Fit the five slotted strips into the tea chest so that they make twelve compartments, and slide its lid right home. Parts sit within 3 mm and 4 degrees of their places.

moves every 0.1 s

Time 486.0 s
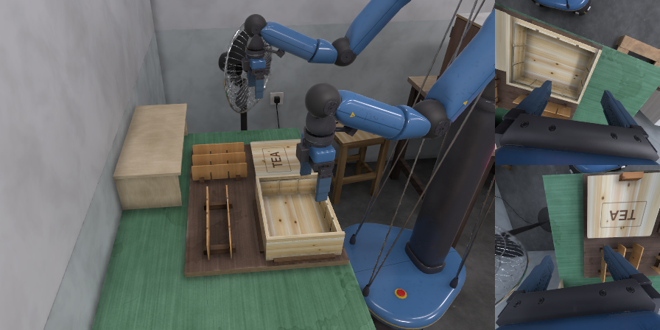C536 R502652570500600500524500403094e578617575 L536652433500600500524500403094e608618457

hold
B501501499
B505505496
B510509493
B515514489
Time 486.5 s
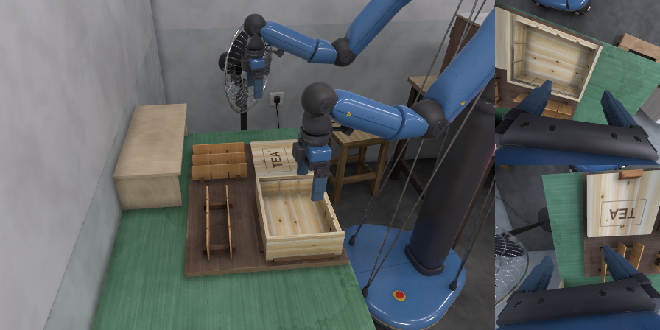C536 R500652570500600500523500403094e577617573 L533652432500600500523500403094e606619456

B519518486
B522522483
B525524481
B528526479
B530527477
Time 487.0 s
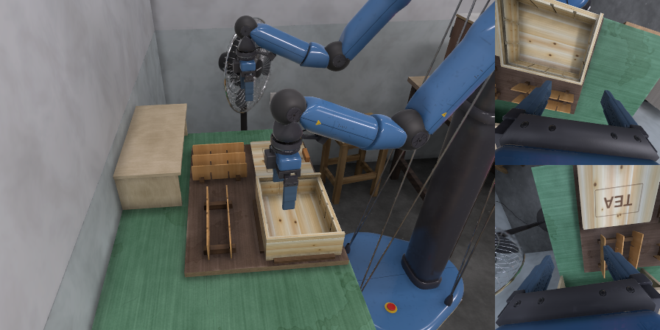C536 R493652565500600500516500401094e570617564 L515652426500600500516500401094e591619445

B531528476
B531529476
B531529477
B529527478
B527525480
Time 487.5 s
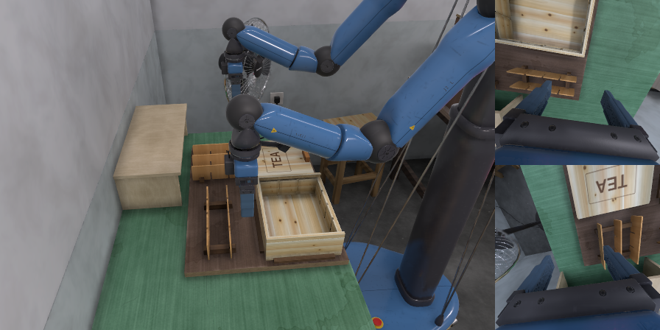C536 R483652561500600500507500400094e560617553 L493653420500600500507500400094e570618432

B524523482
B521519484
B516515487
B512511491
B507507495
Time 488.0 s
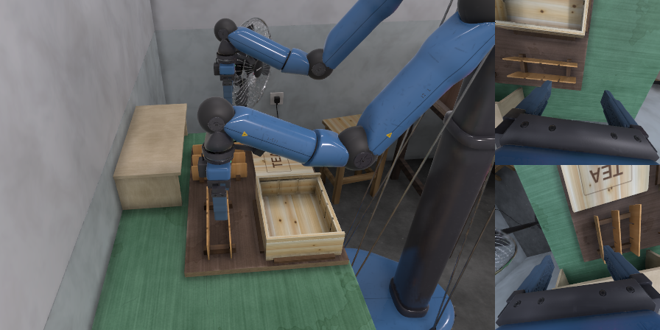C536 R477652559500600500502500400094e554617547 L481653418500600500502500400094e557618426

R502499501 L502498501
hold
hold
hold
hold
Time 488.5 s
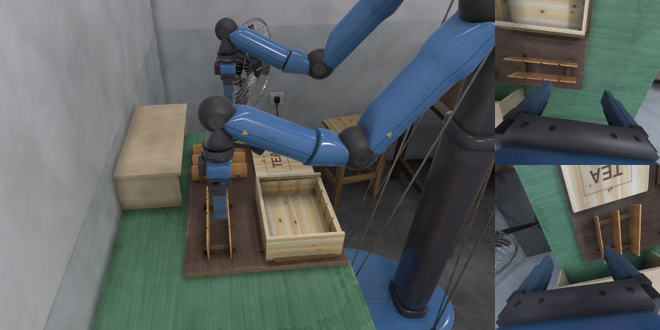C536 R478652559500600500502500400094e553617547 L481652418500600500502500400094e556618425

hold
L500505506500508500460
L501509512500516500460
L502511515500519500460
L501511516500519500500
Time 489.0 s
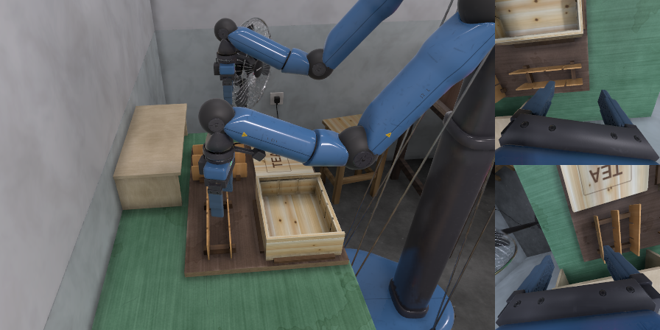C536 R478652559500600500502500400094e553617547 L481656423500600500478500402075e557619427

L501512515500518500460
L501512514500518500460
L500511514500519500500
L500511515500519500500
L501511514500518500500
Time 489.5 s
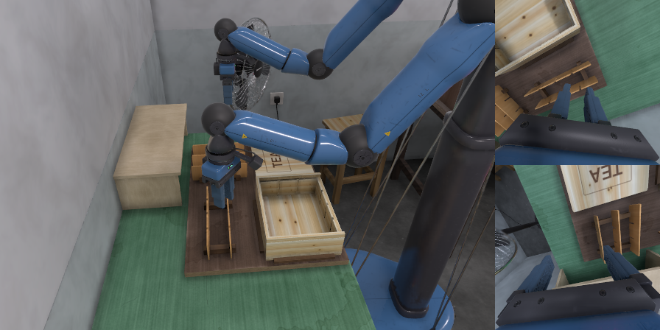C536 R478652559500600500502500400094e553617547 L481663431500600500445500416028e559620430

L501511514500518500500
L501511515500519500500
L501511515500519500500
L500511515501519500500
L500512514501518500500
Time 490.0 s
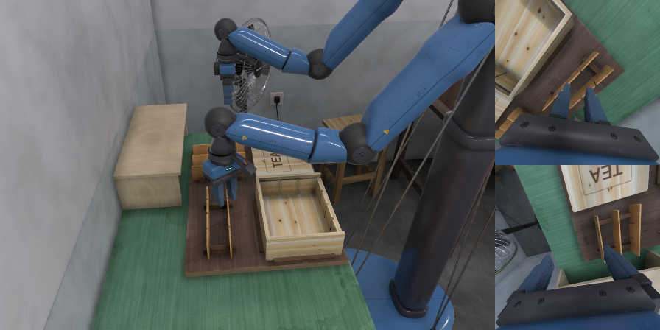C536 R478652559500600500502500400094e553617547 L481669439501600500419501442028e560621433

L501511514500518501500
L501512514500519501500
L500513513500519500500
L500513512500518500500
L500514510500518500500
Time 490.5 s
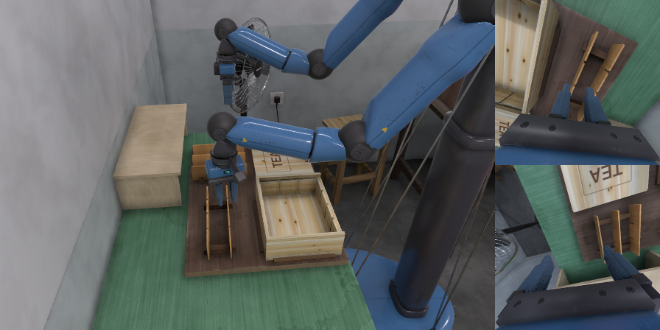C536 R478652559500600500502500400094e553617547 L481677447500600500403500474028e560621436

L501516508500518500500
L501517506500512500500
L501516504500506500500
L500509502
hold
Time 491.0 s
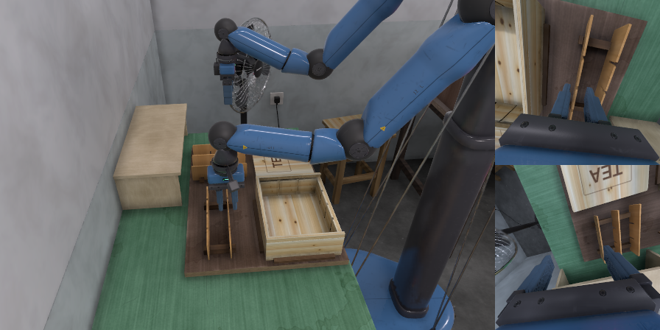C536 R478652559500600500502500400094e553617547 L481684449501600499400501490028e560621437

hold
L500508501501501501500
L500517502
L501520501500501500500
L500519501
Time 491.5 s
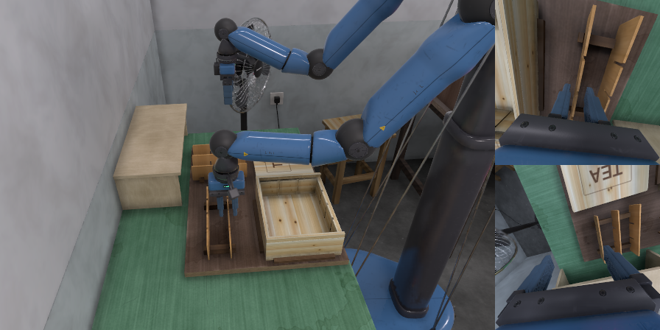C536 R478652559500600500502500400094e553617547 L481691450500600500400500492028e560620437

L500515501
L500510500
L500504500
hold
hold
L501500500500500500472
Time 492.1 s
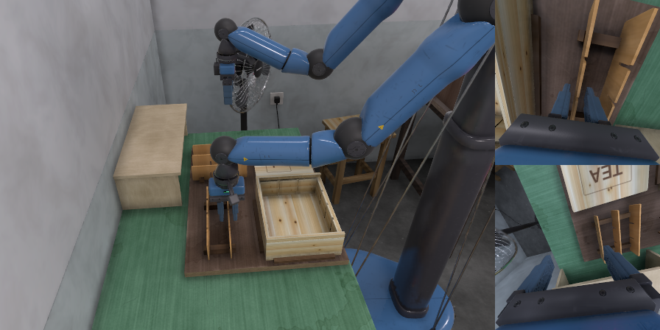C536 R478652559500600500502500400094e553617547 L481695450500600500400500492028e559620438

hold
L500500500
hold
hold
hold
hold
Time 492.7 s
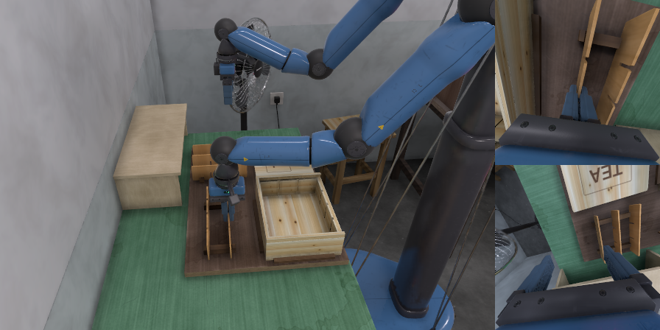C536 R478652559500600500502500400094e553617547 L481695450500600500400500491007e559620438

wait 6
L500500500500501500510
L500500500500501500507
hold
hold
hold
hold
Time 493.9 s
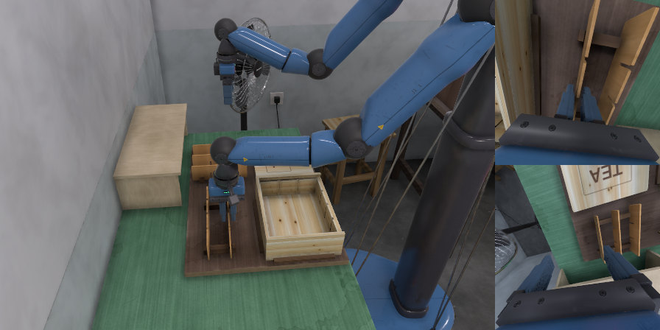C536 R478652559500600500502500400094e553617547 L481695450500600500400500492016e559620438

L500498499
L501496499500499500500
L501496499500499500486
hold
hold
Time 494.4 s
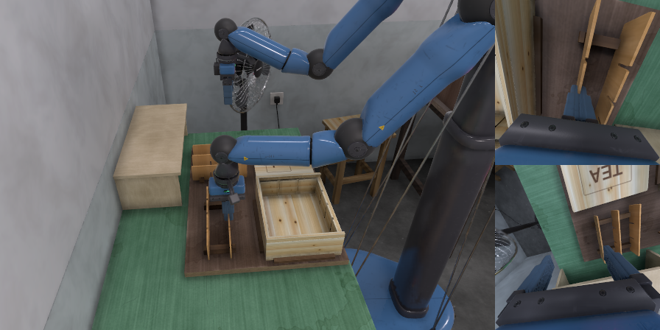C536 R478652559500600500502500400094e553617547 L482694450500600500400500491003e559620438

hold
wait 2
L500488500
L501475500
L504463500
L510457501500500500500
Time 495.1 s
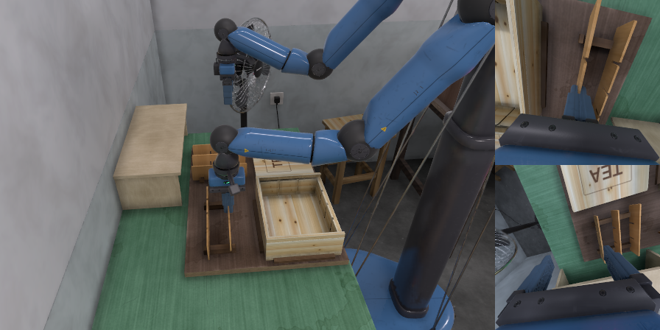C536 R478652559500600500502500400094e553617547 L482684450500600500400500491003e561622437

L522461502
L537471503
L546484505
L551494505
L552499505
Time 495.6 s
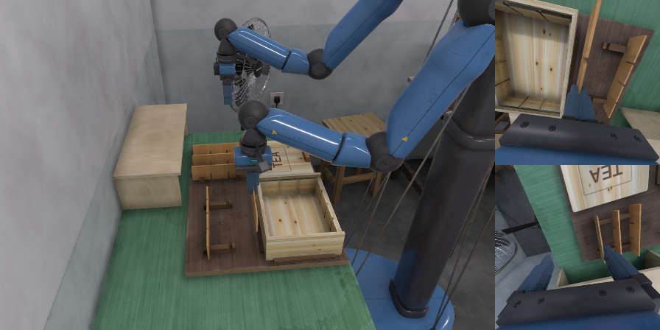C536 R478652559500600500502500400094e553617547 L502671451499600500400499491003e579629436

L552501505
L552501505
L552501505
L546503505500499499500
L539505504
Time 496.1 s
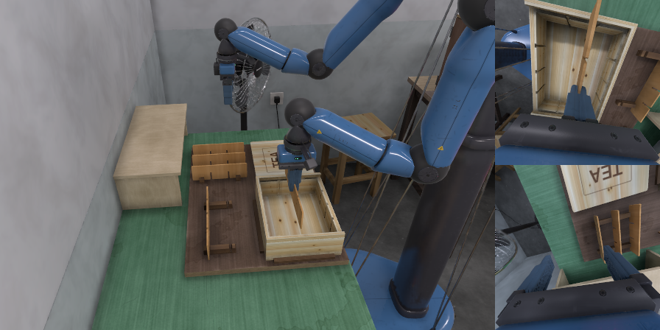C536 R478652559500600500502500400094e553617547 L529671454499600500400499490003e603634431

L527506503
L515507501
L506505500
hold
hold
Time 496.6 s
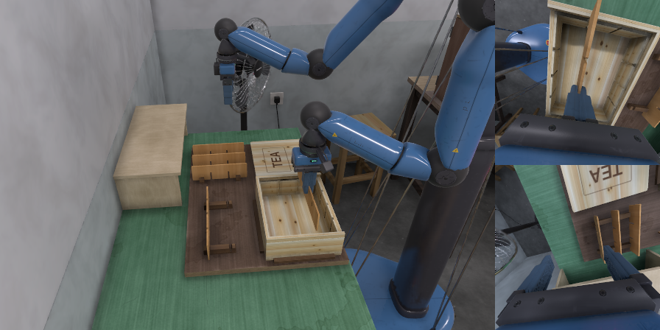C536 R478652559500600500502500400094e553617547 L537674455500600500401500490003e611634429

hold
L501505500
L501510501
L500512501
L500513500
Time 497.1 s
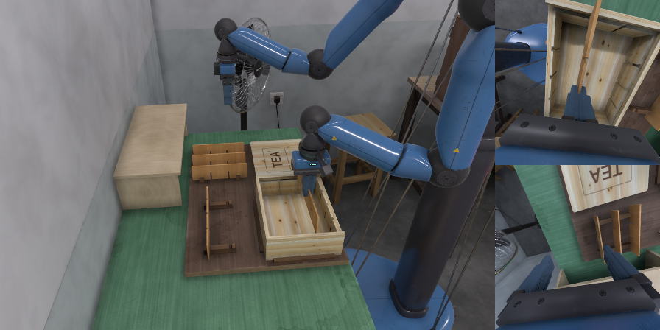C536 R478652559500600500502500400094e553617547 L537677455500600500401500490003e611634429

L500515499
L500516500
L500518500500500501500
L500518500
L500518500
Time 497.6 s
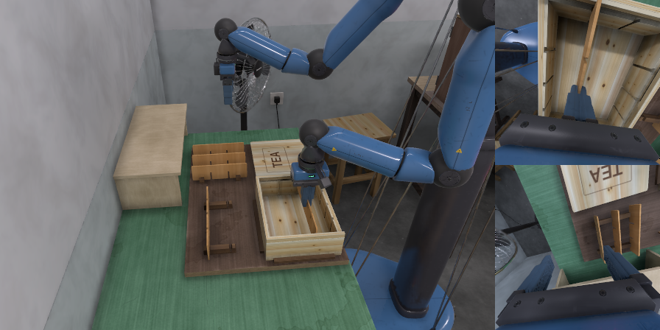C536 R478652559500600500502500400094e553617547 L537687455499600500400499490003e613634428

L500518500
L500515500
L500510500
L500505500
hold
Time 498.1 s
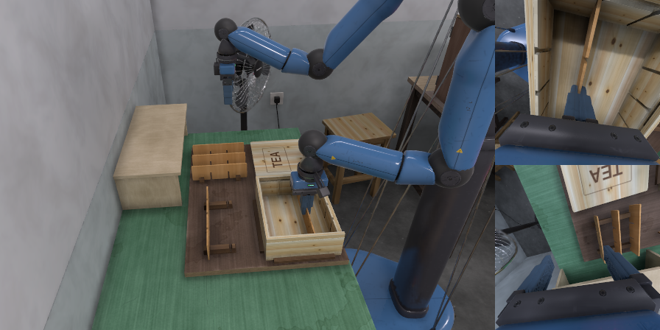C536 R478652559500600500502500400094e553617547 L537694455499600500400499490003e613634428

hold
hold
L500501500500500500513
hold
hold
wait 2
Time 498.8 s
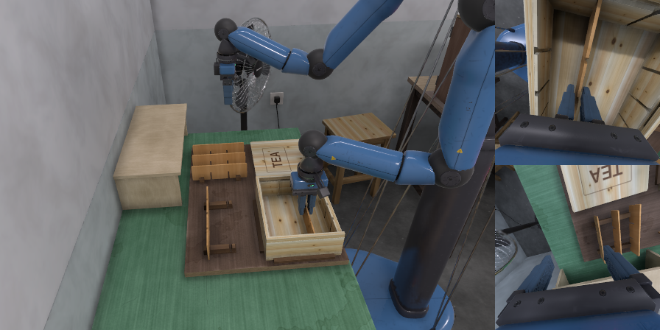C536 R478652559500600500502500400094e553617547 L537694455499600500400499490016e613634428

hold
L501498500500500500512
L500487500
L498474500
L489465499
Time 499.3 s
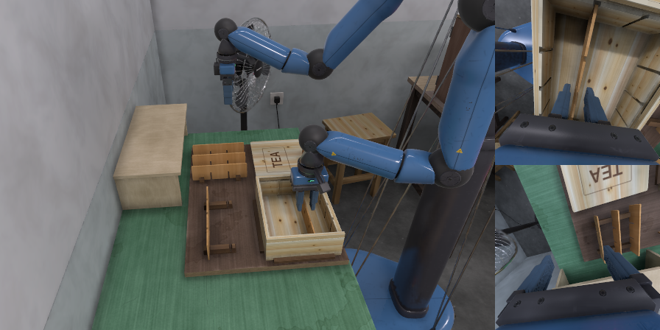C536 R478652559500600500502500400094e553617547 L537688455499600500400499490028e613634428

L478464498
L466476496
L456489495
L452496495
L451498495
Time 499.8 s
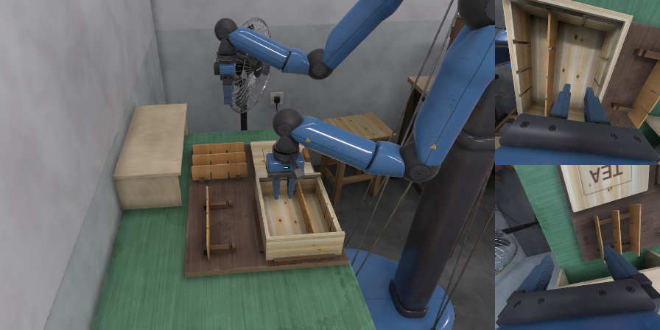C536 R478652559500600500502500400094e553617547 L517677453500600500400500490028e594633433

L452499495
L452499495500500500500
L452499495
L452499496
L452500496
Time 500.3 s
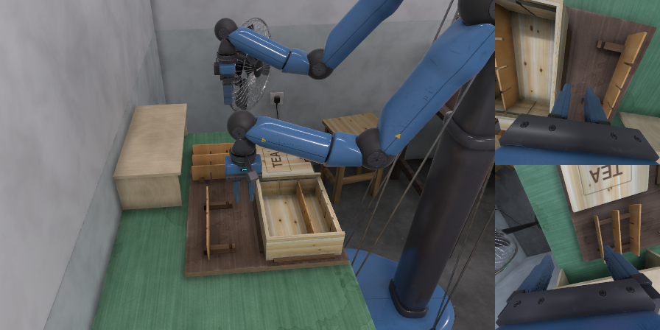C536 R478652559500600500502500400094e553617547 L490677450500600500400500490028e569625437

L452501495
L455505495
L459510496
L472514498
L487515499
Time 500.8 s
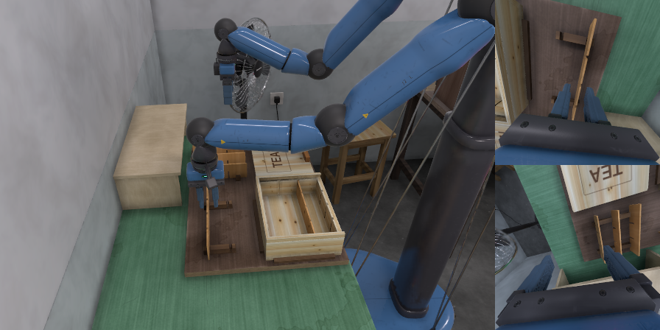C536 R478652559500600500502500400094e553617547 L468681448501600500400501490028e546610438

L497511500
hold
L501500500
hold
L500501500
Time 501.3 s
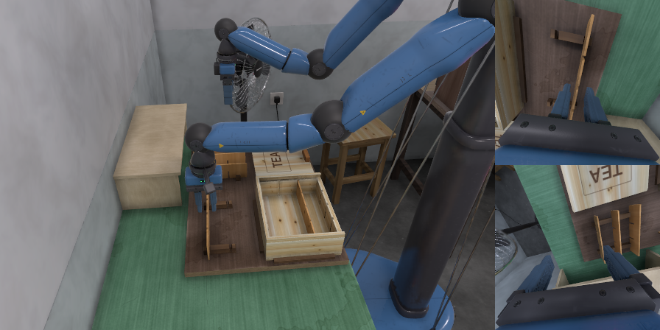C536 R478652559500600500502500400094e553617547 L467684448500600500400500490028e544609438

L499508500
L499515501
L501517501
L501516500
L500513500
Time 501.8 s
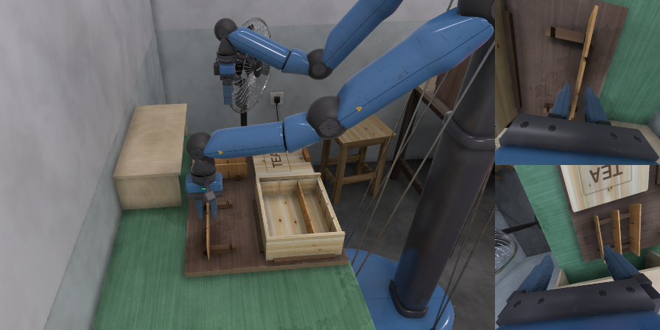C536 R478652559500600500502500400094e553617547 L467692448500600500400500490028e541606438

L500509500
L500504500
hold
hold
L500500500500500500472
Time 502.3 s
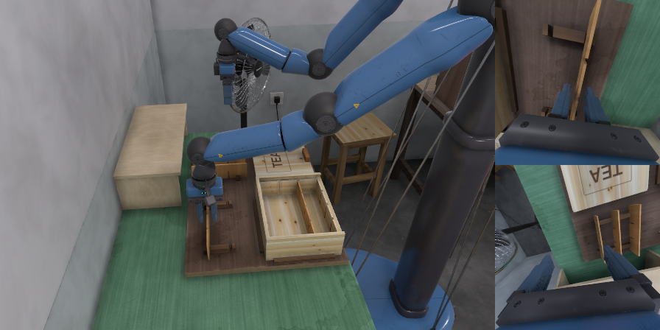C536 R478652559500600500502500400094e553617547 L467694448500600500400500490028e540604439

hold
L500500500
hold
hold
hold
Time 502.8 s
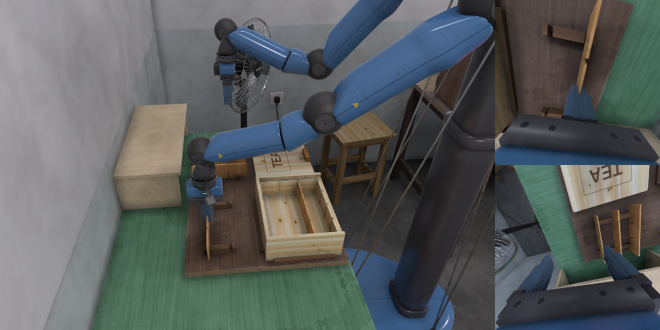C536 R478652559500600500502500400094e553617547 L467694448500600500400500490003e539604439

hold
hold
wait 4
R499505489500499500460 L500488500
R497511476500499500460 L500476500
R496515465500499500460 L504464500
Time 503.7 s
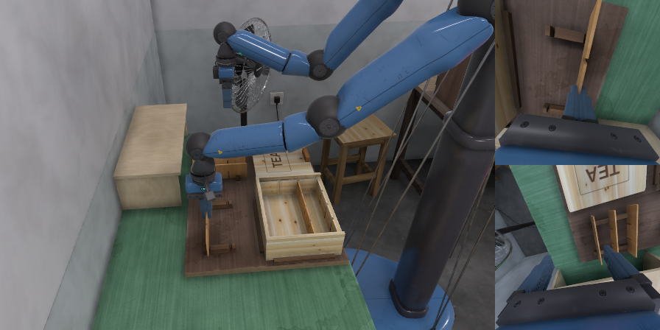C536 R477655554500600500502500400094e553618544 L466689448500600500400500490003e543607438

R495518459500498500500 L510457500
R495519457500498500460 L523461502
R495519457500498501460 L537470504
R495519458499498501500 L547484505
R495519458499498500500 L551494505
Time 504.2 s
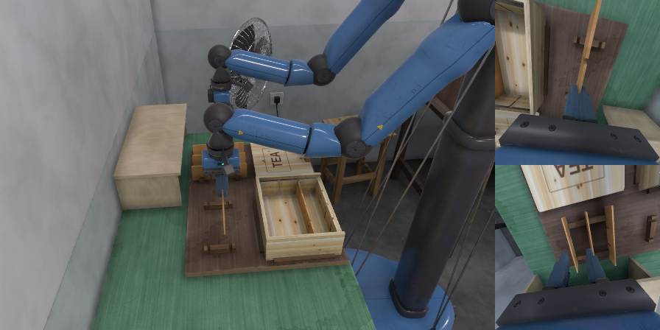C536 R474666531500600500506500400028e553618535 L481671450499600500400499490003e560621437

R494519458500498500500 L552499505
R494520458500498501500 L552501505
R494524460499498501500 L553502505
R496527466499498500500 L552501505
R497524479 L547502504
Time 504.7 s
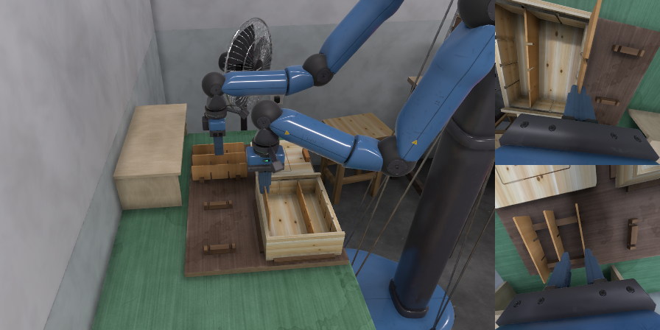C536 R471679508501600500510500401028e549613526 L510671452499600500400499490003e586631435

R499519491 L539504504
R500510498500500501500 L527507503
L515507502
L507504501
hold
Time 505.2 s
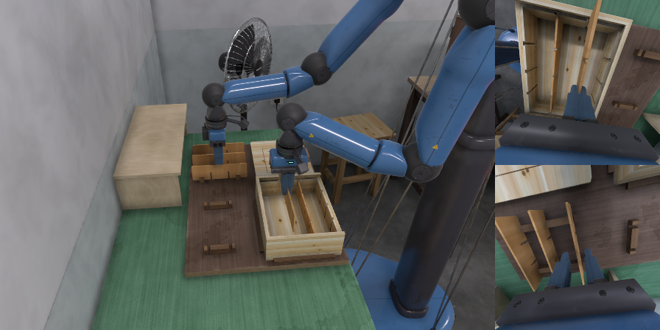C536 R471684506500600500510500401028e548612524 L523674454500600500400500490003e598633433

hold
R500500500
L500501500
L500505500
L500510499
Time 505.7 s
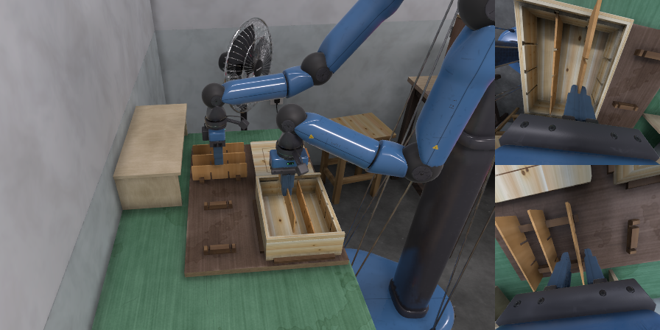C536 R471684506500600500510500401028e548612524 L523675454500600500400500490003e598633433

L500513499
L500513500
L500514500
L500516500
L500518500
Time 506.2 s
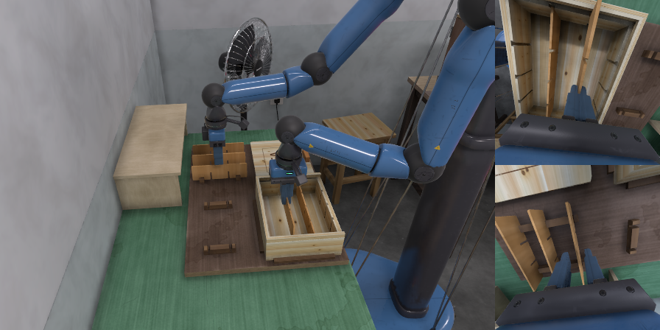C536 R471684506500600500510500401028e548612524 L522683453500600500400500490003e599633432

L500518500
L500518500
L500517500
R500500500 L500514500
L500511500
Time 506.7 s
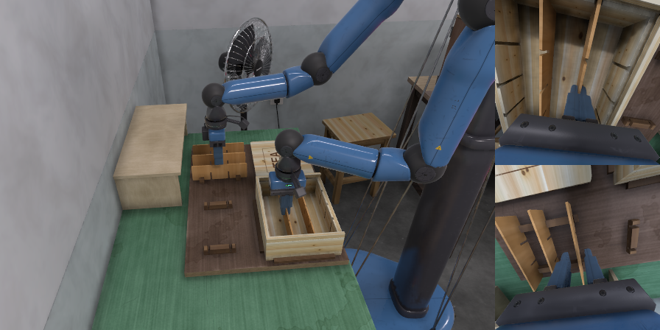C536 R471684506500600500510500401028e548612524 L522693453500600500400500490003e600634432

hold
hold
L500502500
hold
R500501500 L500502500500500500513
R499508500
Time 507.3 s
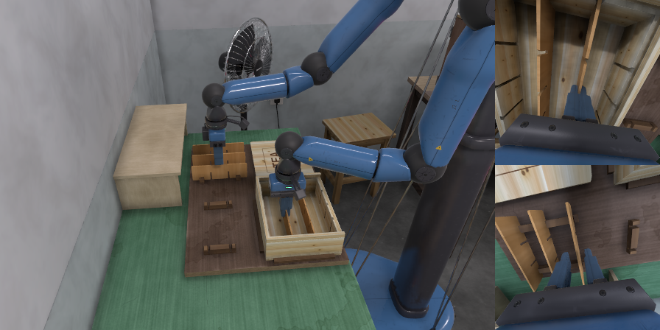C536 R471685506500600500510500401028e548612524 L522694453500600500400500490003e600634432

R499516501 L500502500500500500525
R499518501
R500517500
R500513500
R500508500
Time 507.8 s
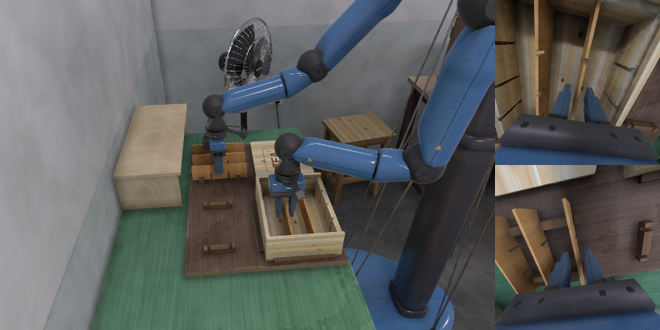C536 R471693506500600500510500401028e545610524 L522695453500600500400500490028e600634432

R500503500
hold
hold
R500500500500500500472
hold
R500500500
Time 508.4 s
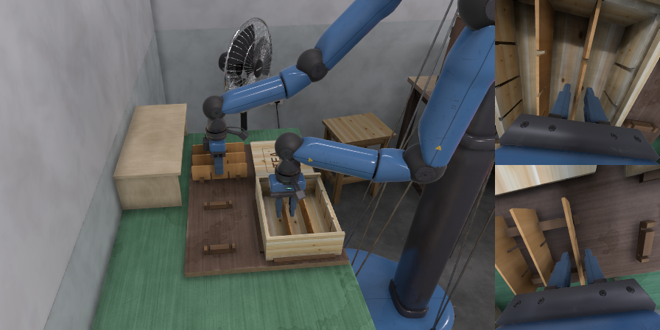C536 R471694506500600500510500401024e544609524 L522695453500600500400500490028e600634432

hold
hold
hold
hold
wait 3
R500489500 L500484500
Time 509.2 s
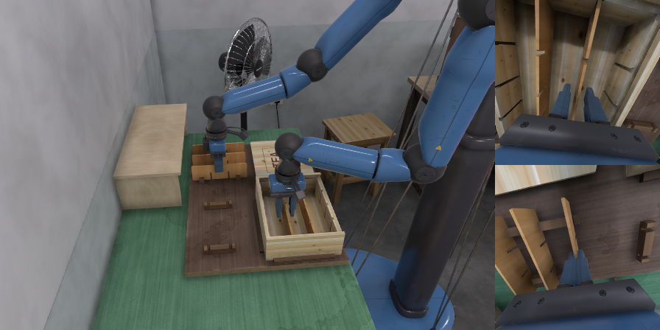C536 R471694506500600500510500401003e544609524 L523694453500600500400500490028e600634432

R501476499 L501469499
R503463497 L505461490
R507456494 L511460479
R516460484 L517472467
R525470473 L521487456
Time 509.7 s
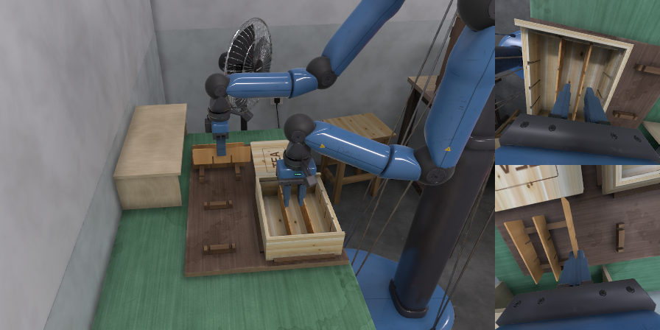C536 R475674501499600500510500401003e552615524 L528676442499600500400500490028e604634431

R531484465 L523495451
R534494462 L523498451
R535499461 L524500451
R534500462 L524500451
R535500462 L523499451
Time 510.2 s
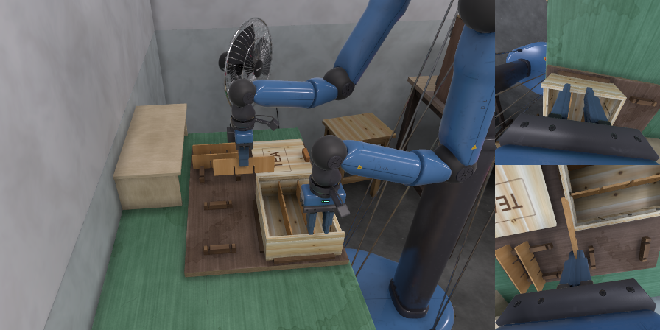C536 R494671480500600500510500401003e564621518 L541675415499600501400500490028e616633432

R535500462 L523499451
R534500462 L524500451
R534500461 L523500451
R534500461 L523499450
R534500462 L522499453
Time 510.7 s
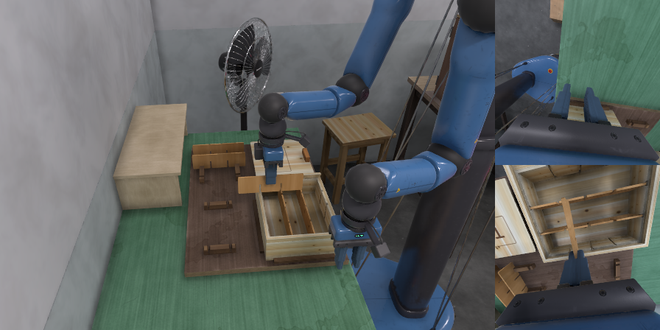C536 R513671459500600500510500401003e573624511 L553674388499600501400499490028e615633437

R534500462 L518500463
R534501463 L512500474
R531502467 L506499486
R525503472
R517505481
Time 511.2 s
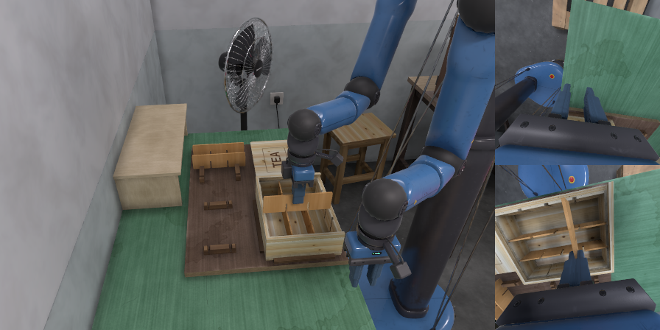C536 R530672441500600500510500401003e578623504 L558674379500600500400500490028e611634435

R509506490
R504504496
hold
hold
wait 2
R499505500
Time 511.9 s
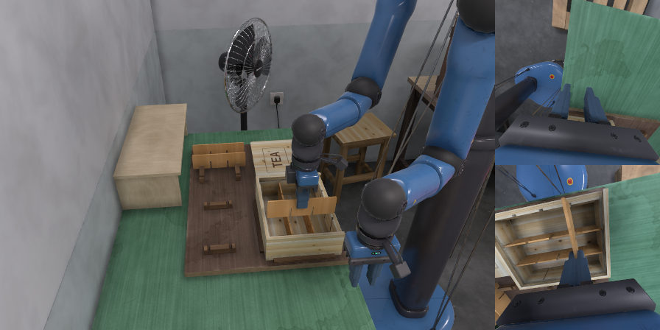C536 R531674439500600500510500401003e579623503 L558674379500600500400500490028e611634435

R499511500
R500512500499501500500
R500512500
R500515500500500500500
R500517500
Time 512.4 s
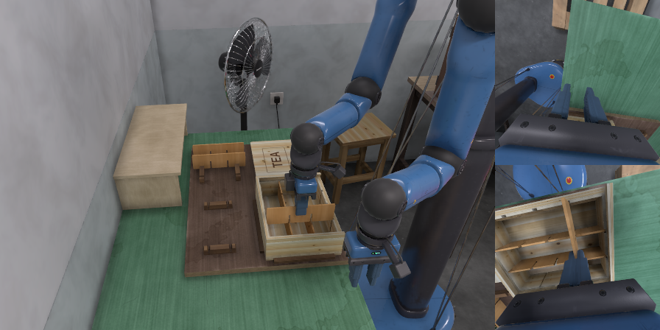C536 R531681439500600500510500400003e579623503 L558674379500600500400500490028e611634435

R500517500
R500518500
R500518500
R500517500
R501515500
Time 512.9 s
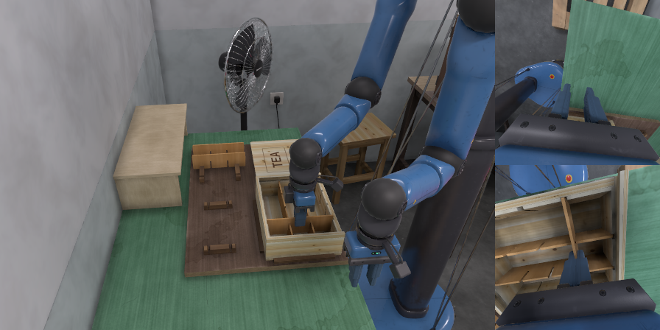C536 R531691439500600500510500400003e578622503 L558674379500600500400500490028e611634435

R501511500
R500505500
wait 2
L500500500
R500501500500500500513
hold
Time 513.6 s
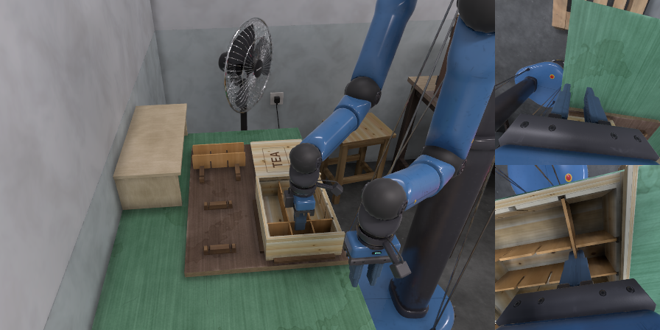C536 R531694439500600500510500400003e578622502 L558674379500600500400500490028e612634435

hold
hold
R500497500500500500512
R500485501
R498471503
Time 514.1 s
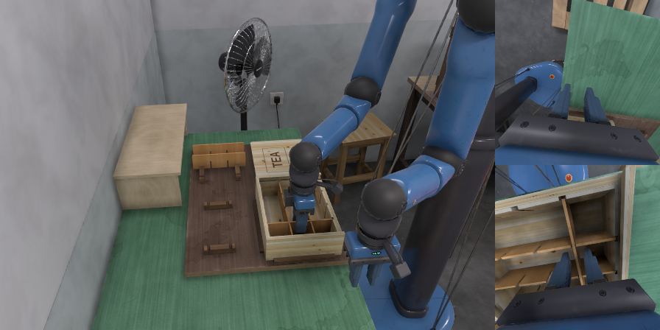C536 R531691439500600500510500400028e579623503 L558674379500600500400500490028e612634435

R491464512
R484465523
R476478533
R470491540
R467498544
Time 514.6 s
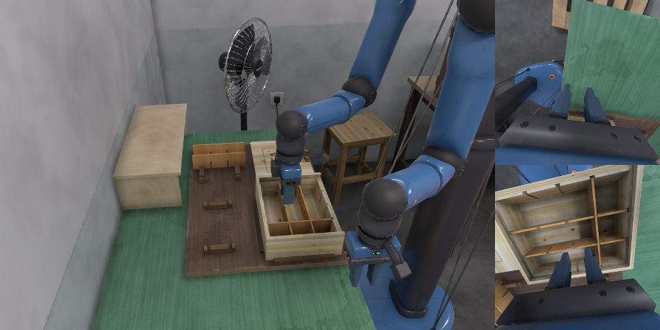C536 R523677450500600499510499400028e577625510 L558674379500600500400500490028e612634435

R468500544
R469500544
R469499543
R468499543
R468500543
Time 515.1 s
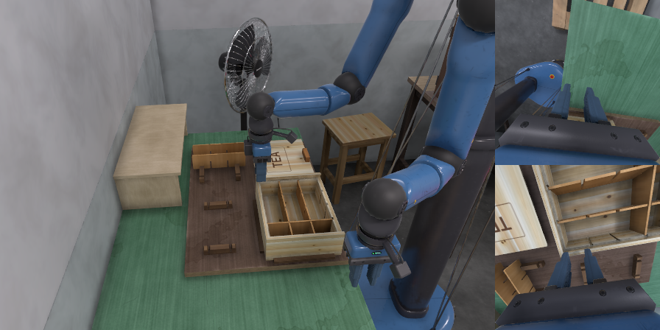C536 R503677477500600499510499400028e571625518 L558674379500600500400500490028e612634435

R468500543
R468500543
R468500543
R469500543
R469499542
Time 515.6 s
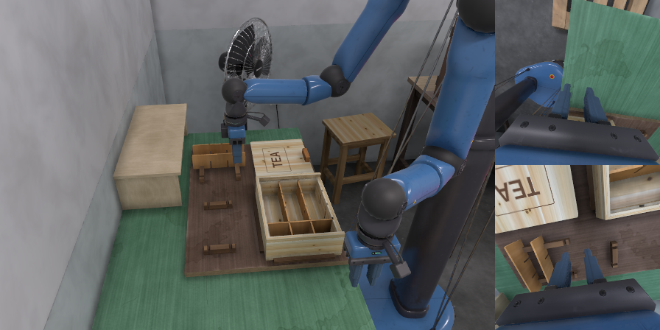C536 R485677501501600499510499400028e561621525 L558674379500600500400500490028e612634435

R469500542
R469505542
R472510538
R481514526
R491516512
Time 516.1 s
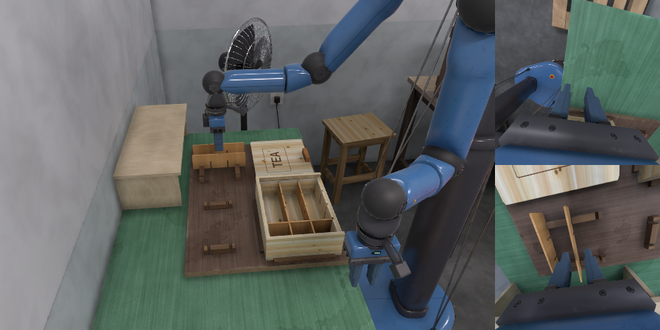C536 R470681522501600499510499400028e548614531 L558674379500600500400500490028e612634435

R498511503
hold
hold
hold
R500508500
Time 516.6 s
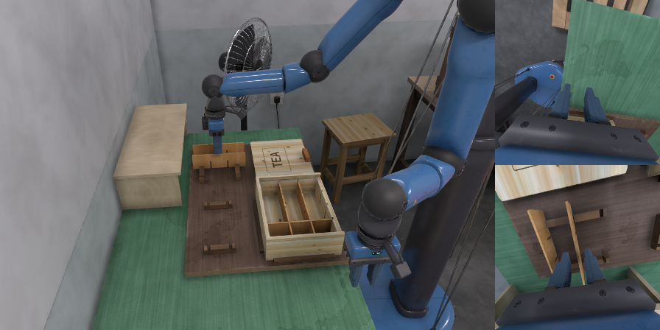C536 R469684522500600500510500400028e547613532 L558674379500600500400500490028e612634435

R500516500
R500518500
R500517500
R500513500
R500508500
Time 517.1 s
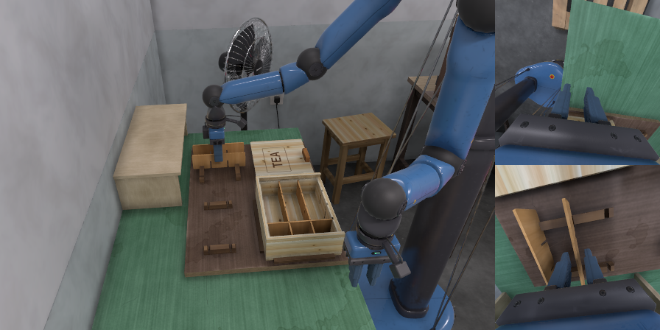C536 R469693523500600500510500400028e545611531 L558674379500600500400500490028e612634435

R501504500
hold
hold
R500500500500500500472
hold
hold
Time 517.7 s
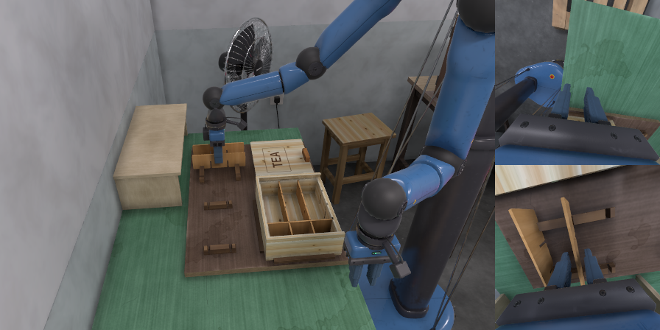C536 R469694523500600500510500400028e544611531 L558674379500600500400500490028e612634435

hold
hold
hold
hold
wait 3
R500489500
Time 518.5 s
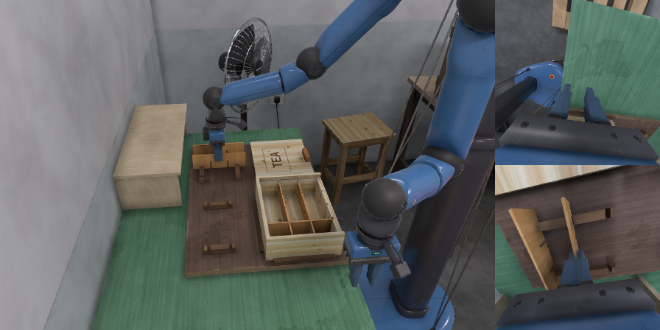C536 R469694523500600500510500400003e544611531 L558674379500600500400500490028e612634435

R501476500
R503463497
R506456493
R515460483
R525470472
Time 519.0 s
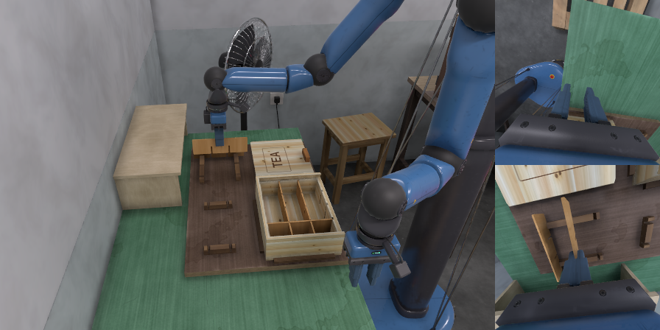C536 R472675519500600500510500400003e552616530 L558674379500600500400500490028e612634435

R531484465
R533494462
R535499460
R535500460
R535500461
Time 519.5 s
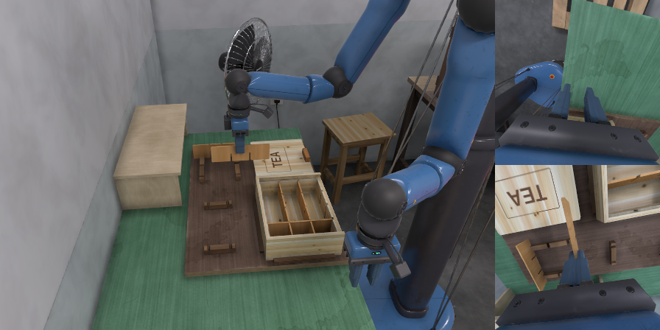C536 R491671498500600500510500400003e566624524 L558674379500600500400500490028e612634435

R534500461
R534500461
R534500461
R534500461
R534500461
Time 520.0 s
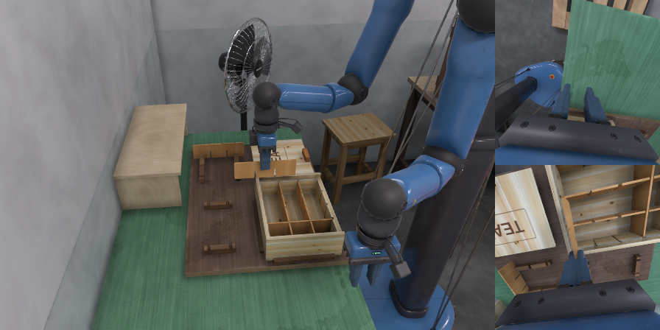C536 R510671476500600500510500400003e576627519 L558674379500600500400500490028e612634435

R535500462
R534501463
R530502466
R525503471
R517505481
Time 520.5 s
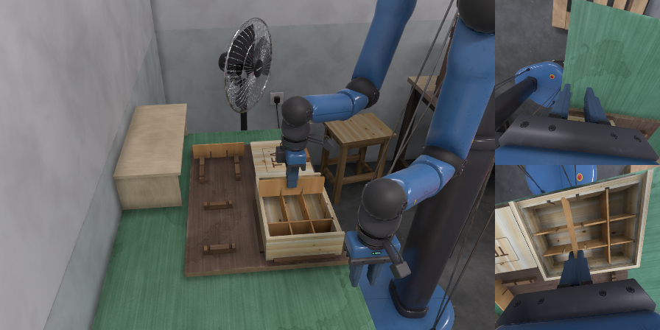C536 R527672457500600500510500400003e582627514 L558674379500600500400500490028e612634435

R509507489
R504505496
hold
hold
R500499500
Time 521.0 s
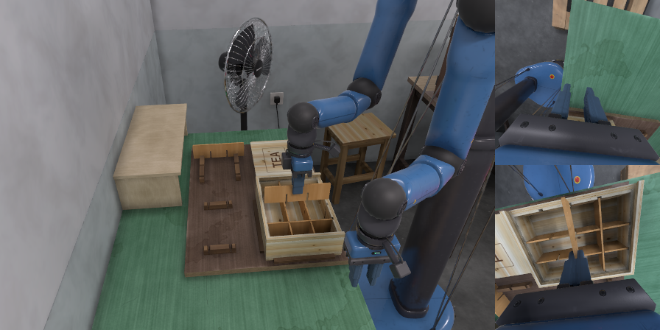C536 R530674454500600500510500400003e583628513 L558674379500600500400500490028e612634435

hold
hold
R499505500
R499511500
R500513500
R500512500
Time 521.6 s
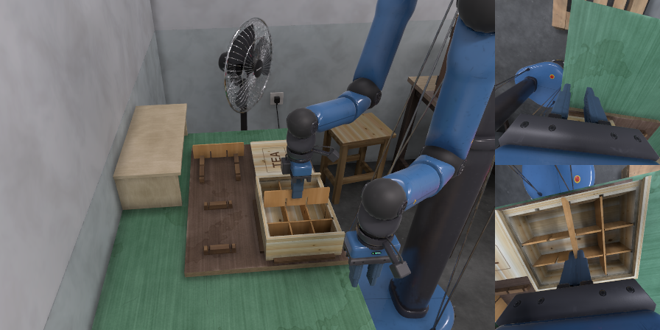C536 R530678454500600500510500400003e583628513 L558674379500600500400500490028e612634435

R500514500
R500516500
R500518500
R500518500
R501518500
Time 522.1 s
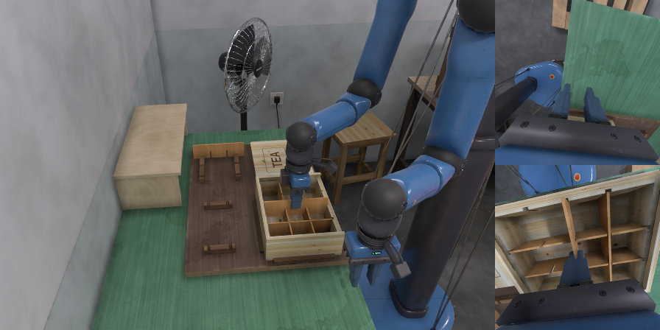C536 R530688454500600500510500400003e583628514 L558674379500600500400500490028e612634435

R501517500
R500514500
R500510500
R500505500
hold
hold
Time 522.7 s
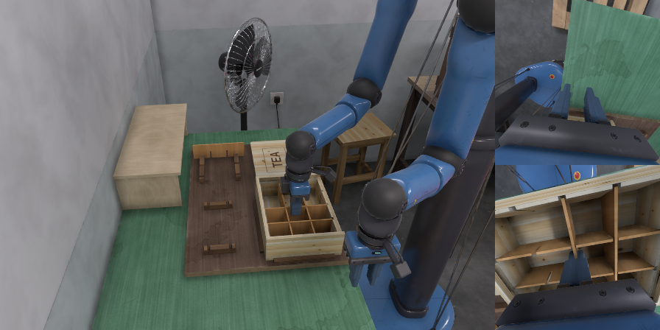C536 R530694454500600500510500400003e583628513 L558674379500600500400500490028e612634435

R500501500500500500513
hold
hold
hold
hold
hold
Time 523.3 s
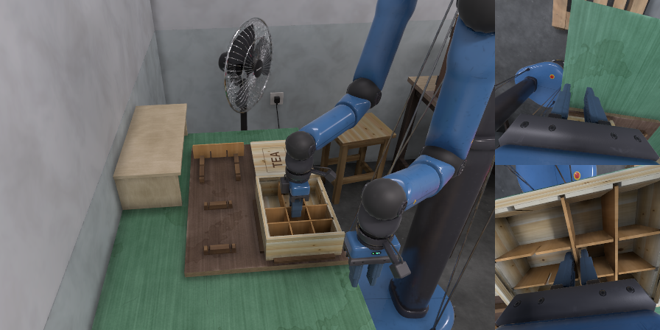C536 R530694454500600500510500400016e583628513 L558674379500600500400500490028e612634435

R500491501500500500512
R500477501
R495467507
R487463517
R479470528
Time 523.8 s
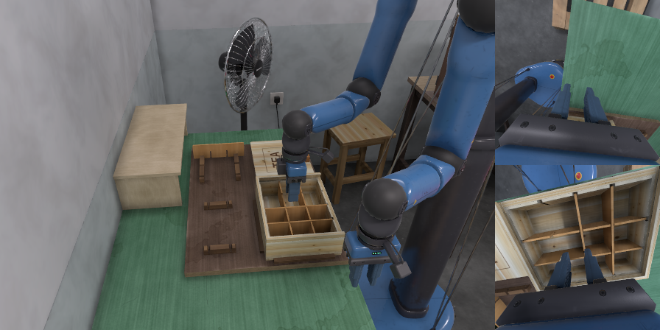C536 R526679459500600499510499400028e583628515 L558674379500600500400500490028e612634435

R473485538
R469496544
R468500545
R468500544
R468500543
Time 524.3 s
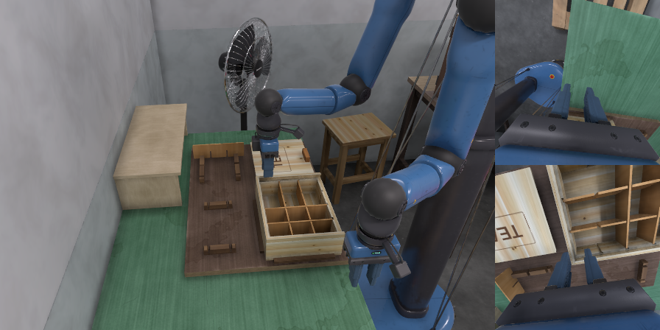C536 R508677483501600499510499400028e578628522 L558674379500600500400500490028e612634435

R469500543
R469499544
R468499544
R468500544
R468500543
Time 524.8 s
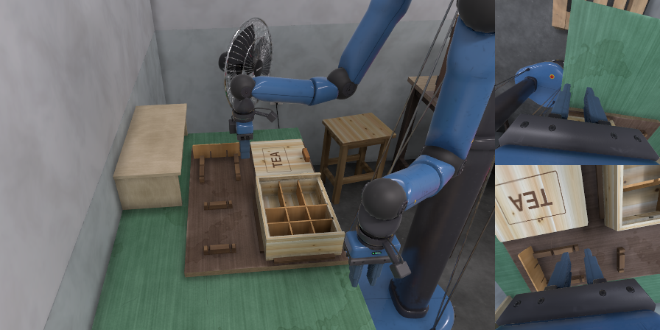C536 R491677507501600499510499400028e569626527 L558674379500600500400500490028e612634435

R468500543
R468499544
R468499544
R469502542
R470507542
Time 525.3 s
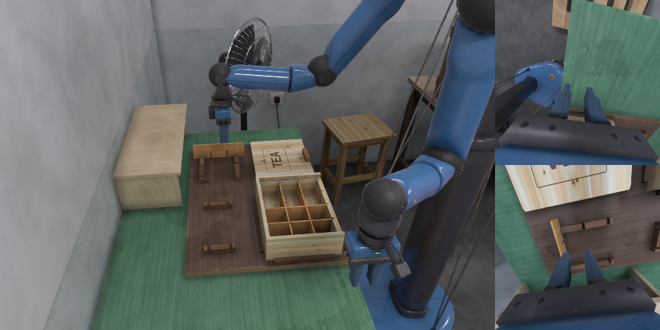C536 R473678531501600499510499400028e554618535 L558674379500600500400500490028e612634435

R476512533
R487517518
R495515507
hold
hold
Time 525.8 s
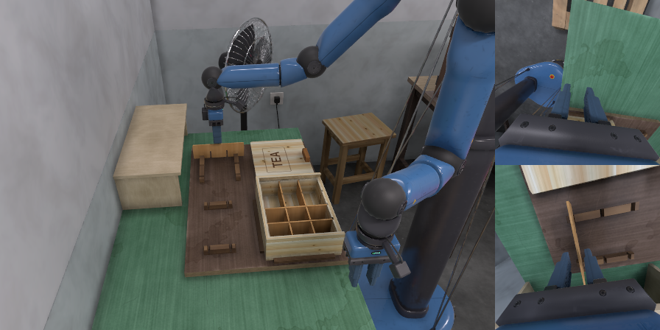C536 R467684539501600500510500400028e546612539 L558674379500600500400500490028e612634435

hold
hold
R500509500
R500517500
R500518500500500501500
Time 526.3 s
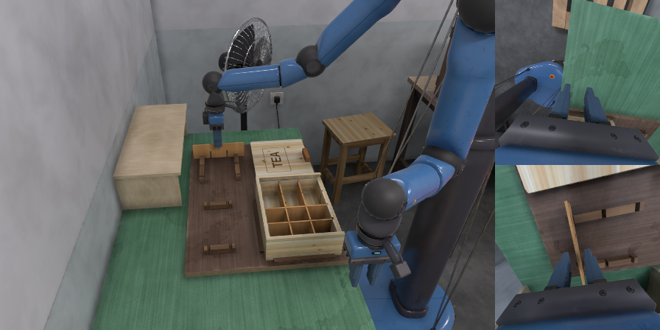C536 R468689539500600500510500400028e545612538 L558674379500600500400500490028e612634435

R500516500
R500512500
R500508500
hold
R500501500
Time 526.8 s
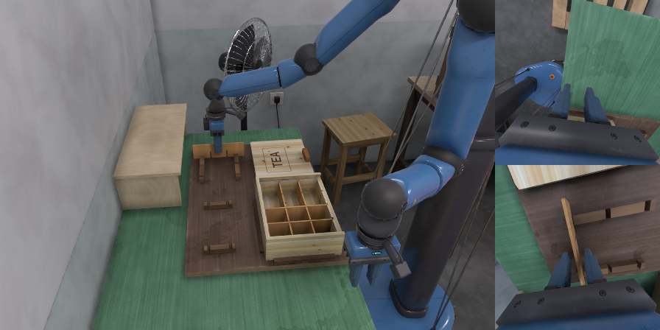C536 R467694539500600500510500400028e544610538 L558674379500600500400500490028e612634435

R500500500500500500472
hold
R500500500
hold
hold
hold
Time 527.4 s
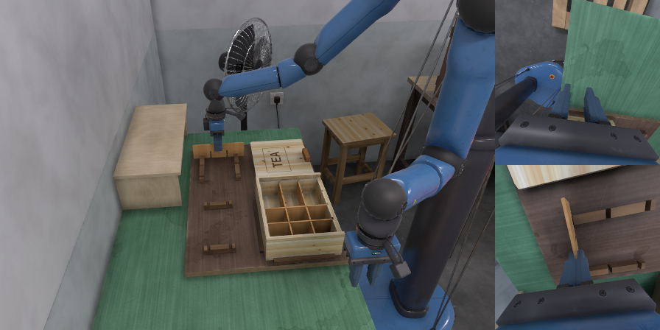C536 R467694539500600500510500400003e543610538 L558674379500600500400500490028e612634435

hold
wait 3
R500488500
R501475499
R503463497
R507456493
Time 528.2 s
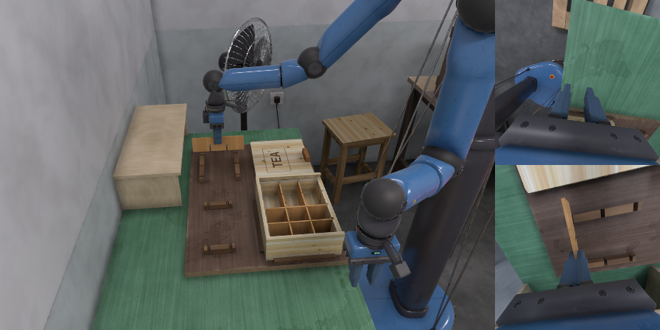C536 R468684538499600500510500400003e547613538 L558674379500600500400500490028e612634435

R516461482
R526471471
R532484464
R534495461
R535500459
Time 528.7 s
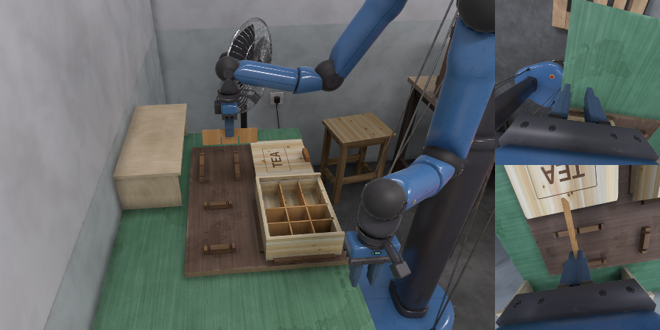C536 R481671523499600500510500400003e561622533 L558674379500600500400500490028e612634435

R535501459
R535501460
R535500460
R535500460
R535500460
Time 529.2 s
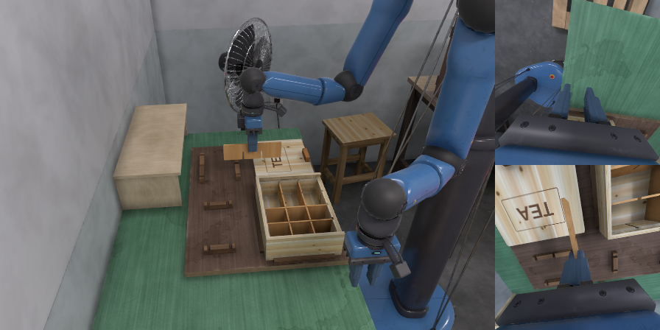C536 R501671500499600500510500400003e575628527 L558674379500600500400500490028e612634435

R535500460
R534500460
R534500460
R534501461
R531503465
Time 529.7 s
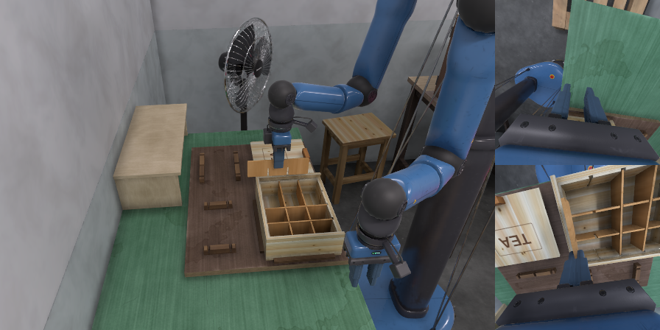C536 R520671478499600500510500400003e584630523 L558674379500600500400500490028e612634435

R525504471
R517505481
R509506490
R504504496
hold
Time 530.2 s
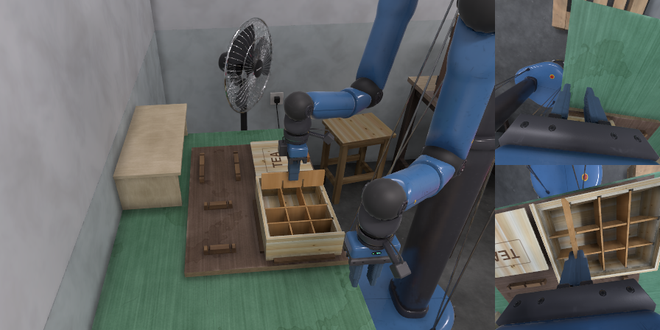C536 R528674469500600500510500400003e587631522 L558674379500600500400500490028e612634435

R500500500
hold
R500500500
R500505500
R500510500
R500512500
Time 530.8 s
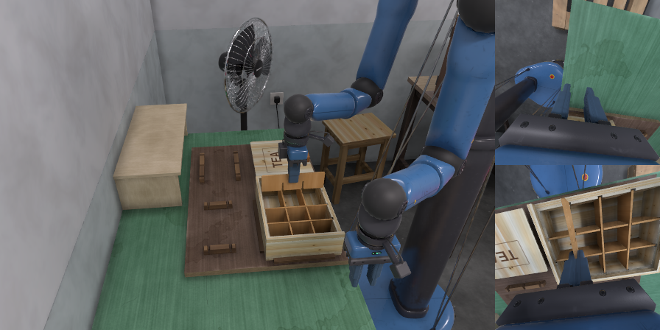C536 R528676469500600500510500400003e587631522 L558674379500600500400500490028e612634435

R500513500
R500515500
R500516500
R500518500
R501519500
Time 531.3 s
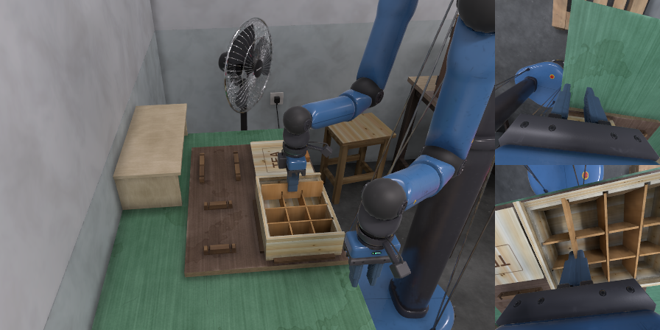C536 R528684469500600500510500400003e588631522 L558674379500600500400500490028e612634435

R501518500
R500517500
R500514500
R500510500
R500506500
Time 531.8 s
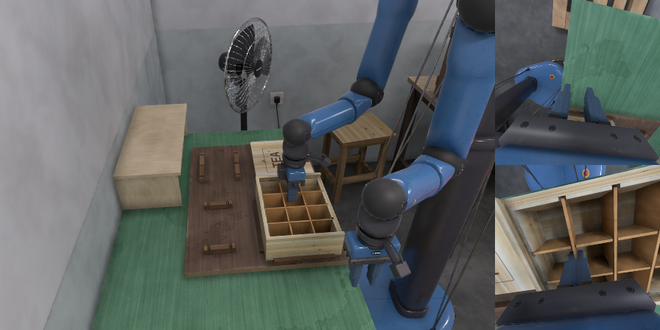C536 R528694469500600500510500400003e588631523 L558674379500600500400500490028e612634435

hold
hold
hold
R500501500500500500513
hold
hold
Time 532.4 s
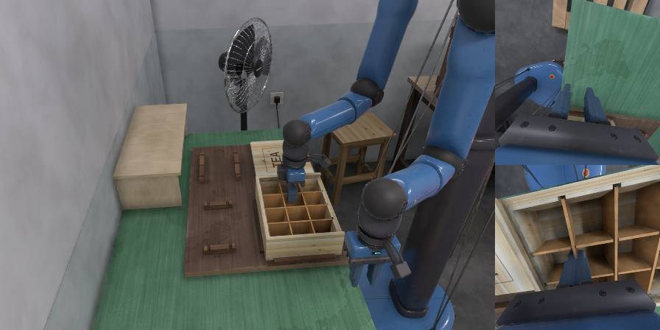C536 R528694469500600500510500400011e588631522 L558674379500600500400500490028e612634435

hold
R500500500
hold
R500492501500500500528
R500478501
R499467507
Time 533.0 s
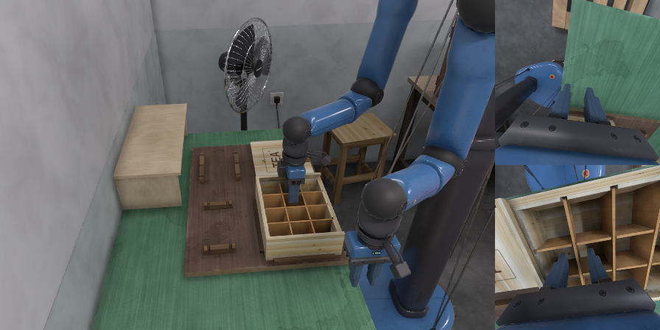C536 R528690469500600500510500400044e588631523 L558674379500600500400500490028e612634435

R496463519
R494469529500497500500
R493484533500491500500
R493495535501486500500
R492499534501483500500
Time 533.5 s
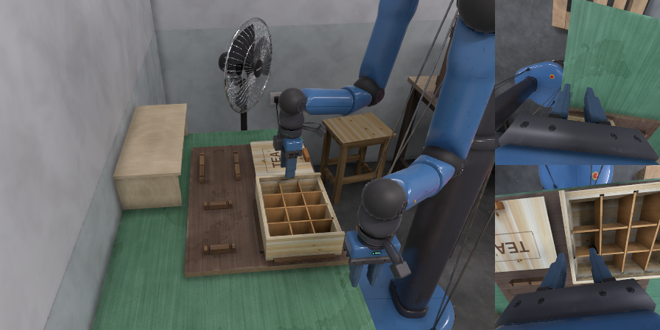C536 R525677484499600499522500403044e591632528 L558674379500600500400500490028e612634435

R492500533500482500500
R493500533500482500500
R493500533501482500500
R493500533501482500500
R493499533501482500500
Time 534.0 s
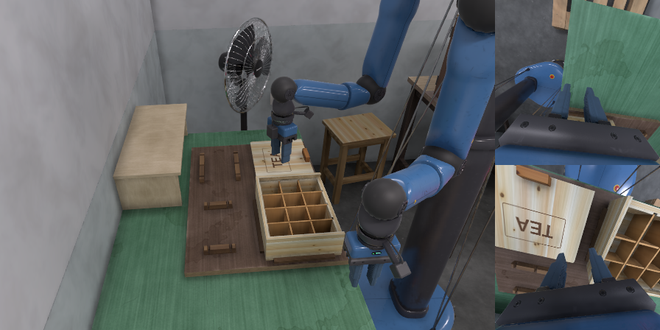C536 R521677502500600499555499416044e593633533 L558674379500600500400500490028e612634435

R493500533501482500500
R493500533501482500500
R493500533500482500500
R493500533500482500500
R493500533501482500500
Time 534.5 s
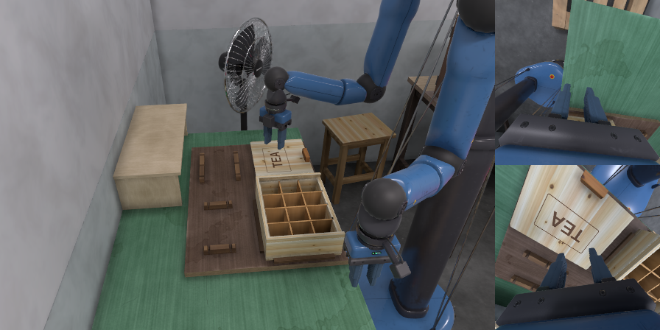C536 R517677521500600499580499440044e594633536 L558674379500600500400500490028e612634435

R493499533501482501500
R493500533501482501500
R493500532501482500500
R493500532500482500500
R493501533500482500500
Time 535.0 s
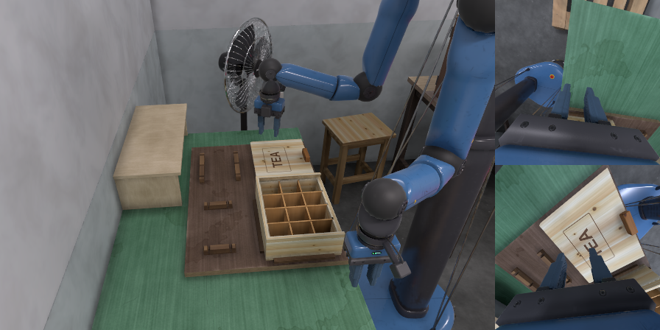C536 R513677539500600499596500471044e591633538 L558674379500600500400500490028e612634435

R493503533501482500500
R493509530501483500500
R494518525501485500500
R496523518500489500500
R498523509
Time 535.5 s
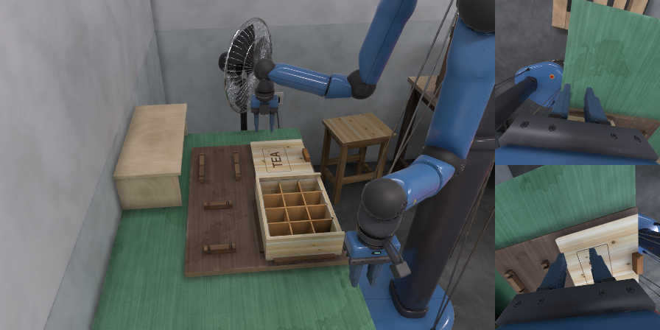C536 R509685554501600499600499500044e587632541 L558674379500600500400500490028e612634435

R500516503
R501507501
hold
hold
hold
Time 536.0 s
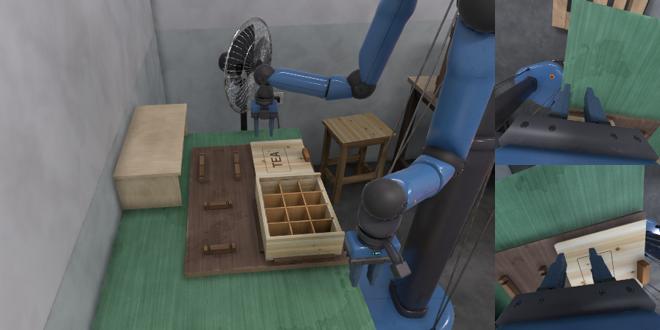C536 R509689555500600500600500501044e588632541 L558674379500600500400500490028e612634435

B497501501
B487504504
R501499499 B473508508
B461512511
B453515514
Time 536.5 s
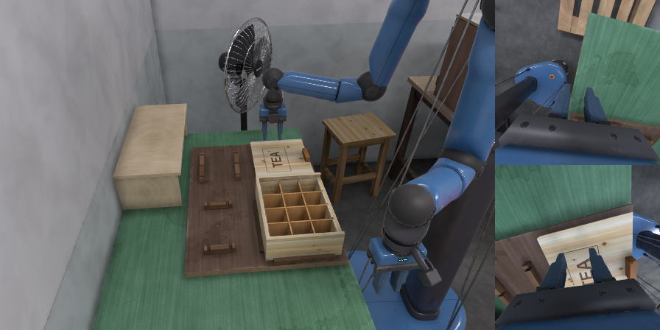C536 R520690548501600499600499504044e597632537 L573674374500600500401500487028e623634432

B448516515
B446516516
B450515515
R497501502500500500500 B458513513
B468510510
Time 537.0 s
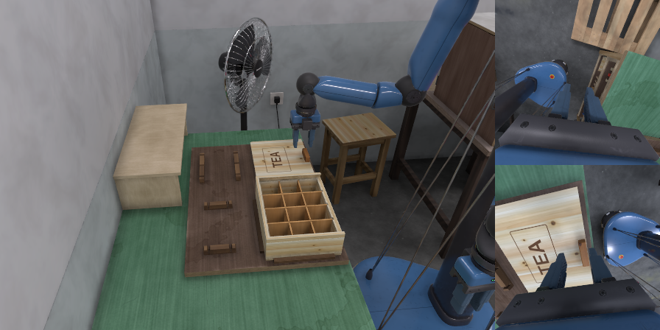C536 R545688535500600500600500509044e622632528 L608674363499600500402499482028e654634424

R497502501 B481506506
hold
hold
hold
hold
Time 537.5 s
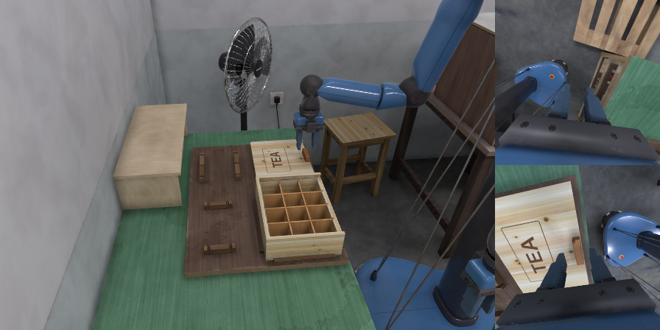C536 R546689534500600500600500510044e626632526 L610674363500600500402500481028e660634423

hold
hold
R501506498
R499516498
R497519499
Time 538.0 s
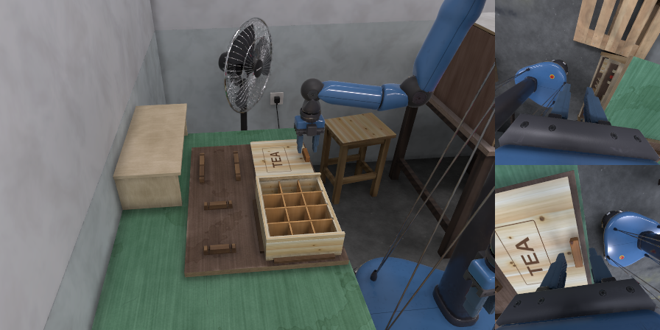C536 R547693533500600500600500510044e626632526 L611674362500600500402500481028e660634423

R498517500
R500513500
R501508500
R501503500
R501501500
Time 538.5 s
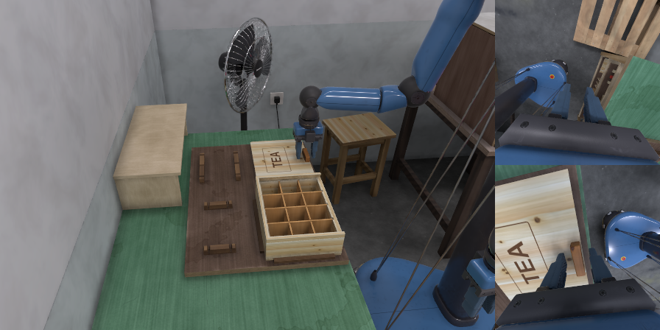C536 R547699533500600500600500510044e626632526 L611674362500600500402500481028e660634423

hold
R500500500500500500460
R500500500500500500460
R500500500500500500460
R500500500500500500460
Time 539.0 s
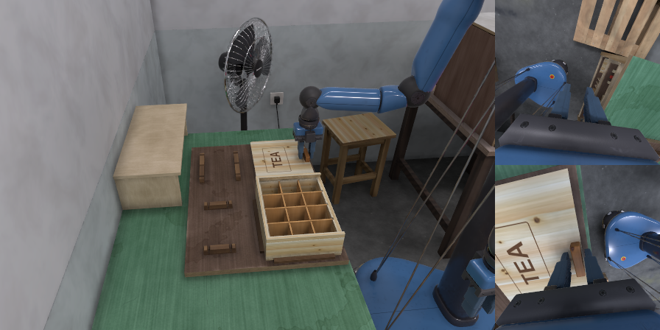C536 R547699533500600500600500510021e626632526 L611674362500600500402500481028e660634423

R500499500500500500472
hold
hold
R500500500
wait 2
R500490500
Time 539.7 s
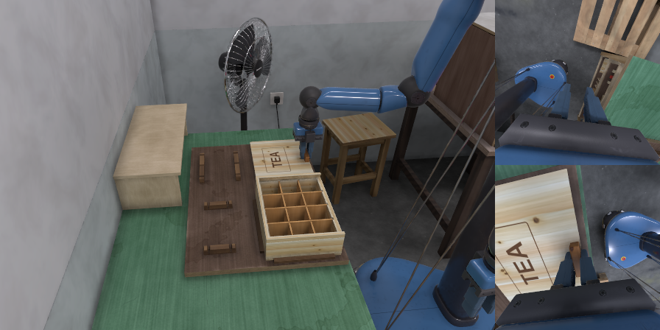C536 R547699533500600500600500510015e626632526 L611674362500600500402500481028e660634423

R500479499
R501466499
R505458497
R516459489
R527466481
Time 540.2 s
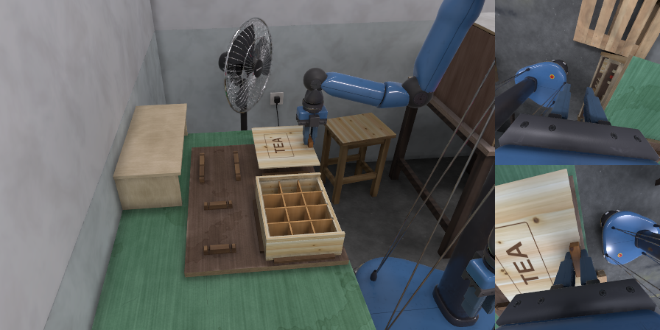C536 R550681531500600500600500510015e629633526 L611674362500600500402500481028e660634423

R536480476500500500500
R542493473
R544500471
R543502470
R543502470
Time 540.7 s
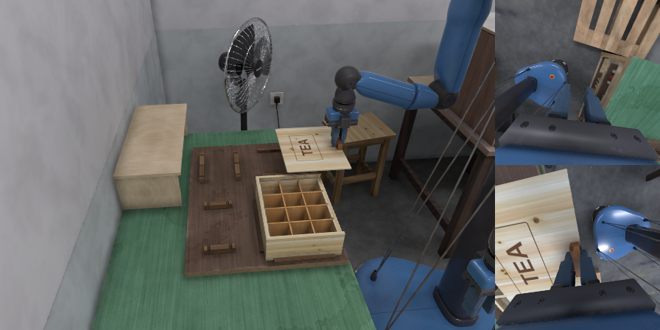C536 R572676516500600501599500510015e650634525 L611674362500600500402500481028e660634423

R543502471
R543502471
R543502470
R542503468
R538504465
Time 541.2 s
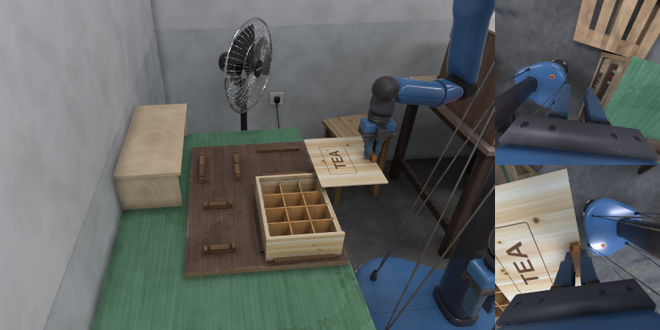C536 R595677499500600501600500510015e665631536 L611674362500600500402500481028e660634423

R530506460
R521508455
R511509451
R504510450
R500510453
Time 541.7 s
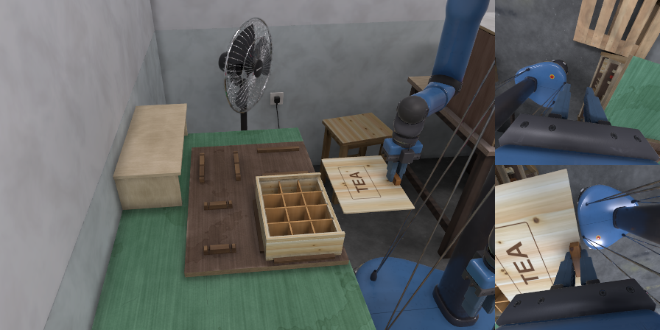C536 R606681475500600501599500510015e653632538 L611674362500600500402500481028e660634423

R499508460
R499505473
R500503484
R500501493
R499500498
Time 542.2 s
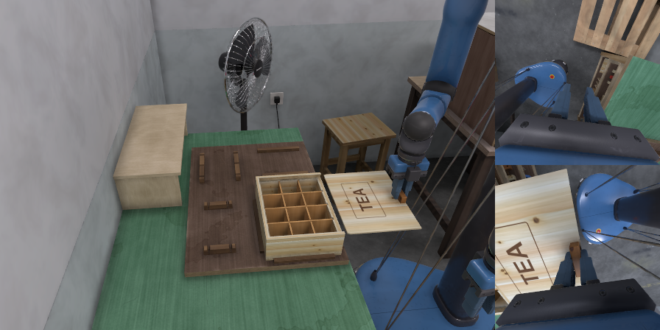C536 R605684461500600500600500510015e647634529 L611674362500600500402500481028e660634423

hold
hold
hold
R496500500
R493501499
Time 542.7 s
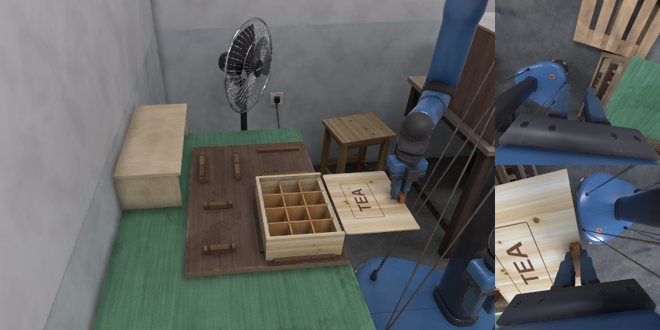C536 R604685461500600500600500510015e646634529 L611674362500600500402500481028e660634423

R492501499
R492501500
R495500500
hold
hold
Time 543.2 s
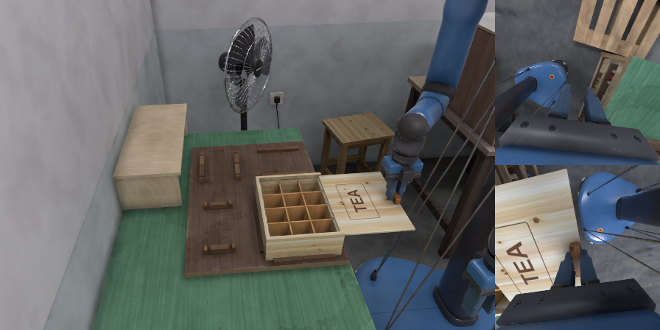C536 R601685461500600500600500510015e646634527 L611674362500600500402500481028e660634423

R494499499
R485500498
R475500498500500501500
R469500497
R466500496
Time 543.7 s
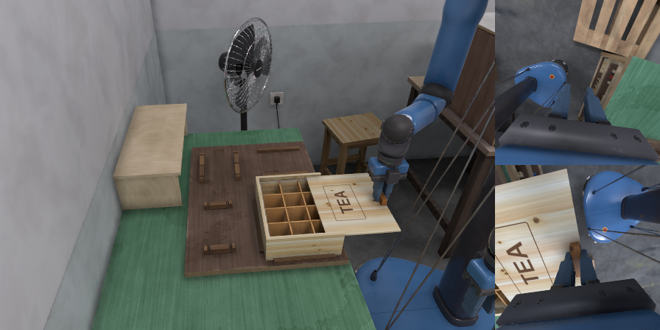C536 R589685460500600500599500510015e642634522 L611674362500600500402500481028e660634423

R464499496
R464499497
R465500497
R465500496
R464499496
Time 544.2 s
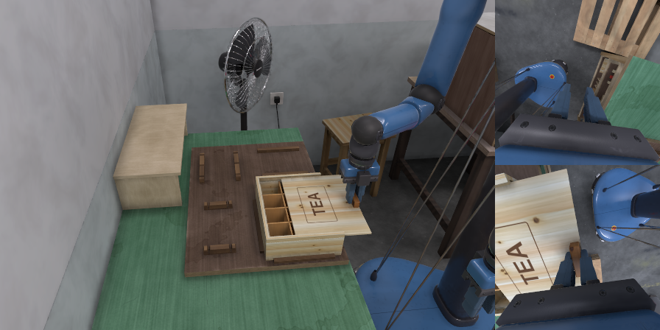C536 R570685458500600500600500510015e630632512 L611674362500600500402500481028e660634423

R464499496
R466500496
R473500497
R480500498
R487500498
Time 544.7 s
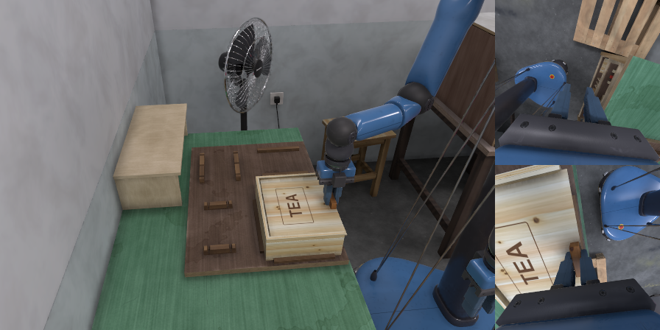C536 R555685456500600500600500510015e618628505 L611674362500600500402500481028e660634423

R491500499
hold
hold
hold
R499500500500500500517
hold
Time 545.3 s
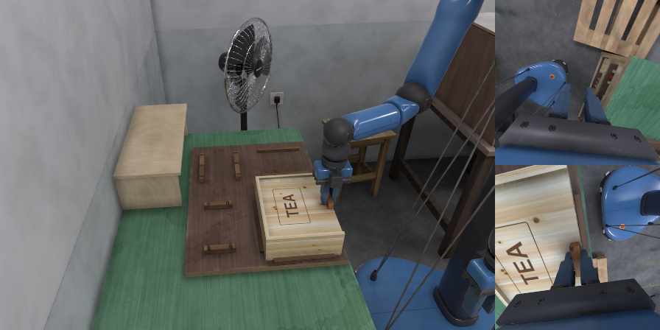C536 R553685456500600500600500510015e617627504 L611674362500600500402500481028e660634423

hold
R500500500
hold
hold
R501492500500500500512
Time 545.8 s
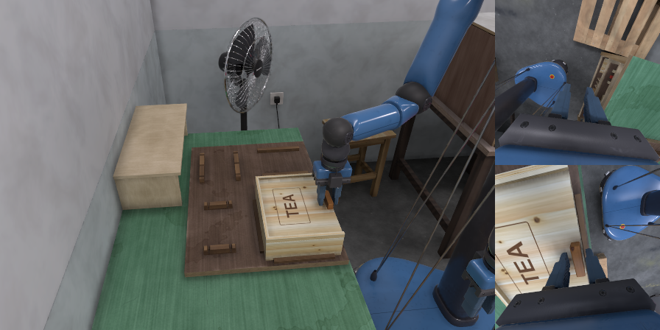C536 R553685456500600500600500510032e617627504 L611674362500600500402500481028e660634423

R501478500
R507471507
R519473520
R528482531
R534492536
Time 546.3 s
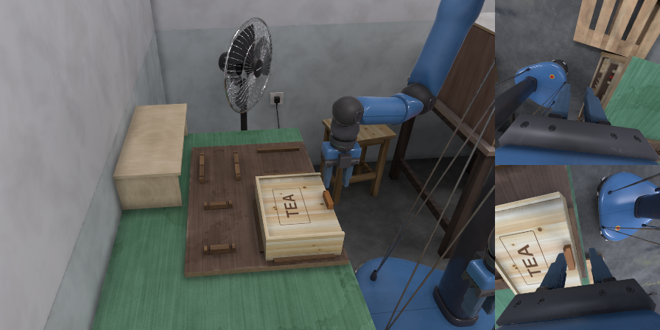C536 R560673464500600500600501510044e624630510 L611674362500600500402500481028e660634423

R532498534
R524499526
R515500516
R506501506
hold
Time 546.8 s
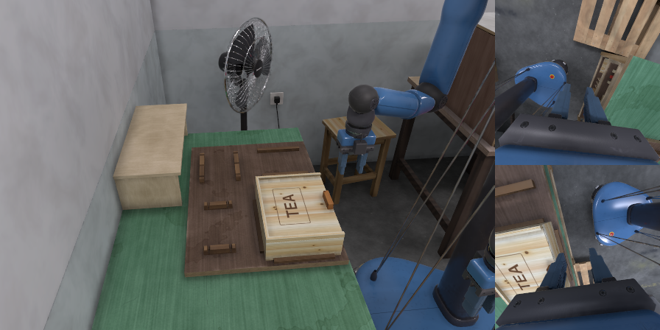C536 R571672476500600500599500510044e635633519 L611674362500600500402500481028e660634423

hold
hold
hold
hold
hold
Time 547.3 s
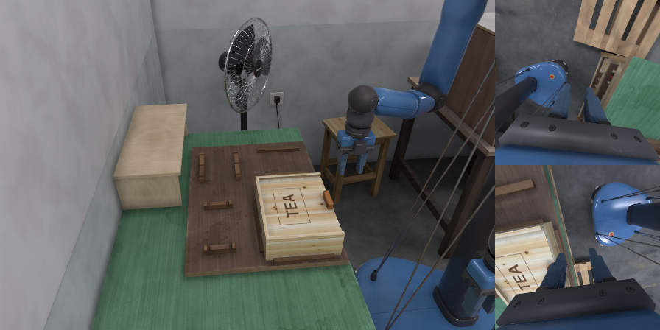C536 R571673476500600500600500510044e635633519 L611674362500600500402500481028e660634423

hold
hold
hold
hold
hold
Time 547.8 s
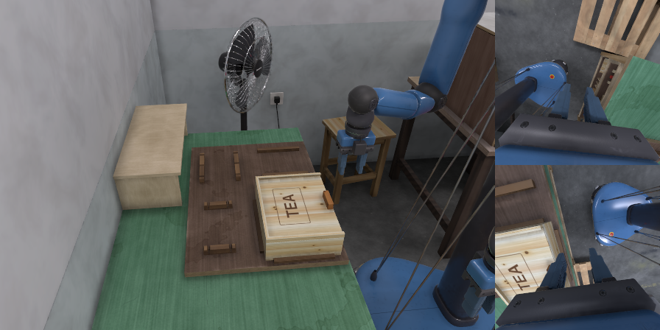C536 R571673475500600500600500510044e635633519 L611674362500600500402500481028e660634423

hold
hold
hold
hold
hold
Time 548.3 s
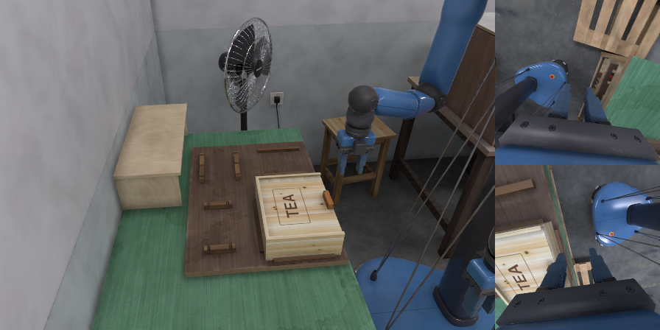C536 R571673475500600500600500510044e635633519 L611674362500600500402500481028e660634423

done
